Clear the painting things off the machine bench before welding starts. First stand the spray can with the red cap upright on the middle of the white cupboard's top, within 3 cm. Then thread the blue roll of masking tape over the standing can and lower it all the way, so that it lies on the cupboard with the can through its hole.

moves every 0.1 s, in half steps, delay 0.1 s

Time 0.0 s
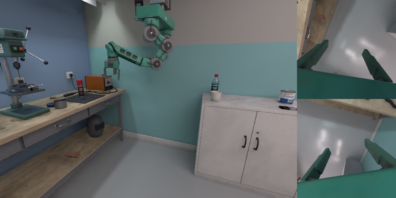C516 R409538637493599492489508599104e502503658 L422538550492599510599509491104e515507558

hold
R500504500 L500504500
R500514500e500514500 L500514500e500514500
R500530500e500530500 L500530500e500530500
R500544500e500544500 L502544500e500544500
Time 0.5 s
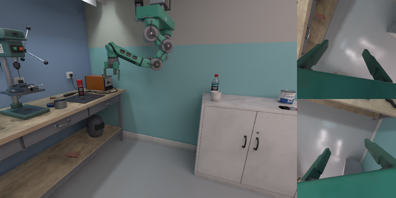C516 R409541637493599491489508599104e502506658 L422541550492599510599509491104e515510558

R500554500e502550500 L500554500e502550500
R500556500e502552500 L500558500e502552500
R500554500e502550500 L500556500e502550500
R500548500e500548500 L500548500e500548500
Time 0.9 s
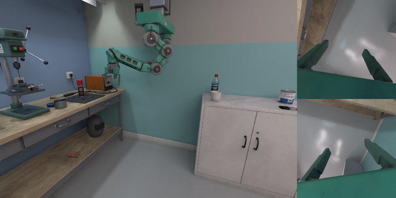C516 R409551637493599491489508599104e502516658 L422552550492599510599509491104e515520558

R500548500e500548500 L500546500e500548500
R500548500e500548500 L500546500e500548500
R500546500e500548500 L500546500e500548500
R500546500e500548500 L500548500e500548500
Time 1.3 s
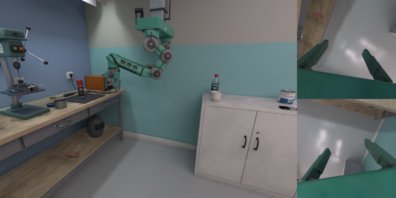C516 R409561637493599491489508599104e503525658 L422562550492599510599509491104e515529558

R500544500e500548500 L500546500e500546500
R500542500e498544500 L500540500e498544500
R500532500e498540500 L500532500e498540500
R500516500 L500516500e498526500
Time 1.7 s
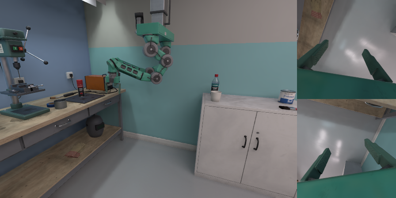C516 R409570637493599492489508599104e502535658 L422570550492599510599509491104e515538558

Le498510500
hold
hold
hold
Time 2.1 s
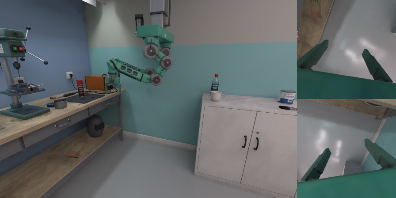C516 R409570637493599491489508599104e502536658 L422570550492599510599509491104e515540558

R500502500
B500500501
B500500506
B500500516
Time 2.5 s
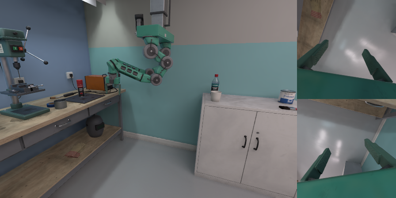C516 R409570636493599491489508599104e502536658 L422571550492599510599509491104e515540558

B500500526
B500500536
B500500545
B499500554
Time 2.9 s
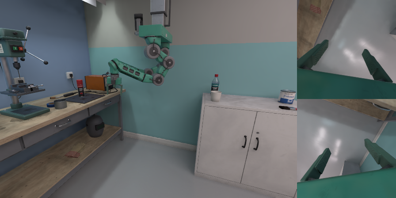C516 R407570624494599491479508597104e497536656 L429571540491599509600509501104e521540557

B499501561
B500501567
B500500572
B499500577
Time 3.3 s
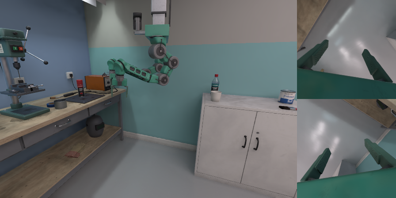C516 R406570601496599490460508591104e489536649 L445570522489599507597509521104e531540557

B499500581
B500500582
B500500582
B499501580
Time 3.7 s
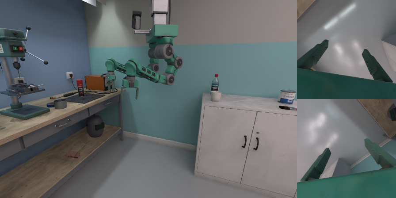C516 R413570573498599489439508579104e481536640 L468571506488599504590509544104e544540561

B499501579
B500500576
B500500571
B499500565
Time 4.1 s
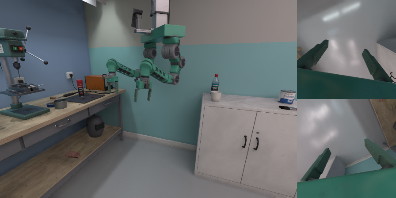C516 R424570548501599489423508563104e476536629 L494571496487599502577509563104e555540566

B499500558
B500500551
B500500542
B500500532
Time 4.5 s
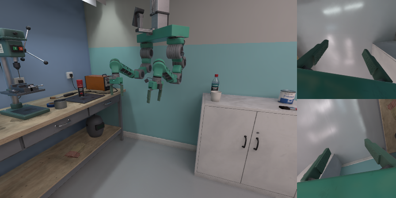C516 R435570534503599489414508551104e474536621 L512571493487599500567509574104e562540572

B500500522
B500500513
R498500500
hold
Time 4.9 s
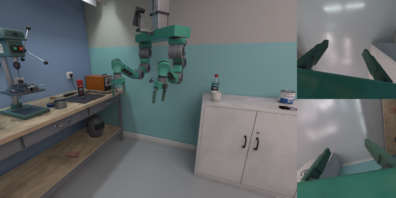C516 R439570530503599489412508547104e473536619 L518571492487599499563509577104e564540573

hold
hold
hold
R493498507500502500500 L504500498500504500460
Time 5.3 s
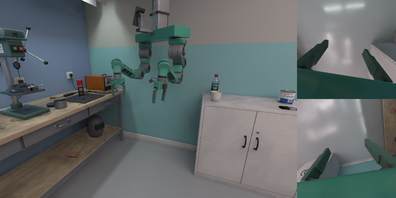C516 R439570530503599489412508547104e473536619 L517571492488599499563509577104e564540573

R480496518500504502500 L509500493498508498460
R461494534498510504500 L519498486496518496460
R445492550499514506500 L526498479495526494500
R428488565499518506500 L533496473493532495500
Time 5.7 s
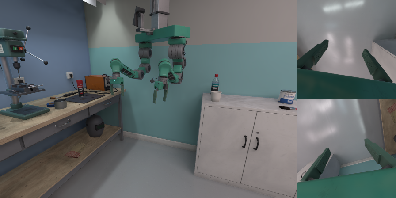C516 R432569536500599488415506552104e473537623 L521570490489599498572509569098e563540572

R419486572497520508500 L539496470493536493460
R413486577497522508500 L543496468493540493460
R413486577499522508500 L543498470493540493460
R413486577499524508500 L541496468491540493468
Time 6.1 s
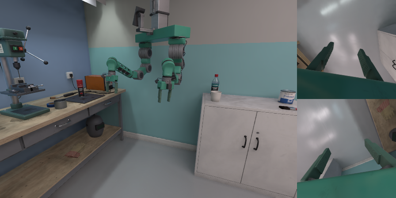C516 R415566551493599487423503564104e471539631 L529570483493600496588508547063e561542569

R413484577499522508500 L539494468491540491500
R413486579499522508500 L541496468493540491500e494502482
R413486579499522508500 L541496468495538490500e494498484
R413486579497522510500 L541496466493538491500e494496484
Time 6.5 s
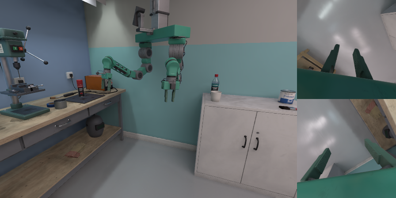C516 R398563567486598487434500575104e468539636 L537569477497600493598505521040e559543566

R413488579497522510500 L541496468493540491500e497500486
R413484579499522510500 L541496468493540491500e496502484
R413484577499522508500 L541494468495540490500e496500484
R413484577499522508500 L541496468495540490500
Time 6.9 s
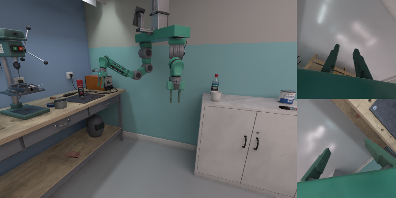C516 R381560583478597488446498584104e464540640 L545568470500599489600499493040e558543563

R415486579497522508500 L541494468495540490500
R413484579497522510500 L539498468495538488500
R415484579499522508500 L539496468497538488500
R413484579499524508500 L539496468497540488500
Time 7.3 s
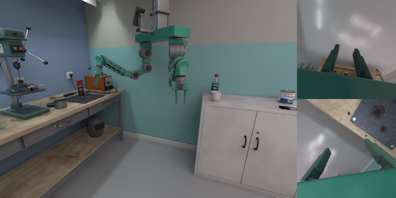C516 R364557599471595490460497592104e458539643 L553567464504599485594492467040e558545558

R413484579497522510500 L541496468497540486500
R415486579497522510500 L541496470497538486500
R414484581499522510500 L541496470499538486500
R413484579499522508500 L539494468499538488500
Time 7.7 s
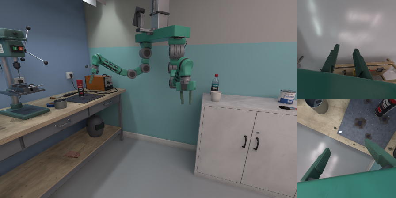C516 R346554615464593494475496597104e450537646 L561566457508598482580483443040e558547553

R415484579497522508500 L539496468499538488500
R416484581497522508500 L541496468499540486500
R416484581497522510500 L541496470499540486500
R413484579499522510500 L539494468499540486500
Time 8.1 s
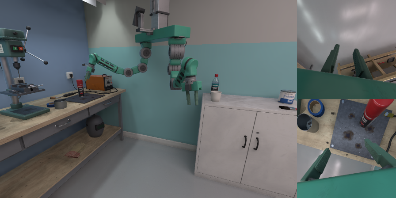C516 R329551632458591498490498599104e441532649 L569566451511597479560477424040e559549547

R415484579499522510500 L539494470499538486500
R417484579497522508500 L539494468499536486500
R421484574497522508500 L537496470499536486500
R430486565499518508500 L532496475499532488500
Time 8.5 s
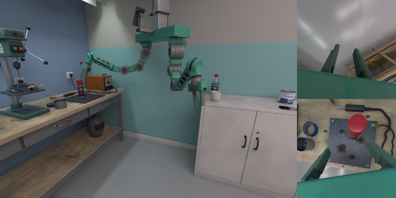C516 R313548648454588503506499600104e431525654 L577565444514596475536472411040e560550542

R443490552499514508500 L526496479499526490500
R461494536499510506500 L519496486499516492500
R478496520 L511498491499510494500
R489498509500504502500
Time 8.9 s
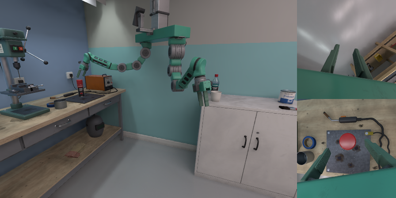C516 R304546656451587506513500599104e425520656 L581564441516595473522470407040e561551540

R496500502 L502500498
L500500500500500500500
hold
L500500500
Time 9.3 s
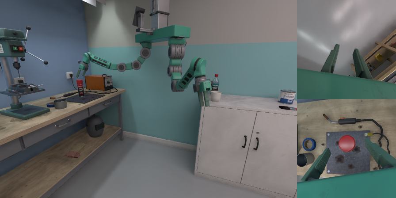C516 R304546656450587507514500599104e425520656 L581564441516595473521470407040e561551540

R498504500
R494510501
R488522501
R482536502
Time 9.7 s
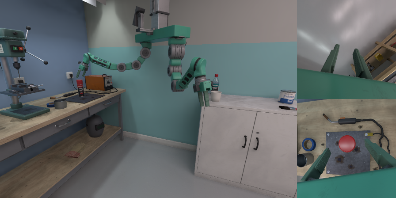C516 R303548656450587507514500599104e425520656 L581564441516595473521470407040e561551540

R480548502
R484558502
R488560501
R492562501
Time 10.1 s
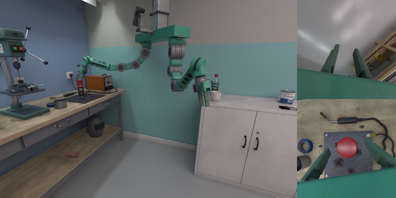C516 R299559657451587507514500599104e424521656 L581564441516595473521470407040e561551540

R494562501
R494558501
R494554501500500500480
R494544501
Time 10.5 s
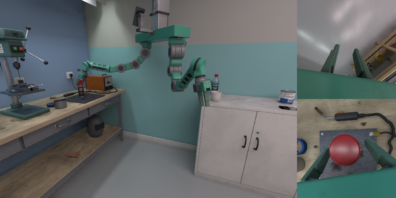C516 R298571657451587507514500599104e424522656 L581564441516595473521470407040e561551540

R496532500
R500522500
R500512498
hold
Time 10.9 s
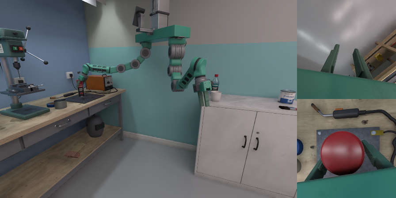C516 R298576657451587507514500599084e423523656 L581564441516595473521470407040e561551540

hold
hold
hold
R500500502500500500474
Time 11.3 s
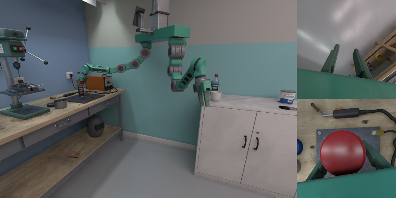C516 R297576657451587507514500599084e423523656 L581564441516595473521470407040e561551540

hold
hold
hold
hold
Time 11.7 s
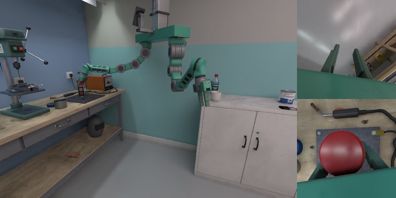C516 R297576657451587507514500599067e423523656 L581564441516595473521470407040e561551540

hold
hold
hold
R500498498
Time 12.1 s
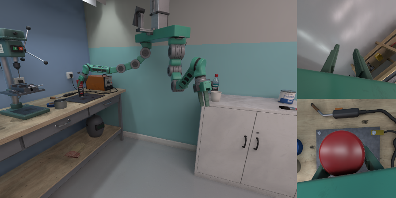C516 R297576657451587507514500599065e423523656 L581564441516595473521470407040e561551540

R500494498500500500490 L502500500500504498500
R502486498 L502500498502508496500
R502468500 L506500497503516492500
R502450500 L508498495503522490500
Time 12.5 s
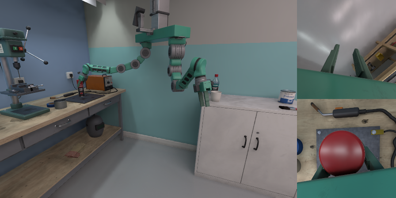C516 R298574657451587507514500599065e424523656 L582564441517595473515470406040e561551540

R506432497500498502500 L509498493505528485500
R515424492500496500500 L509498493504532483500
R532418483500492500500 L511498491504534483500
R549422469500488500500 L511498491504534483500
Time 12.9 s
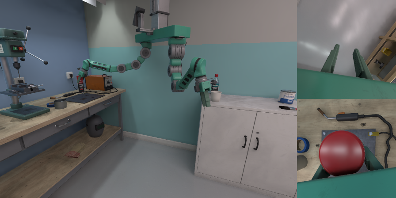C516 R301560655451587506512500599065e426523656 L584564439521593471492472404040e561551539

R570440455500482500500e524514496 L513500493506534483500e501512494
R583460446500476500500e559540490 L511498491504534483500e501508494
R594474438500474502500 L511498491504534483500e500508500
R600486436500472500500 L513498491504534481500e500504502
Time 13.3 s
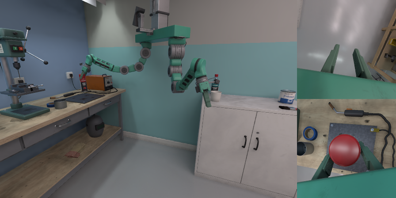C516 R317550645449586499497500600056e436531654 L586563437525592469466478408040e561553538

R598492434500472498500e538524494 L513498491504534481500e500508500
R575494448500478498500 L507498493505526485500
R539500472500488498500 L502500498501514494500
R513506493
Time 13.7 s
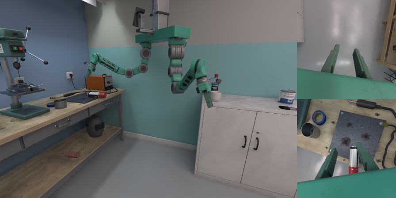C516 R331548635450586491483500598055e446536653 L588563436528590466449484416040e561554538

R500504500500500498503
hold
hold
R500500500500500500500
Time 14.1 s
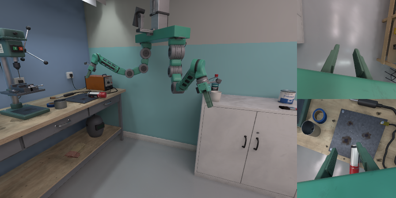C516 R331549635451587491483500598058e446536653 L588563436527590466448484416040e561554539

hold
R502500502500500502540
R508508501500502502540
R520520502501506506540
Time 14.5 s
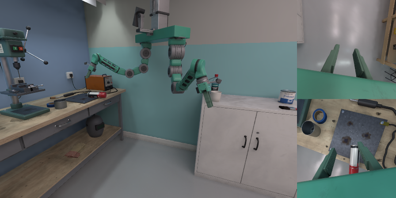C516 R332549635450586492483500599071e447537653 L588563436527590466449484416040e561554539

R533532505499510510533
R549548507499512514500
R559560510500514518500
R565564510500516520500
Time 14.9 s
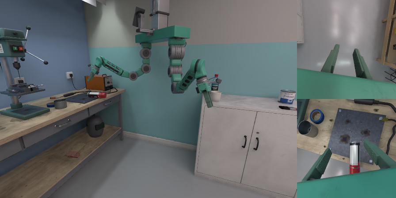C516 R340557636442581496491499600098e462547654 L588563436527590466449484416040e561554539

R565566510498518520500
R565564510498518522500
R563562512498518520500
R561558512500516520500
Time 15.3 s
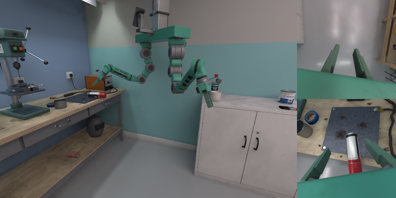C516 R354570638430572503504499600104e485555658 L588563436527590466449484416040e561554539

R551548509500512516500
R541538506499510512500
R527526505501508508500
R514516503501504506500
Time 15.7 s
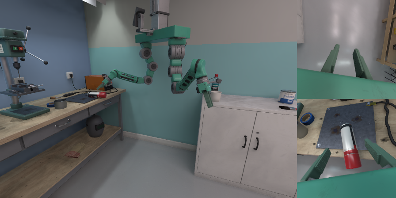C516 R363578640425565509511500599104e499557661 L588563436527590466449484416040e561554539

hold
hold
R500500500
hold
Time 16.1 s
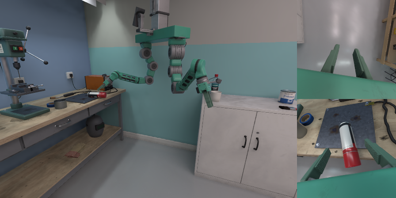C516 R363579640424564509512500599104e500557662 L588563436527590466449484416040e561554539

hold
R498506500
R496512502
R492526503
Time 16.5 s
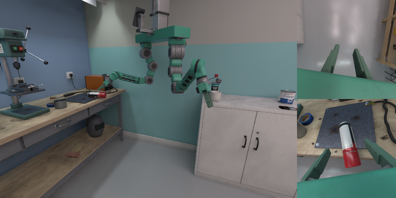C516 R363580640424564509512500599104e500557662 L588563436527590466449484416040e561554539

R488538505
R486550503
R486552501
R486552501
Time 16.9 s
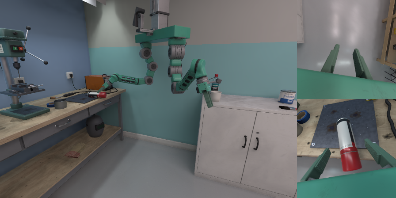C516 R360589641424564509512500599104e499558661 L588563436527590466449484416040e561554539

R488550501
R488542501
R492536501
R492524501
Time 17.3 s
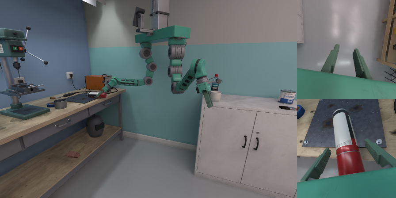C516 R358598641424564509512500599104e497559661 L588563436527590466449484416040e561554539

R496516502
R498508500
R500502500
hold
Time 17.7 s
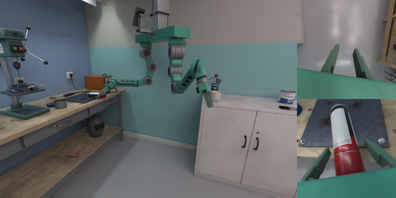C516 R358600641424564509512500599104e497559661 L588563436527590466449484416040e561554539

hold
R500500500500500500460
R500500500500500500460
R500500500500500500460
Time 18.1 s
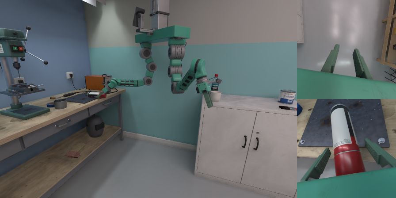C516 R358600641424564509512500599104e497559661 L588563436527590466449484416040e561554539

hold
R500500500500500500460
R500500500500500500464
hold
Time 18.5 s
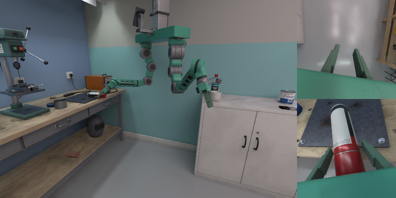C516 R358600641424564509512500599076e497559661 L588563436527590466449484416040e561554539

hold
hold
hold
hold
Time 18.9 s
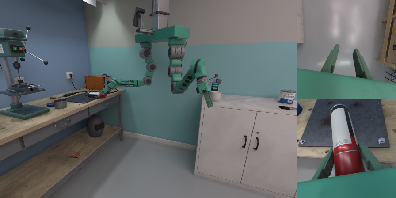C516 R358600641424564509512500599065e497559661 L588563436527590466449484416040e561554539

hold
R500498500500500500490
R500492500
R500484500
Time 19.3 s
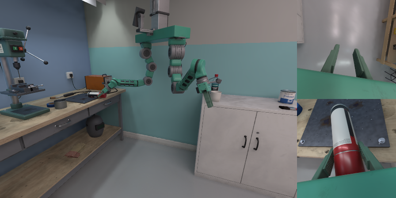C516 R358600641424564509512500599065e497559661 L588563436527590466449484416040e561554539

R498470500
R496456500
R498444500
R500440500
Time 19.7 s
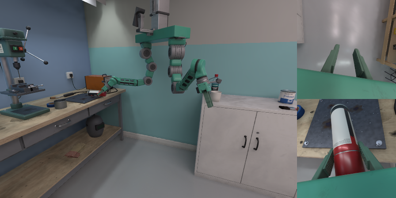C516 R358593641424565509512500599065e497559661 L588563436527590466449484416040e561554539

R498442500
R498452500
R498466500
R498480500
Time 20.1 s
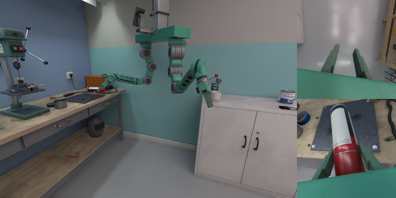C516 R358584641424565509512500599065e496558660 L588563436527590466449484416040e561554539

R498488500
hold
hold
hold
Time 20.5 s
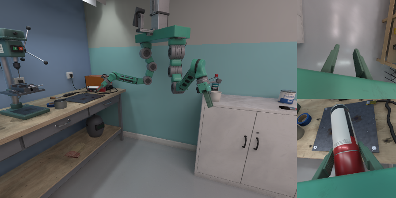C516 R358583641424565509512500599065e495558660 L588563436527590466449484416040e561554539

R502494498496502502500 L500500500500504498500
R503490494492504503500 L502500498502506496500
R507482487484508502500 L504500498503512494500
R510474481476512500500 L503500494503518492500
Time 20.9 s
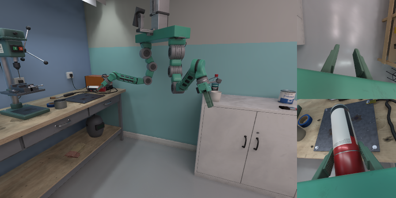C516 R359582640425565508515506599065e496558660 L589563436528590466445486418040e561554539

R513462473466516499500 L505500493503524490500
R517454466460520498500 L507500493503526488500
R520448460453524497500 L509498493505526485500
R524446455449526495500 L507498493505526487500
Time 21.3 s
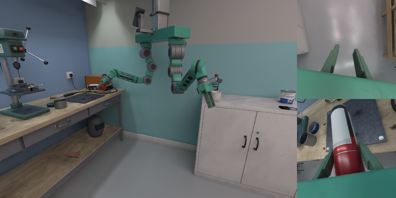C516 R362573634427568500528531591065e495557660 L590563434530588463430493428040e561555539

R525446451447526493500 L507498493503522490500
R527444451447528493500 L506500495503518492500
R527446449447528491500 L504500498501512494500
R529448447449528489500 L502500498500508496500
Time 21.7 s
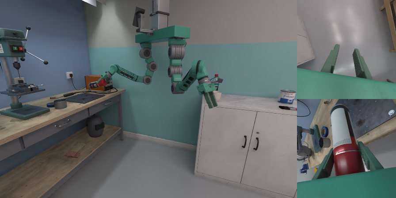C516 R368563624430570488547558566065e494556660 L591563433530587461421499438040e561555539

R531452445450528487500 L500500498500504498500
R534452440450528485500
R536458438452528483500
R538458436454530480500
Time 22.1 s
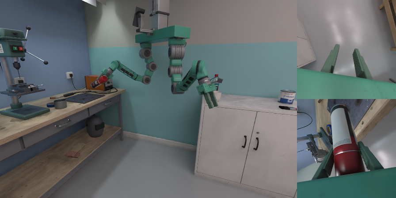C516 R374554612434572477565569532065e491556659 L591563433530587460420500440040e561555539

R538460434456530478500
R539460432455530476500
R543464427455530474500 L500500500
R545466427457532472500
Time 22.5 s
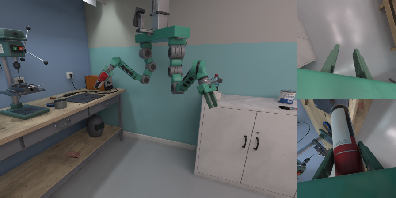C516 R383547598441574467579561495065e487555657 L591563433530587460420500440040e561555539

R547470425461532470500
R548472421461532468500
R548474421463530470500
R548474421465530467500
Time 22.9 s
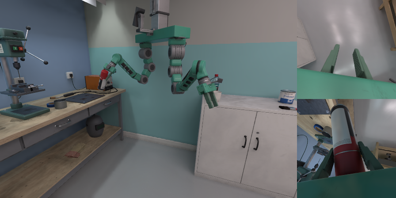C516 R392541582449576459585537462065e482554652 L591563433530587460420500440040e561555539

R547476427469530469500
R541478432473528471500
R535482444478522476500
R526486457482516482500
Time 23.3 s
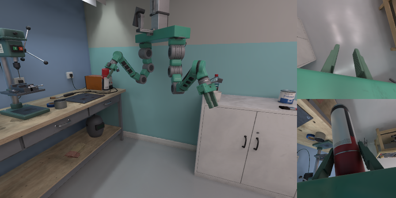C516 R401537568457577453581510442065e478553647 L591563433530587460420500440040e561555539

R519490470487510487500
R512494481491506493500
R505496491496504496500
hold
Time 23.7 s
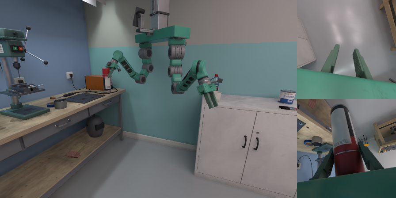C516 R404536564459576450578501437065e478552645 L591563433530587460420500440040e561555539

hold
hold
hold
B500500499
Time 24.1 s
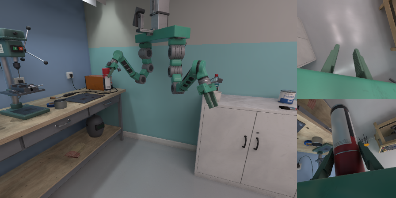C516 R403536564459577450577500437065e478552645 L591563433530587460420500440040e561555539

B500501495
B500503490
B500505485
B499506480
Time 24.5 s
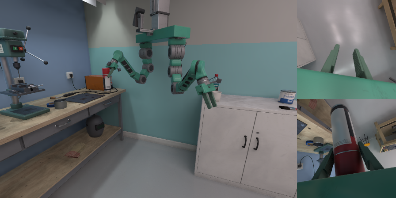C516 R403536566458577451576500435065e479552645 L587563431529587459419500442040e560555538

B499507475
B499508469
B499510464
B499511460
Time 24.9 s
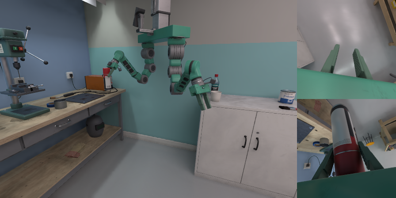C516 R402536575454576455570500428065e485552647 L574563423525587457414500449040e556555532

B499513455
B500514451
B500515447
B499516442
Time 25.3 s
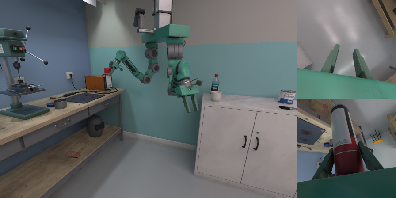C516 R401536588448577462559500419065e494552647 L549563413519587454408500462040e548555524

B499517438
B499518434
B499519432
B499520428
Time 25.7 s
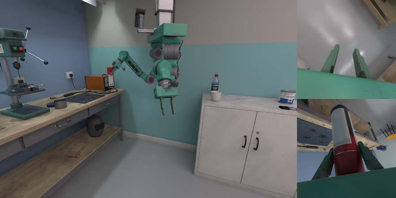C516 R404536606441576473542500409065e506552646 L516563406510587451402500480040e535555515

B499521425
B499522423
B499523420
B500523418
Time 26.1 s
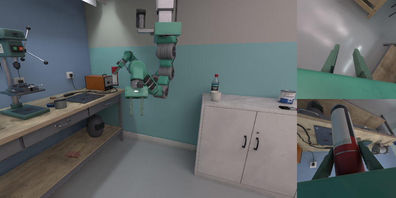C516 R411536626437576487520500402065e520552642 L474563406498587450400500503040e518555507

B500523416
B499524415
B499524413
B499525412
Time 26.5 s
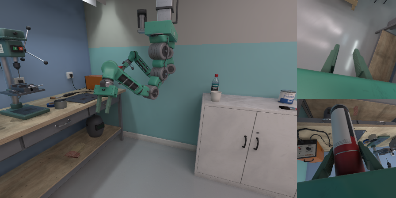C516 R424536646436577504495500400065e533552634 L430563416486587452404500528040e498555504

B499525412
B499525412
B500524413
B500524413
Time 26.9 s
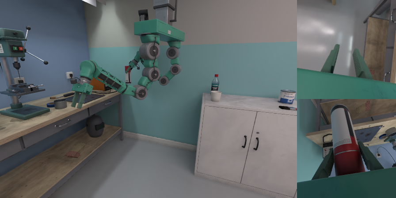C516 R443536662439577520469500405065e545552622 L388563439474587458415500553040e476555506

B500524414
B499524414
B499524414
B499523417
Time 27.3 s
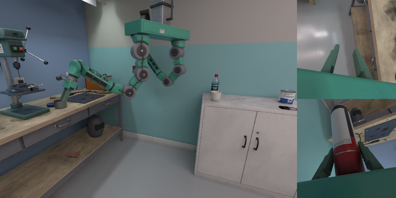C516 R464536672446577535446500416065e553552608 L355563471464587466431500572040e457555513

B499523420
B499522422
B499521423
B500520426
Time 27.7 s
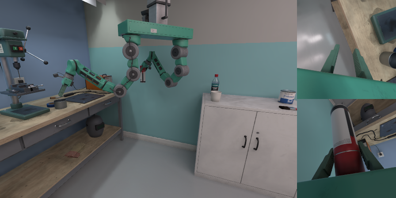C516 R486536677456577547427500431065e557552593 L332563507457587475450500587040e441555523

B500520430
B499519434
B499518436
B499517440
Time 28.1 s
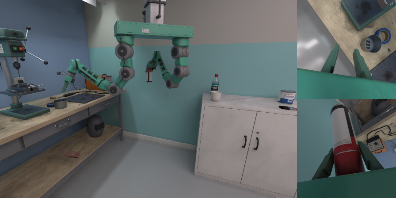C516 R504536677466577555415500447065e557552581 L320563541453587484468500595040e430555535

B499515445
B499514449
B499513454
B499512458
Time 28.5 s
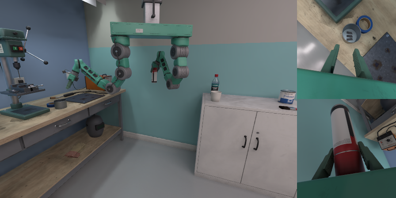C516 R519536674475577559408500461065e556552571 L315563568451587492483500599040e423555546

B499511462
B499509467
B500507472
B500506478
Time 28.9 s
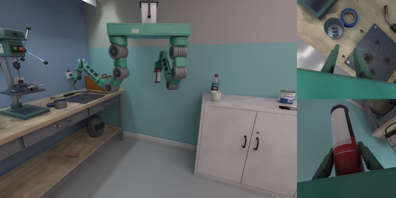C516 R528536671481577562404500470065e554552565 L315563587450587497494500600040e420555553

B500505483
B499504488
B499502493
hold
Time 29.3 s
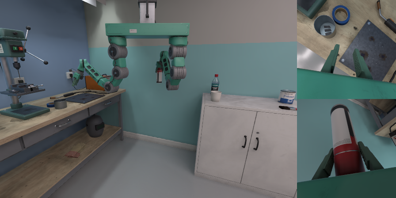C516 R531536670484577562403500474065e553552562 L315563594450587499498500600040e419555556

hold
hold
hold
L492504499
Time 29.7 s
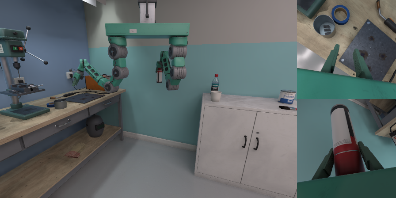C516 R531536670484577562403500474065e553552562 L315563594450587499498500600040e419555556

L480510498
L461522496
L443530496
L429540493500498500500
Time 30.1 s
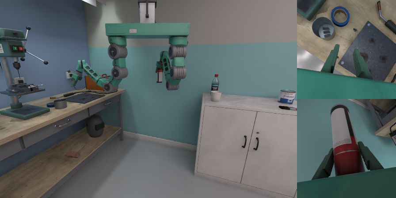C516 R531536670484577562403500474065e553552562 L308567593450587499498500600040e415555557

L419544492
L413548491
L410548489
L413546491500498502500
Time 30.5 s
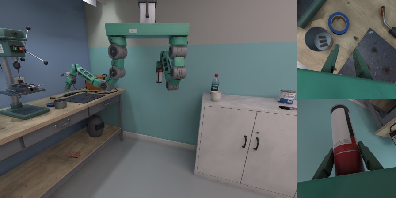C516 R531536670484577562403500474065e553552562 L291576591451587498497500600040e405552559

L415546490
L417544490
L417544492
L427538493
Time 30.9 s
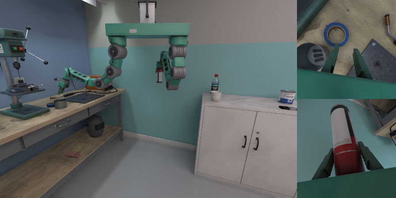C516 R531536670484577562403500474065e553552562 L274585589451587498496500600040e394546561

L443530494500498502500
L461522496
L476514498
L488506501
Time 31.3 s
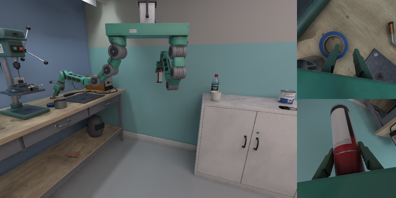C516 R531536670484577562403500474065e553552562 L265590588450587497495500600040e387541562

L496502500
hold
hold
hold
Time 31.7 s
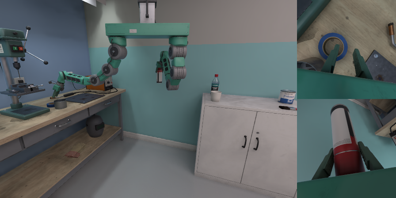C516 R531536670484577562403500474065e553552562 L265590588450587497495500600040e386541562

L498506500
L498516500
L496530500
L494538503
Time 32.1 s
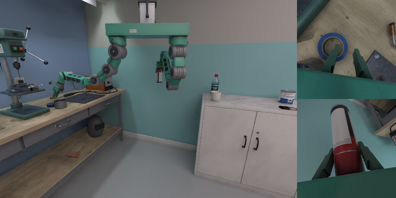C516 R531536670484577562403500474065e553552562 L264593588450587497495500600040e386541562

L494544503
L496542502
L498542500
L500538500
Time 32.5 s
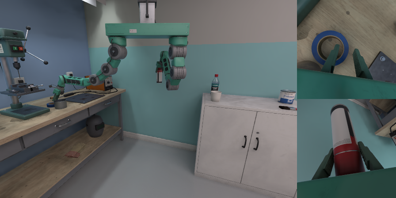C516 R531536670484577562403500474065e553552562 L263602589450587497495500600040e385541562

L500530500
L500524502
L500518502
L500510500
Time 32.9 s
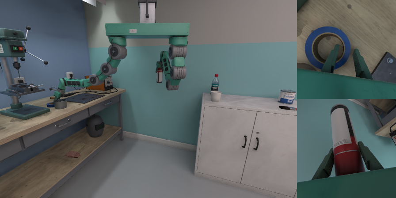C516 R531536670484577562403500474065e553552562 L263607589450587497495500600040e385540562

hold
hold
L500500502
hold
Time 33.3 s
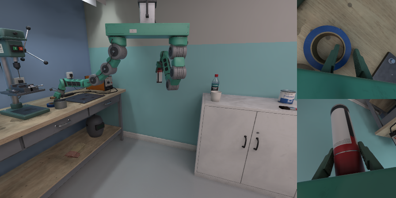C516 R531536670484577562403500474065e553552562 L263607588450587497495500600040e385540562

hold
L500500500
L500500500500500500472
hold
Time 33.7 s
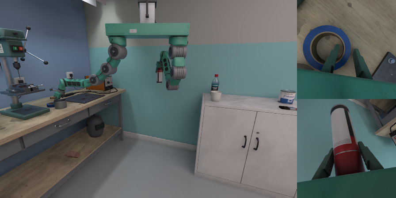C516 R531536670484577562403500474065e553552562 L263607589450587497495500600040e385540562

hold
hold
hold
hold
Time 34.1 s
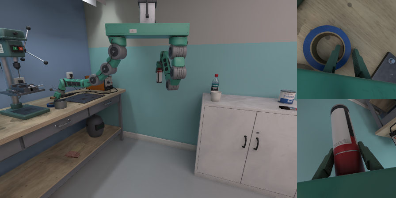C516 R531536670484577562403500474065e553552562 L263607589450587497495500600027e385540562

hold
hold
hold
hold
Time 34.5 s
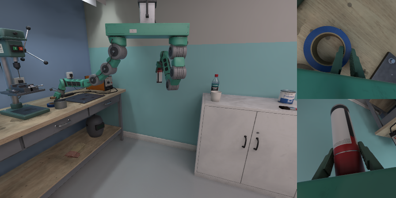C516 R531536670484577562403500474065e553552562 L263607589450587497495500600018e385540562

L500498500500500500490
L500494500
L500484500
L498470500
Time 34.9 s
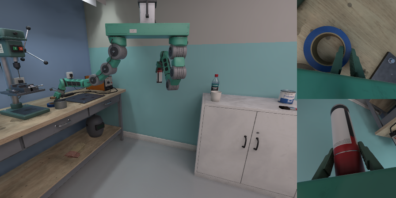C516 R531536670484577562403500474065e553552562 L263606588450587497495500600018e385541562

L498456502
L498438502
L498424502
L498410502
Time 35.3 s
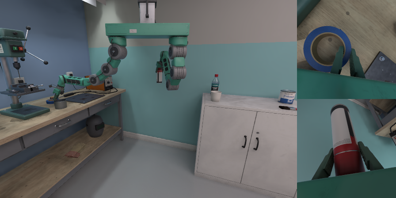C516 R531536670484577562403500474065e553552562 L263595589450586497495500600018e385540562

L505404506500502498500
L520400516500506498500
L539406530500512500500
L569426547500520500500
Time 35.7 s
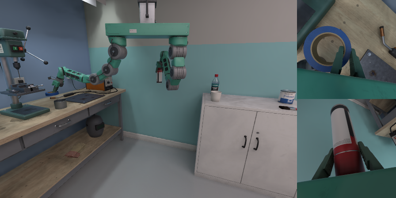C516 R531536670484577562403500474065e553552562 L266575592450586499499500600018e387539563

L595448565500528498500
L612470575500534498500
L621482580500536498500
Re500498500 L623490582500536498500e570544499
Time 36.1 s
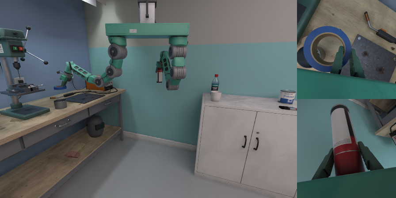C516 R531536670484577562403500474065e553552562 L287567605451586510520500598018e399547563

L625490582500536498500
L625490580500536500500
L627488580500536500500
L630490574500538498500
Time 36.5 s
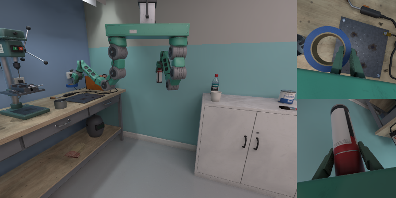C516 R531536670484577562403500474065e553552562 L312565620454586521543500590018e413553562

L635490569500538498500
L637490561500538498500
L640492556500538498500
L642490550500538498500
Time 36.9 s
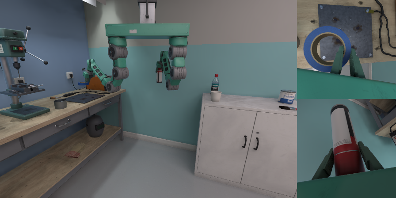C516 R531536670484577562403500474065e553552562 L339562632461586532564500577018e424556558

L643492546500538498500
L645490542500538498500
L646492538500538498500
L646492534500538498500
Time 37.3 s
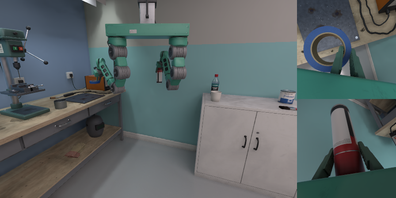C516 R531536670484577562403500474065e553552562 L368560640471586541582501558018e434557552

L646492530500538498500
L647492526500538498500
Re500498500 L649490523500538498500e517504470
Re500496500 L651492523500538498500e510504475
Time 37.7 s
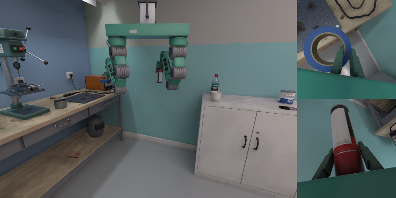C516 R531536670484577562403500474065e553552562 L397558645482587547594500535018e439558545

L651492521500538498500e504502480
L650492517500536498500e500496482
L650490515500536500500e497496488
L650492511500536498500e494498499
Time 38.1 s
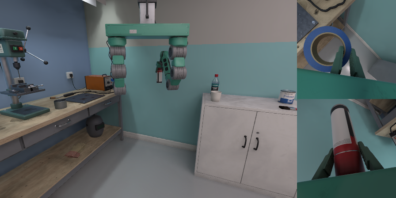C516 R531536670484577562403500474065e553552562 L426556648494587550599501511018e439557541

L650492511500538498500e495500509
L654492509500538498500e496500519
L651492507500538498500e501498526
Re498504502 L651492507500536498500e505498534
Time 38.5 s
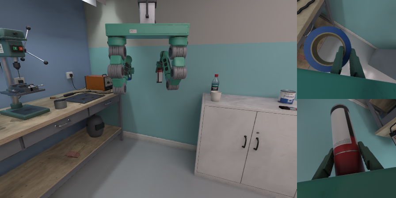C516 R531536670484577562403500474065e553552562 L456554649506587550599501486018e439557544

L643492506500534498500e512496539
L625492504500530500500e516496537
L603494504500526498500e517496532
L571496503500518498500e514498523
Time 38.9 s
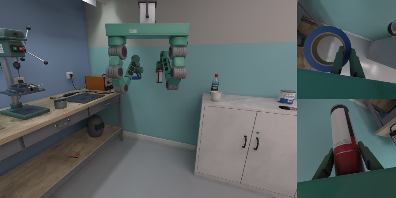C516 R531536670484576562403500474065e553552562 L481552650516587547594500466018e442556552

L544498502500512498500e510498515
L522498500e505500508
hold
hold
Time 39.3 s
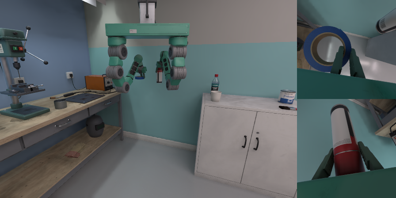C516 R531536670484577562403500474065e553552562 L487552650520587546592500461018e443556554

hold
B499498500
B497493499
B493485497
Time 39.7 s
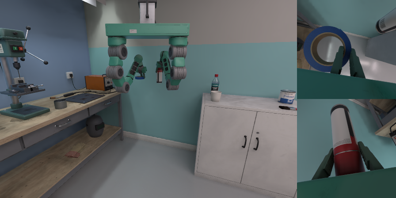C516 R532536669484576562403500474065e555552562 L487552650520587546592500461018e444556553

B489476496
B486468495
B483462494
B480456493
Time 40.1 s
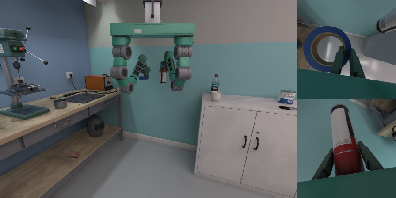C516 R546536663485576563403500476065e567552555 L502552644520587546592500460018e457556548

L502500500 B477450492
B475445492
B473441491
B471438490
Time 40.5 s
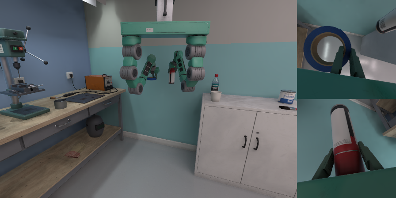C516 R572536651486576563402500478065e590552542 L527552633522587545591500458018e479556538

B470436490
B470435490
B470435490
B471436490
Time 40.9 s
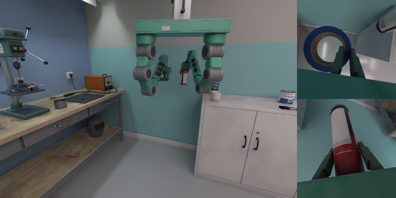C516 R603536635488577563402500481065e617552526 L557552618523587545589500455018e507556525

B472439490
B473442491
B475446491
B478451492
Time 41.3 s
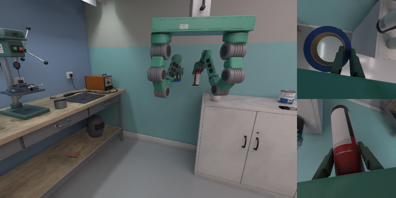C516 R630536619490577564401500484065e642552510 L584552604524587544588499453018e531556513

B480457493
B483464495
B487471496
B491478496
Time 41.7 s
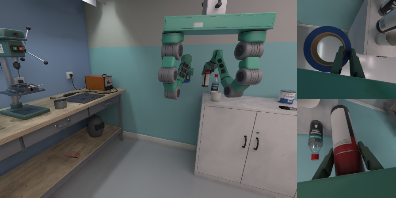C516 R648536609491577564401500486065e657552500 L601552595525587543587499451018e546556504

B494486497
B497494499
B499495500
B499489499
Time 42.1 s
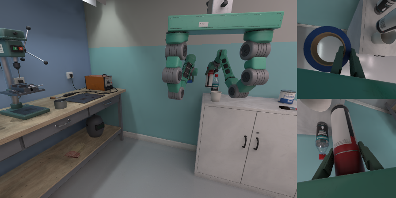C516 R652536607491577564401500486065e661552497 L605552593525587543587500451018e550556502

B498479497
B496469496
B495460495
B495453494
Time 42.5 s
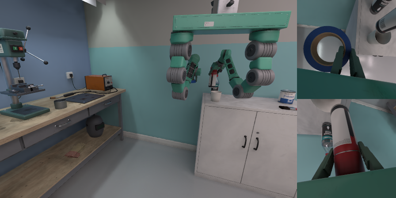C516 R664536604492577564401500487065e673552494 L618552590526587543586500450018e562556500

B495446493
B494441492
B493437491
B492433491
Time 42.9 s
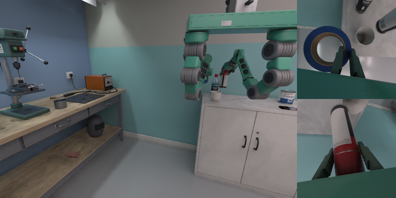C516 R692536596494577564401500490065e697552486 L645552584527587542585500448018e587556495

B492430491
B492429491
B492429491
B493431491
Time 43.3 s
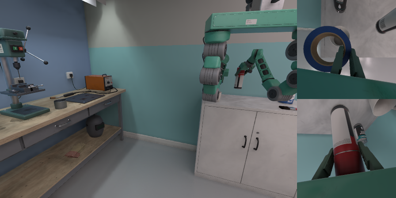C516 R724536586495576564400500492065e727552476 L677552575528587542584500445018e616556488

B493435491
B493438492
B494443493
B495450493
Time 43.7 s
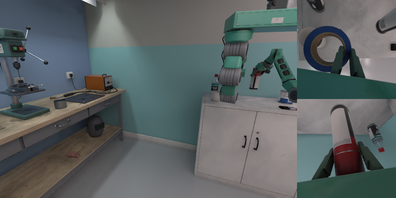C516 R753536576497577564400500495065e752552466 L705552566529587541582499443018e643556481

B495457494
B496465495
B497474497
B498482498
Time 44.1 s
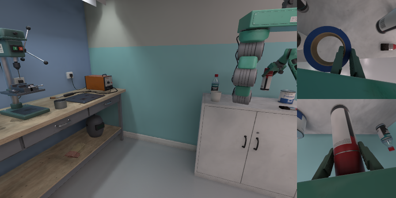C516 R770536570498577564400500496065e768552460 L722552560529587541582499442018e658556476

B499491499
hold
hold
hold
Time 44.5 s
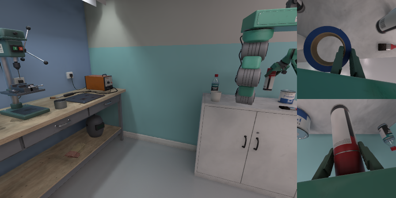C516 R771536569498577564400500496065e770552459 L724552560529587541581500442018e660556476

hold
R495504507 L506510499
R486512518 L508522499
R471528535 L516546498
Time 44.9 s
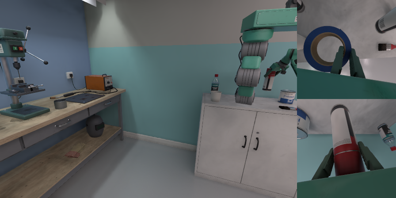C516 R770538571498577564400500496065e769552460 L725554560529587541581500442018e659557475

R461538550 L526566497
R450552561 L534586497
R446560566 L536594494
R450568561 L534600495500502500500
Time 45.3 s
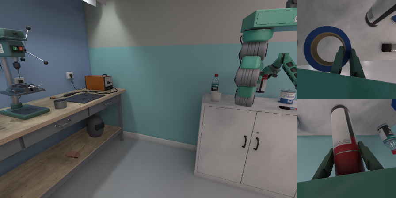C516 R761548582498577564400500496065e767553464 L731570559529587540581500442018e657559471

R461568548 L528594497
R475568529 L520588498
R489568513 L512580499502500500500
R496560502 L506574497
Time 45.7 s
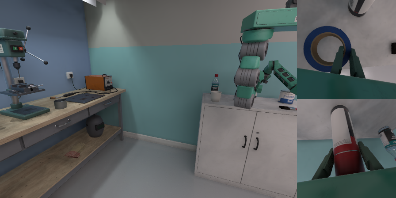C516 R756562589498577564400500496065e766555464 L735588559529587540581500441018e654561468

R500552500 L504568498
R500534500 L500548500
R502522500 L500530502
R502510500 L500514502
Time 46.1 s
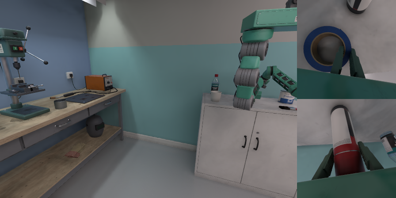C516 R756570589498576565400500496065e766557461 L735599558529587541581500441018e652562466

R502508500 L500506500
L500502500
hold
hold
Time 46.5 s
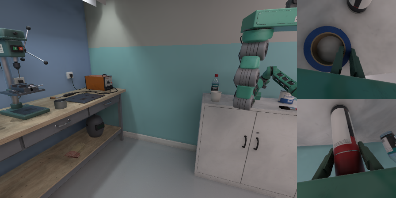C516 R756570589497577564400500496065e767557461 L735600558529586541581500441018e652562466

hold
R500498500500500500500
hold
hold
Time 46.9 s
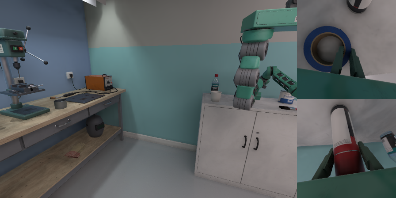C516 R756570589497577564400500496065e767557461 L736600558529586541581500441018e652562466

hold
R500500500500500500523 L500500500500500500522
hold
hold
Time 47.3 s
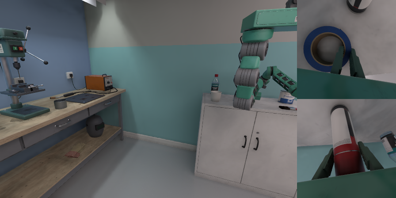C516 R756570589497577564400500496065e767557461 L736600558530586541581500441018e652562466

hold
hold
hold
hold
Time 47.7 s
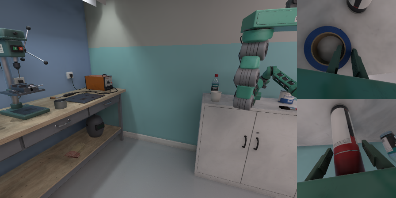C516 R756570589497577564400500496088e767557461 L736600558529586541581500441036e652562466

hold
R500502496 L498498500
R499504490 L498494500
R500504476 L498488500
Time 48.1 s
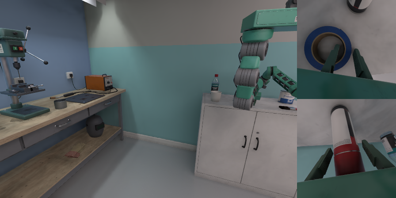C516 R756570588497577564400500496088e767557460 L735599558529586541581500441040e652562466

R502498456 L500478500
R504494437499496494500 L500468500
R504492423498484484500 L500460500
R503494425497470472500 L492458503498498500540
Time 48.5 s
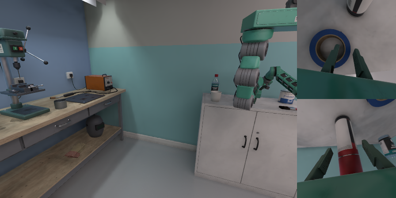C516 R756569577498577564400504492088e767559451 L735594558530586541581500441040e652561466

R502498441494456462500 L471462511498492500540
R502504460494450456500 L447472517496486502540
R501504472493448454500 L424486526496480502540
R501506474494448456500 L414494529496478502540
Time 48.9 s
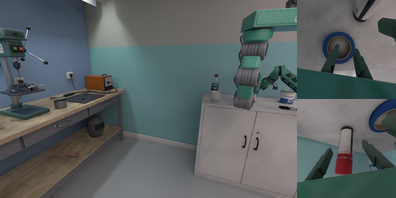C516 R756570568500580561413530461088e768558444 L726588562526588541586499448040e652561466

R502506476494446456500 L410500527494478503540
R502508478492446457500 L410498529494478503540
R502508480492446457500 L410500529494476505540
R500510480492446457500 L414504529496476504536
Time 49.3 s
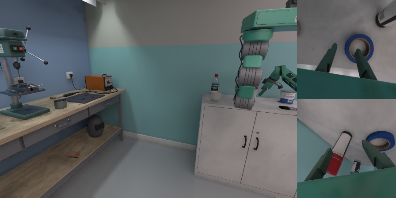C516 R757571563502582557445549432088e769558442 L708588567518589541593499462061e652560464

R500512480492444459500 L426512523496480502500
R500512482490444459500 L443524518496486502500
R500512484490444461500 L471534509
R499512486490444461500 L490538503
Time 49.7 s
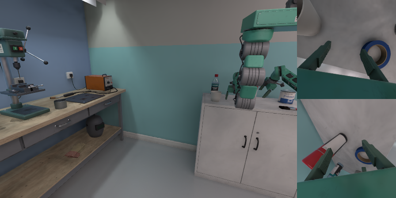C516 R757573559505585553490553416088e769557440 L697592571512591540596499472088e652560463

R499516486490442461500 L500536498
R499516486490442461500 L500528498
R499516488488442463500 L502516502
R497516490488442465500 L500510500
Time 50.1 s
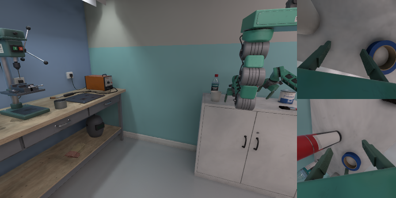C516 R756576557507587549538543418088e769556439 L696597571512591540596500472088e651561461

R497518492488442465500
R497518492489442467500
R497520494487442467500
R496526496487442467500
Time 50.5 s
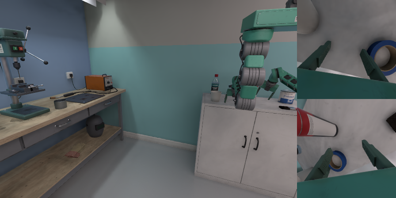C516 R756580555509589545576523439088e769555439 L696598571512591540596500472088e651561461

R494534497487440467500
R494544497489446471500
R494556499492462479500
R492560501495478488500
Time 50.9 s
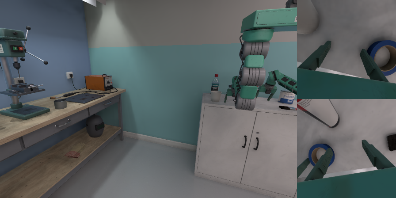C516 R755589554512590541595502468088e769555440 L696598571512591540596500472088e651561461

R494550503
R496540502
R496526500
R498516500500500500500
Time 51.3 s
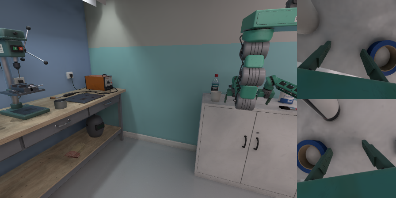C516 R753597555512591540596500472088e769556439 L696598571512591540596500472088e651561461

hold
hold
hold
R496500500 L504500500
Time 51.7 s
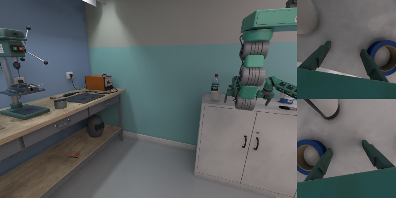C516 R753598555512591541596500472088e769556439 L696598571512591540596500472088e651561461

R494500501 L506500499
R490500503 L510500499
R486500503 L512500497
R486500503 L514500497
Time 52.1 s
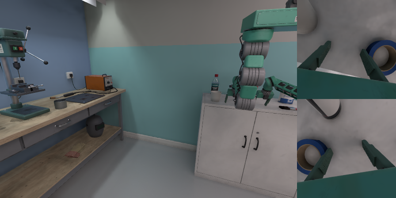C516 R752598555512591541596500472088e769556440 L698598571512591540596500472088e651561461

R488498503 L514500497
R492498503 L514500497
R492498503 L514500497
R492494503 L514500497500500498500
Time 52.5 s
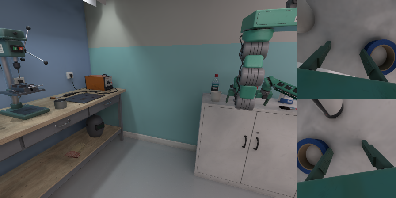C516 R751598556513591540596499472086e769556440 L700598570511591541596501473086e651561462

R492488503 L514498497
R492474503 L512496497
R490456505 L512488497
R491430507 L510476497
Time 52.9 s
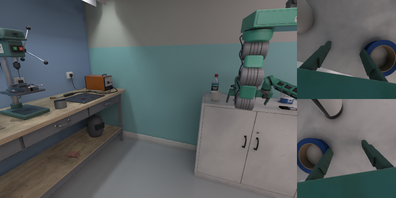C516 R751594555514591540596498472086e768556441 L700597570510591541597501474086e651561462

R488412505 L510462497
R490400505 L512438497
R490400503 L512414497
R492402503 L512402499
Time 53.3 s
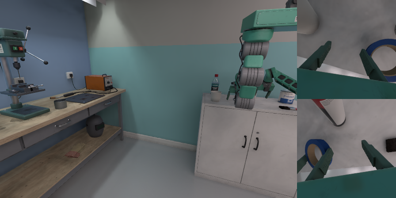C516 R751576556513591540596498472086e767553446 L700586570510591541597502474086e652560465

R492402503e491470529 L510398499e510496519
R492402503e494480519 L510398499e520490540
R492406503 L510398499
R501410510 L510398499
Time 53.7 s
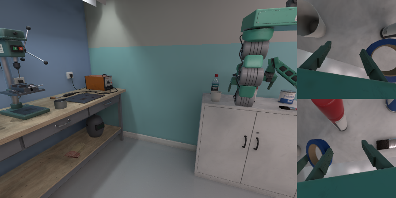C516 R751557556513590541596499472086e765548452 L700567570510591541597502474086e656558472

R510414517 L512398499
R527432529 L519402504
R542452540 L527410513
R553474547 L541428528
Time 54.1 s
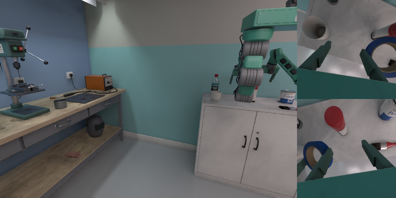C516 R756543561512591540596499472088e764541460 L703549571511591541596501473088e661552482

R559490550 L550448539
R561500550 L557474547
R561504548 L559492546
R559504546 L561502548
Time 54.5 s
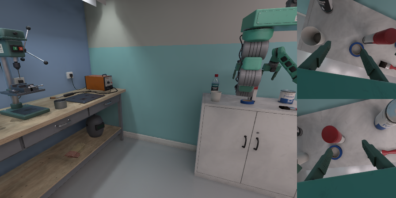C516 R768542571512591540596500472088e767539468 L714542580511591540596500473088e669546493

R557506545 L559504548
R548504539 L559504548
R539504530 L555504545
R526502522 L548506537
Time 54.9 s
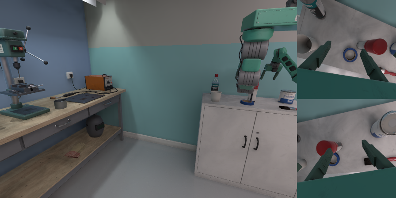C516 R778543579512591540596500473088e769538474 L726543589511591540596500473088e676543501

R515502513 L537504530
R507500505 L526502522
L515500513
L509502505
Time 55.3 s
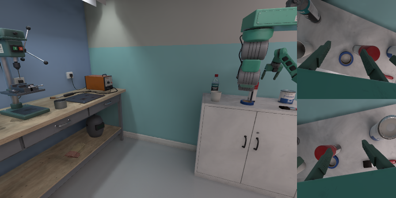C516 R780543580512591541596500472088e770538475 L731543594512591540596500473088e680540505

hold
L500500500
hold
hold
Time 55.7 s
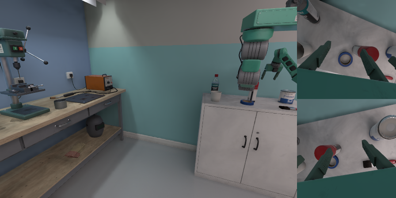C516 R780544580512591541596500472088e770538475 L732543594512591541596500473088e680540505

R493500493 L491500495
R484502483e496498482 L481502488e495506494
R469504467 L459502474
R457506452 L442504462
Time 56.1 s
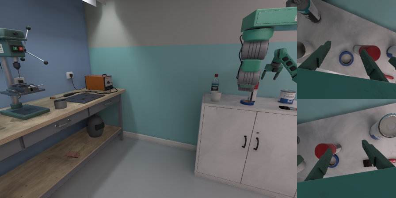C516 R777544577512591541596500472088e769538472 L728544592512591541596500473088e678542503

R446512439 L423508451
R439524434 L416514448
R446548443 L421534450
R459574456 L431558457
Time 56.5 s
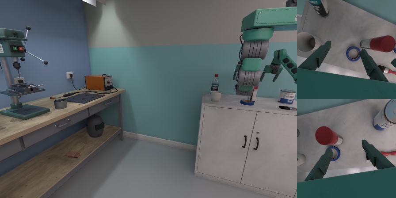C516 R766549565512590541596500472088e767543460 L712547582512590541596500472088e668549492

R480596476 L455588472
R493604489 L479604486
R498608498 L494614497
R500606500 L500614500
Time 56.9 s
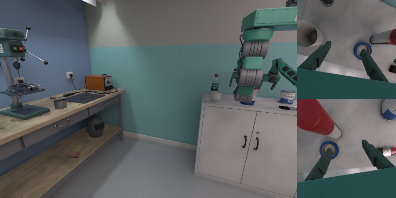C516 R763569562512591541596500472088e767550451 L706566578512591541596500473088e660556480

R500606500 L500614500
R500602500 L500608500
R500586500 L500594500
R500568500 L500578500
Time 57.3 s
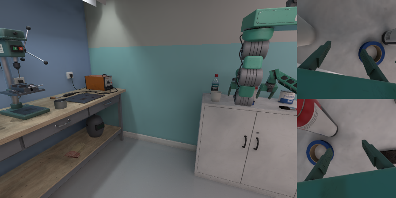C516 R763589562512591540596500472088e768554445 L706588578512591540596500473088e657559473

R500550500 L500556500
R500538500 L500542500
R500524500 L500524500
R500514502 L500516500
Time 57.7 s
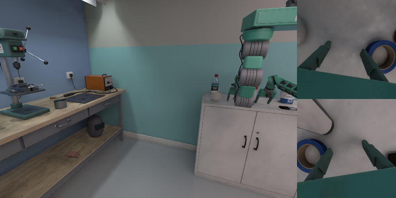C516 R763597562512591541596500472088e768555444 L706597578512591540596500473088e656560471

hold
R500502500
hold
hold
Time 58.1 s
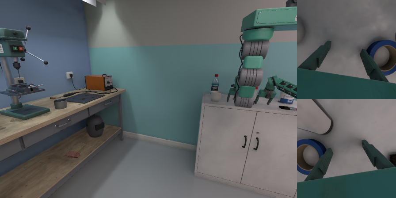C516 R763598562512591541596500472088e768556444 L706598578512591541596500473088e655560471

R496500500 L504500500
R494500503 L508500499
R490500505 L512500497
R486498505 L514500497
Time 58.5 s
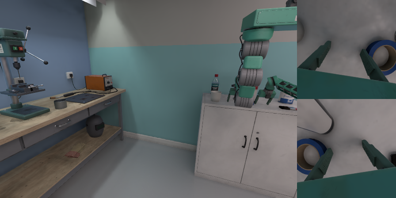C516 R762598562512591541596500472088e768556444 L708598578512591541596500473088e656560471

R484498504 L516500496
R486500503 L516498496
R488500503 L514498497
R486500503 L514498497
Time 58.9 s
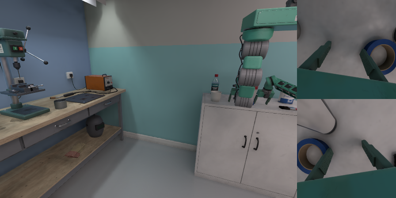C516 R761598563513590541596499472086e768555445 L709598577511591541596501473086e656560471

R486500501 L514500499
hold
hold
hold
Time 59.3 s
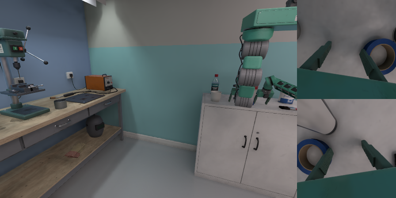C516 R760598563514590540596499471085e768555446 L710598577510591541596502473085e656560472

R486498499 L512496499
R486494501 L512492499
R488486501 L512484499
R488476501 L514474499
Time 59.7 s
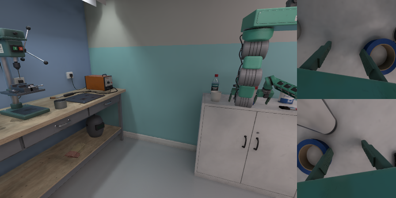C516 R760597563514591540596498471085e768555446 L709597577510591541596502473085e656560472

R488462501 L514460501
R486452501 L514450501
R486440501 L514438501e510502519
R486434501 L512432501e512502521
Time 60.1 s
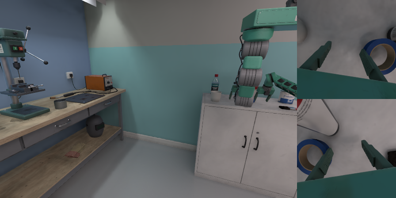C516 R760588563514590540596498470085e767554448 L709588577510591541596502473085e657560474

R488432501 L514430499e512496523
R488430501e499490510 L514428499e512488521
R488430501 L514428499
R486432501 L512428501
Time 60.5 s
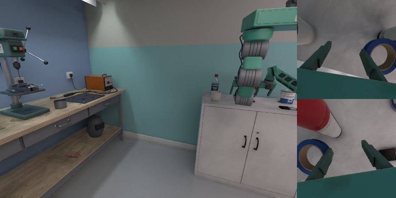C516 R760575563514590541596498470085e767552451 L710575577510591541596502473085e660558478

R486434501 L512430501
R486438499 L512434501
R488440499 L514438499
R488442499 L514440499
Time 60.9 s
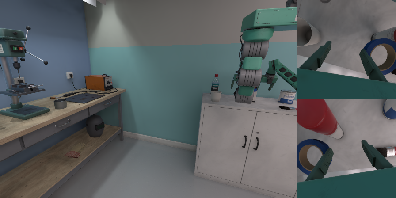C516 R760563563514590541595498470085e766549455 L709563577509591541596502473085e663556482

R488444501 L514442499
R486446501 L514444499
R490448501 L516444500
R494450505 L520446504
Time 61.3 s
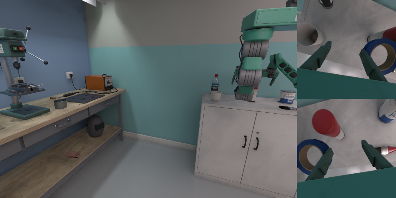C516 R760552564514590541595498470085e765546460 L710552577509591541596502473085e665552487

R501456510 L527452509
R508460517 L534458515
R514470521 L540468520
R518480524 L547478524
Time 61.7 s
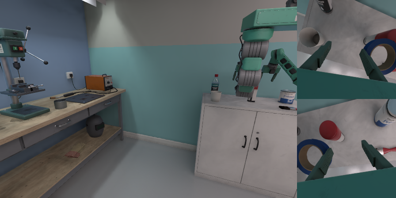C516 R764544567514590541595498470085e765542465 L713544580509591541596502473085e669548493

R521490526 L549488525
R523494528 L549492525
R521500528 L547498526
R521502526 L547500524
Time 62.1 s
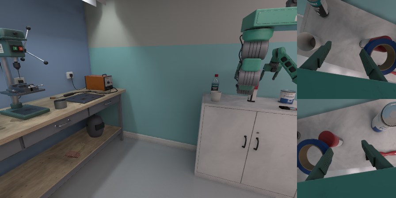C516 R771542572514590540595498470085e767540469 L720543586509591541596502473085e674545498

R521504526 L547502524
R521504526 L547500524
R516504524 L544500522
R512504521 L540502518
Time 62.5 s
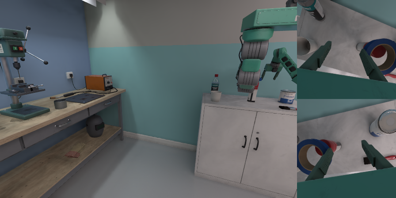C516 R778543577514590540596498470085e769539473 L727543591509591541596502473085e678543502

R508504515 L533500513
R503502514 L529500509
R499500510 L525498506
L520500504
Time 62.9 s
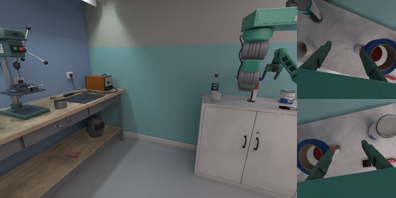C516 R781544580514590540596498470085e770539475 L730544593510591541596502473086e680541504

R490502501 L516498500
hold
L514498497
R486500501
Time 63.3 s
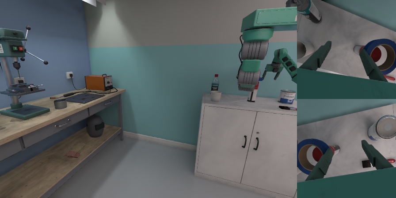C516 R781544580514590540596498470085e770539475 L731544594510591541596502473086e680541505

hold
hold
R486504501 L514502497
R488508501 L514506497
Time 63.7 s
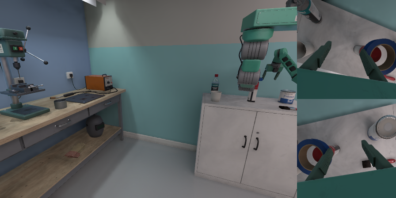C516 R781544580514590540595498470085e770539475 L731544594510591541596502473085e680541504

R488514499 L514514497
R486520499 L514518497
R486526499 L514524497
R486530501 L514526499
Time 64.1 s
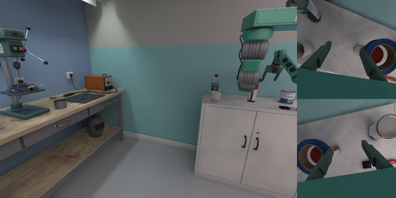C516 R782547580514590540596498470085e770540474 L731548594510591541596502473085e679543503

R486532501 L514528499
R486538499 L514534497
R486546499 L512542497
R486554499 L514550497
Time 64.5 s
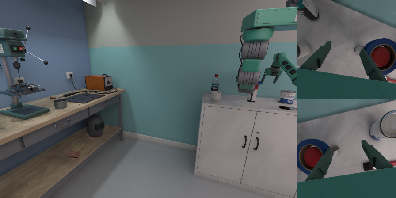C516 R782555580514590540595498470085e770543471 L731555594510591541596502473085e678545501

R486558499 L514554497
R486560499 L514556497
R486560499 L514558497
R486560501 L512556499
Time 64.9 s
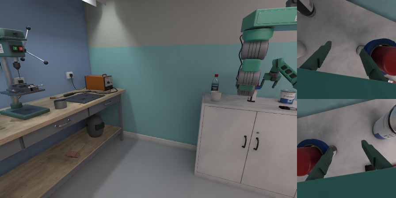C516 R782566580514590540595498470085e770547468 L731567594509591541596502473085e675549498

R486560501 L514556499
R486560499 L514556499
R486560499 L514558497
R486560499 L514556497
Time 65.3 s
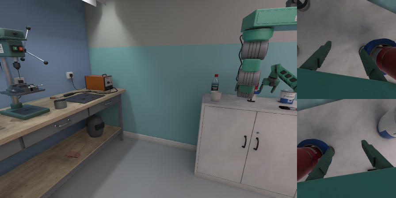C516 R782578580514590540596498471085e770550464 L731578594510591541596502473085e673552495

R486560499 L514554499
R486556499 L514552499
R488552499 L514548499
R486548501 L514544499
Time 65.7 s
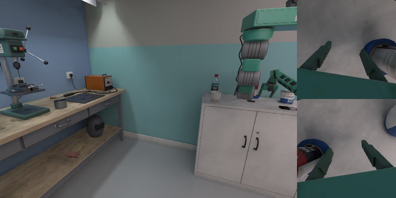C516 R782589580514590540596498471085e769553462 L731589594509591540596502473085e672554493

R486544501 L514538499
R486536501 L514532499
R486528499 L514524499
R488518499 L514516499
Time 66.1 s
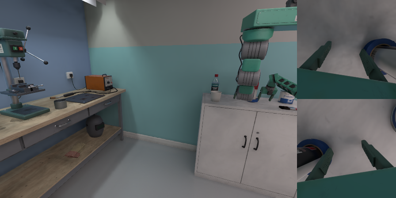C516 R782596580514590540596498471085e769554461 L731597594510591541596502473085e671555492

R488512499e500494496 L514508499e500504498
R486508501 L514502499e500508502
R486504501
hold
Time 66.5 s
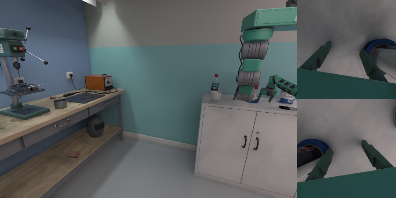C516 R782598580514590541596498471085e769554460 L731598594510591541596502473085e671556491

hold
R490502497 L510500499
R494502497 L504500502
R503502494 L494500503
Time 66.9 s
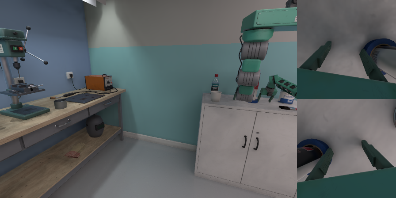C516 R782598580514590541596499471086e770554460 L731598594510591541596501473086e670556491

R515498490 L484496504
R524478478 L469476495
R525452465 L460454482
R518430454 L461430468
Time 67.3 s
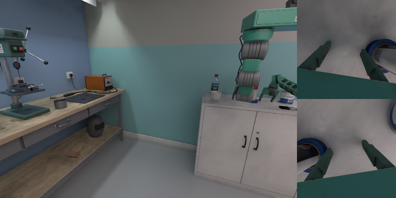C516 R785593576512591541596500472088e770554457 L726593593512591541596500473088e668557489

R509422447 L466422459
R505416447 L470416459
R503420451e499482474 L470420461e493500491
R504430457e499488486 L472428465e493494489
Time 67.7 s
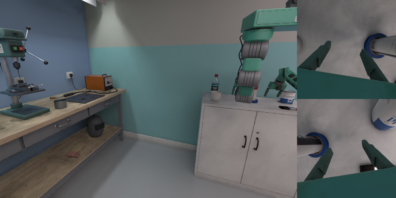C516 R787577565512590541596500473088e770552451 L719577585512590541596500472088e665557485

R502444464e498486484 L479442472e495496494
R502460476 L486462481
R502476484 L493476489
L495490494
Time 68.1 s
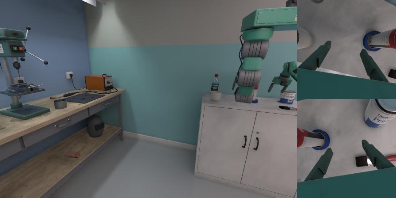C516 R787568560512591541596500473088e770550448 L716569580512591541596500472088e664557484

hold
hold
L500500500
hold
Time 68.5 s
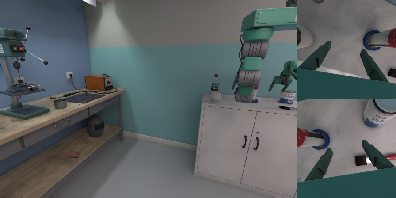C516 R787568559512591541596500472088e770550448 L716568580512591541596500473088e664556484

hold
hold
hold
hold
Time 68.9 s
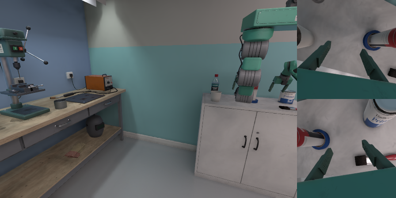C516 R787568559512591541596500472088e770550448 L716568580512591541596500473088e664556484

hold
hold
hold
hold
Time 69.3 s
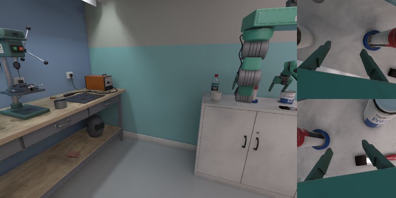C516 R787568559512591541596500472088e770550448 L716568580512591541596500473088e664556484

hold
hold
hold
hold
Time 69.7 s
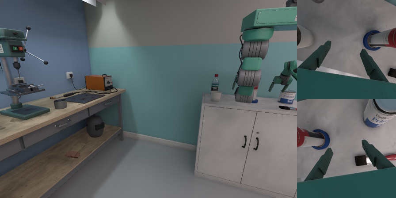C516 R787568559512591541596500472088e770550448 L716568580512591541596500473088e664556484

done
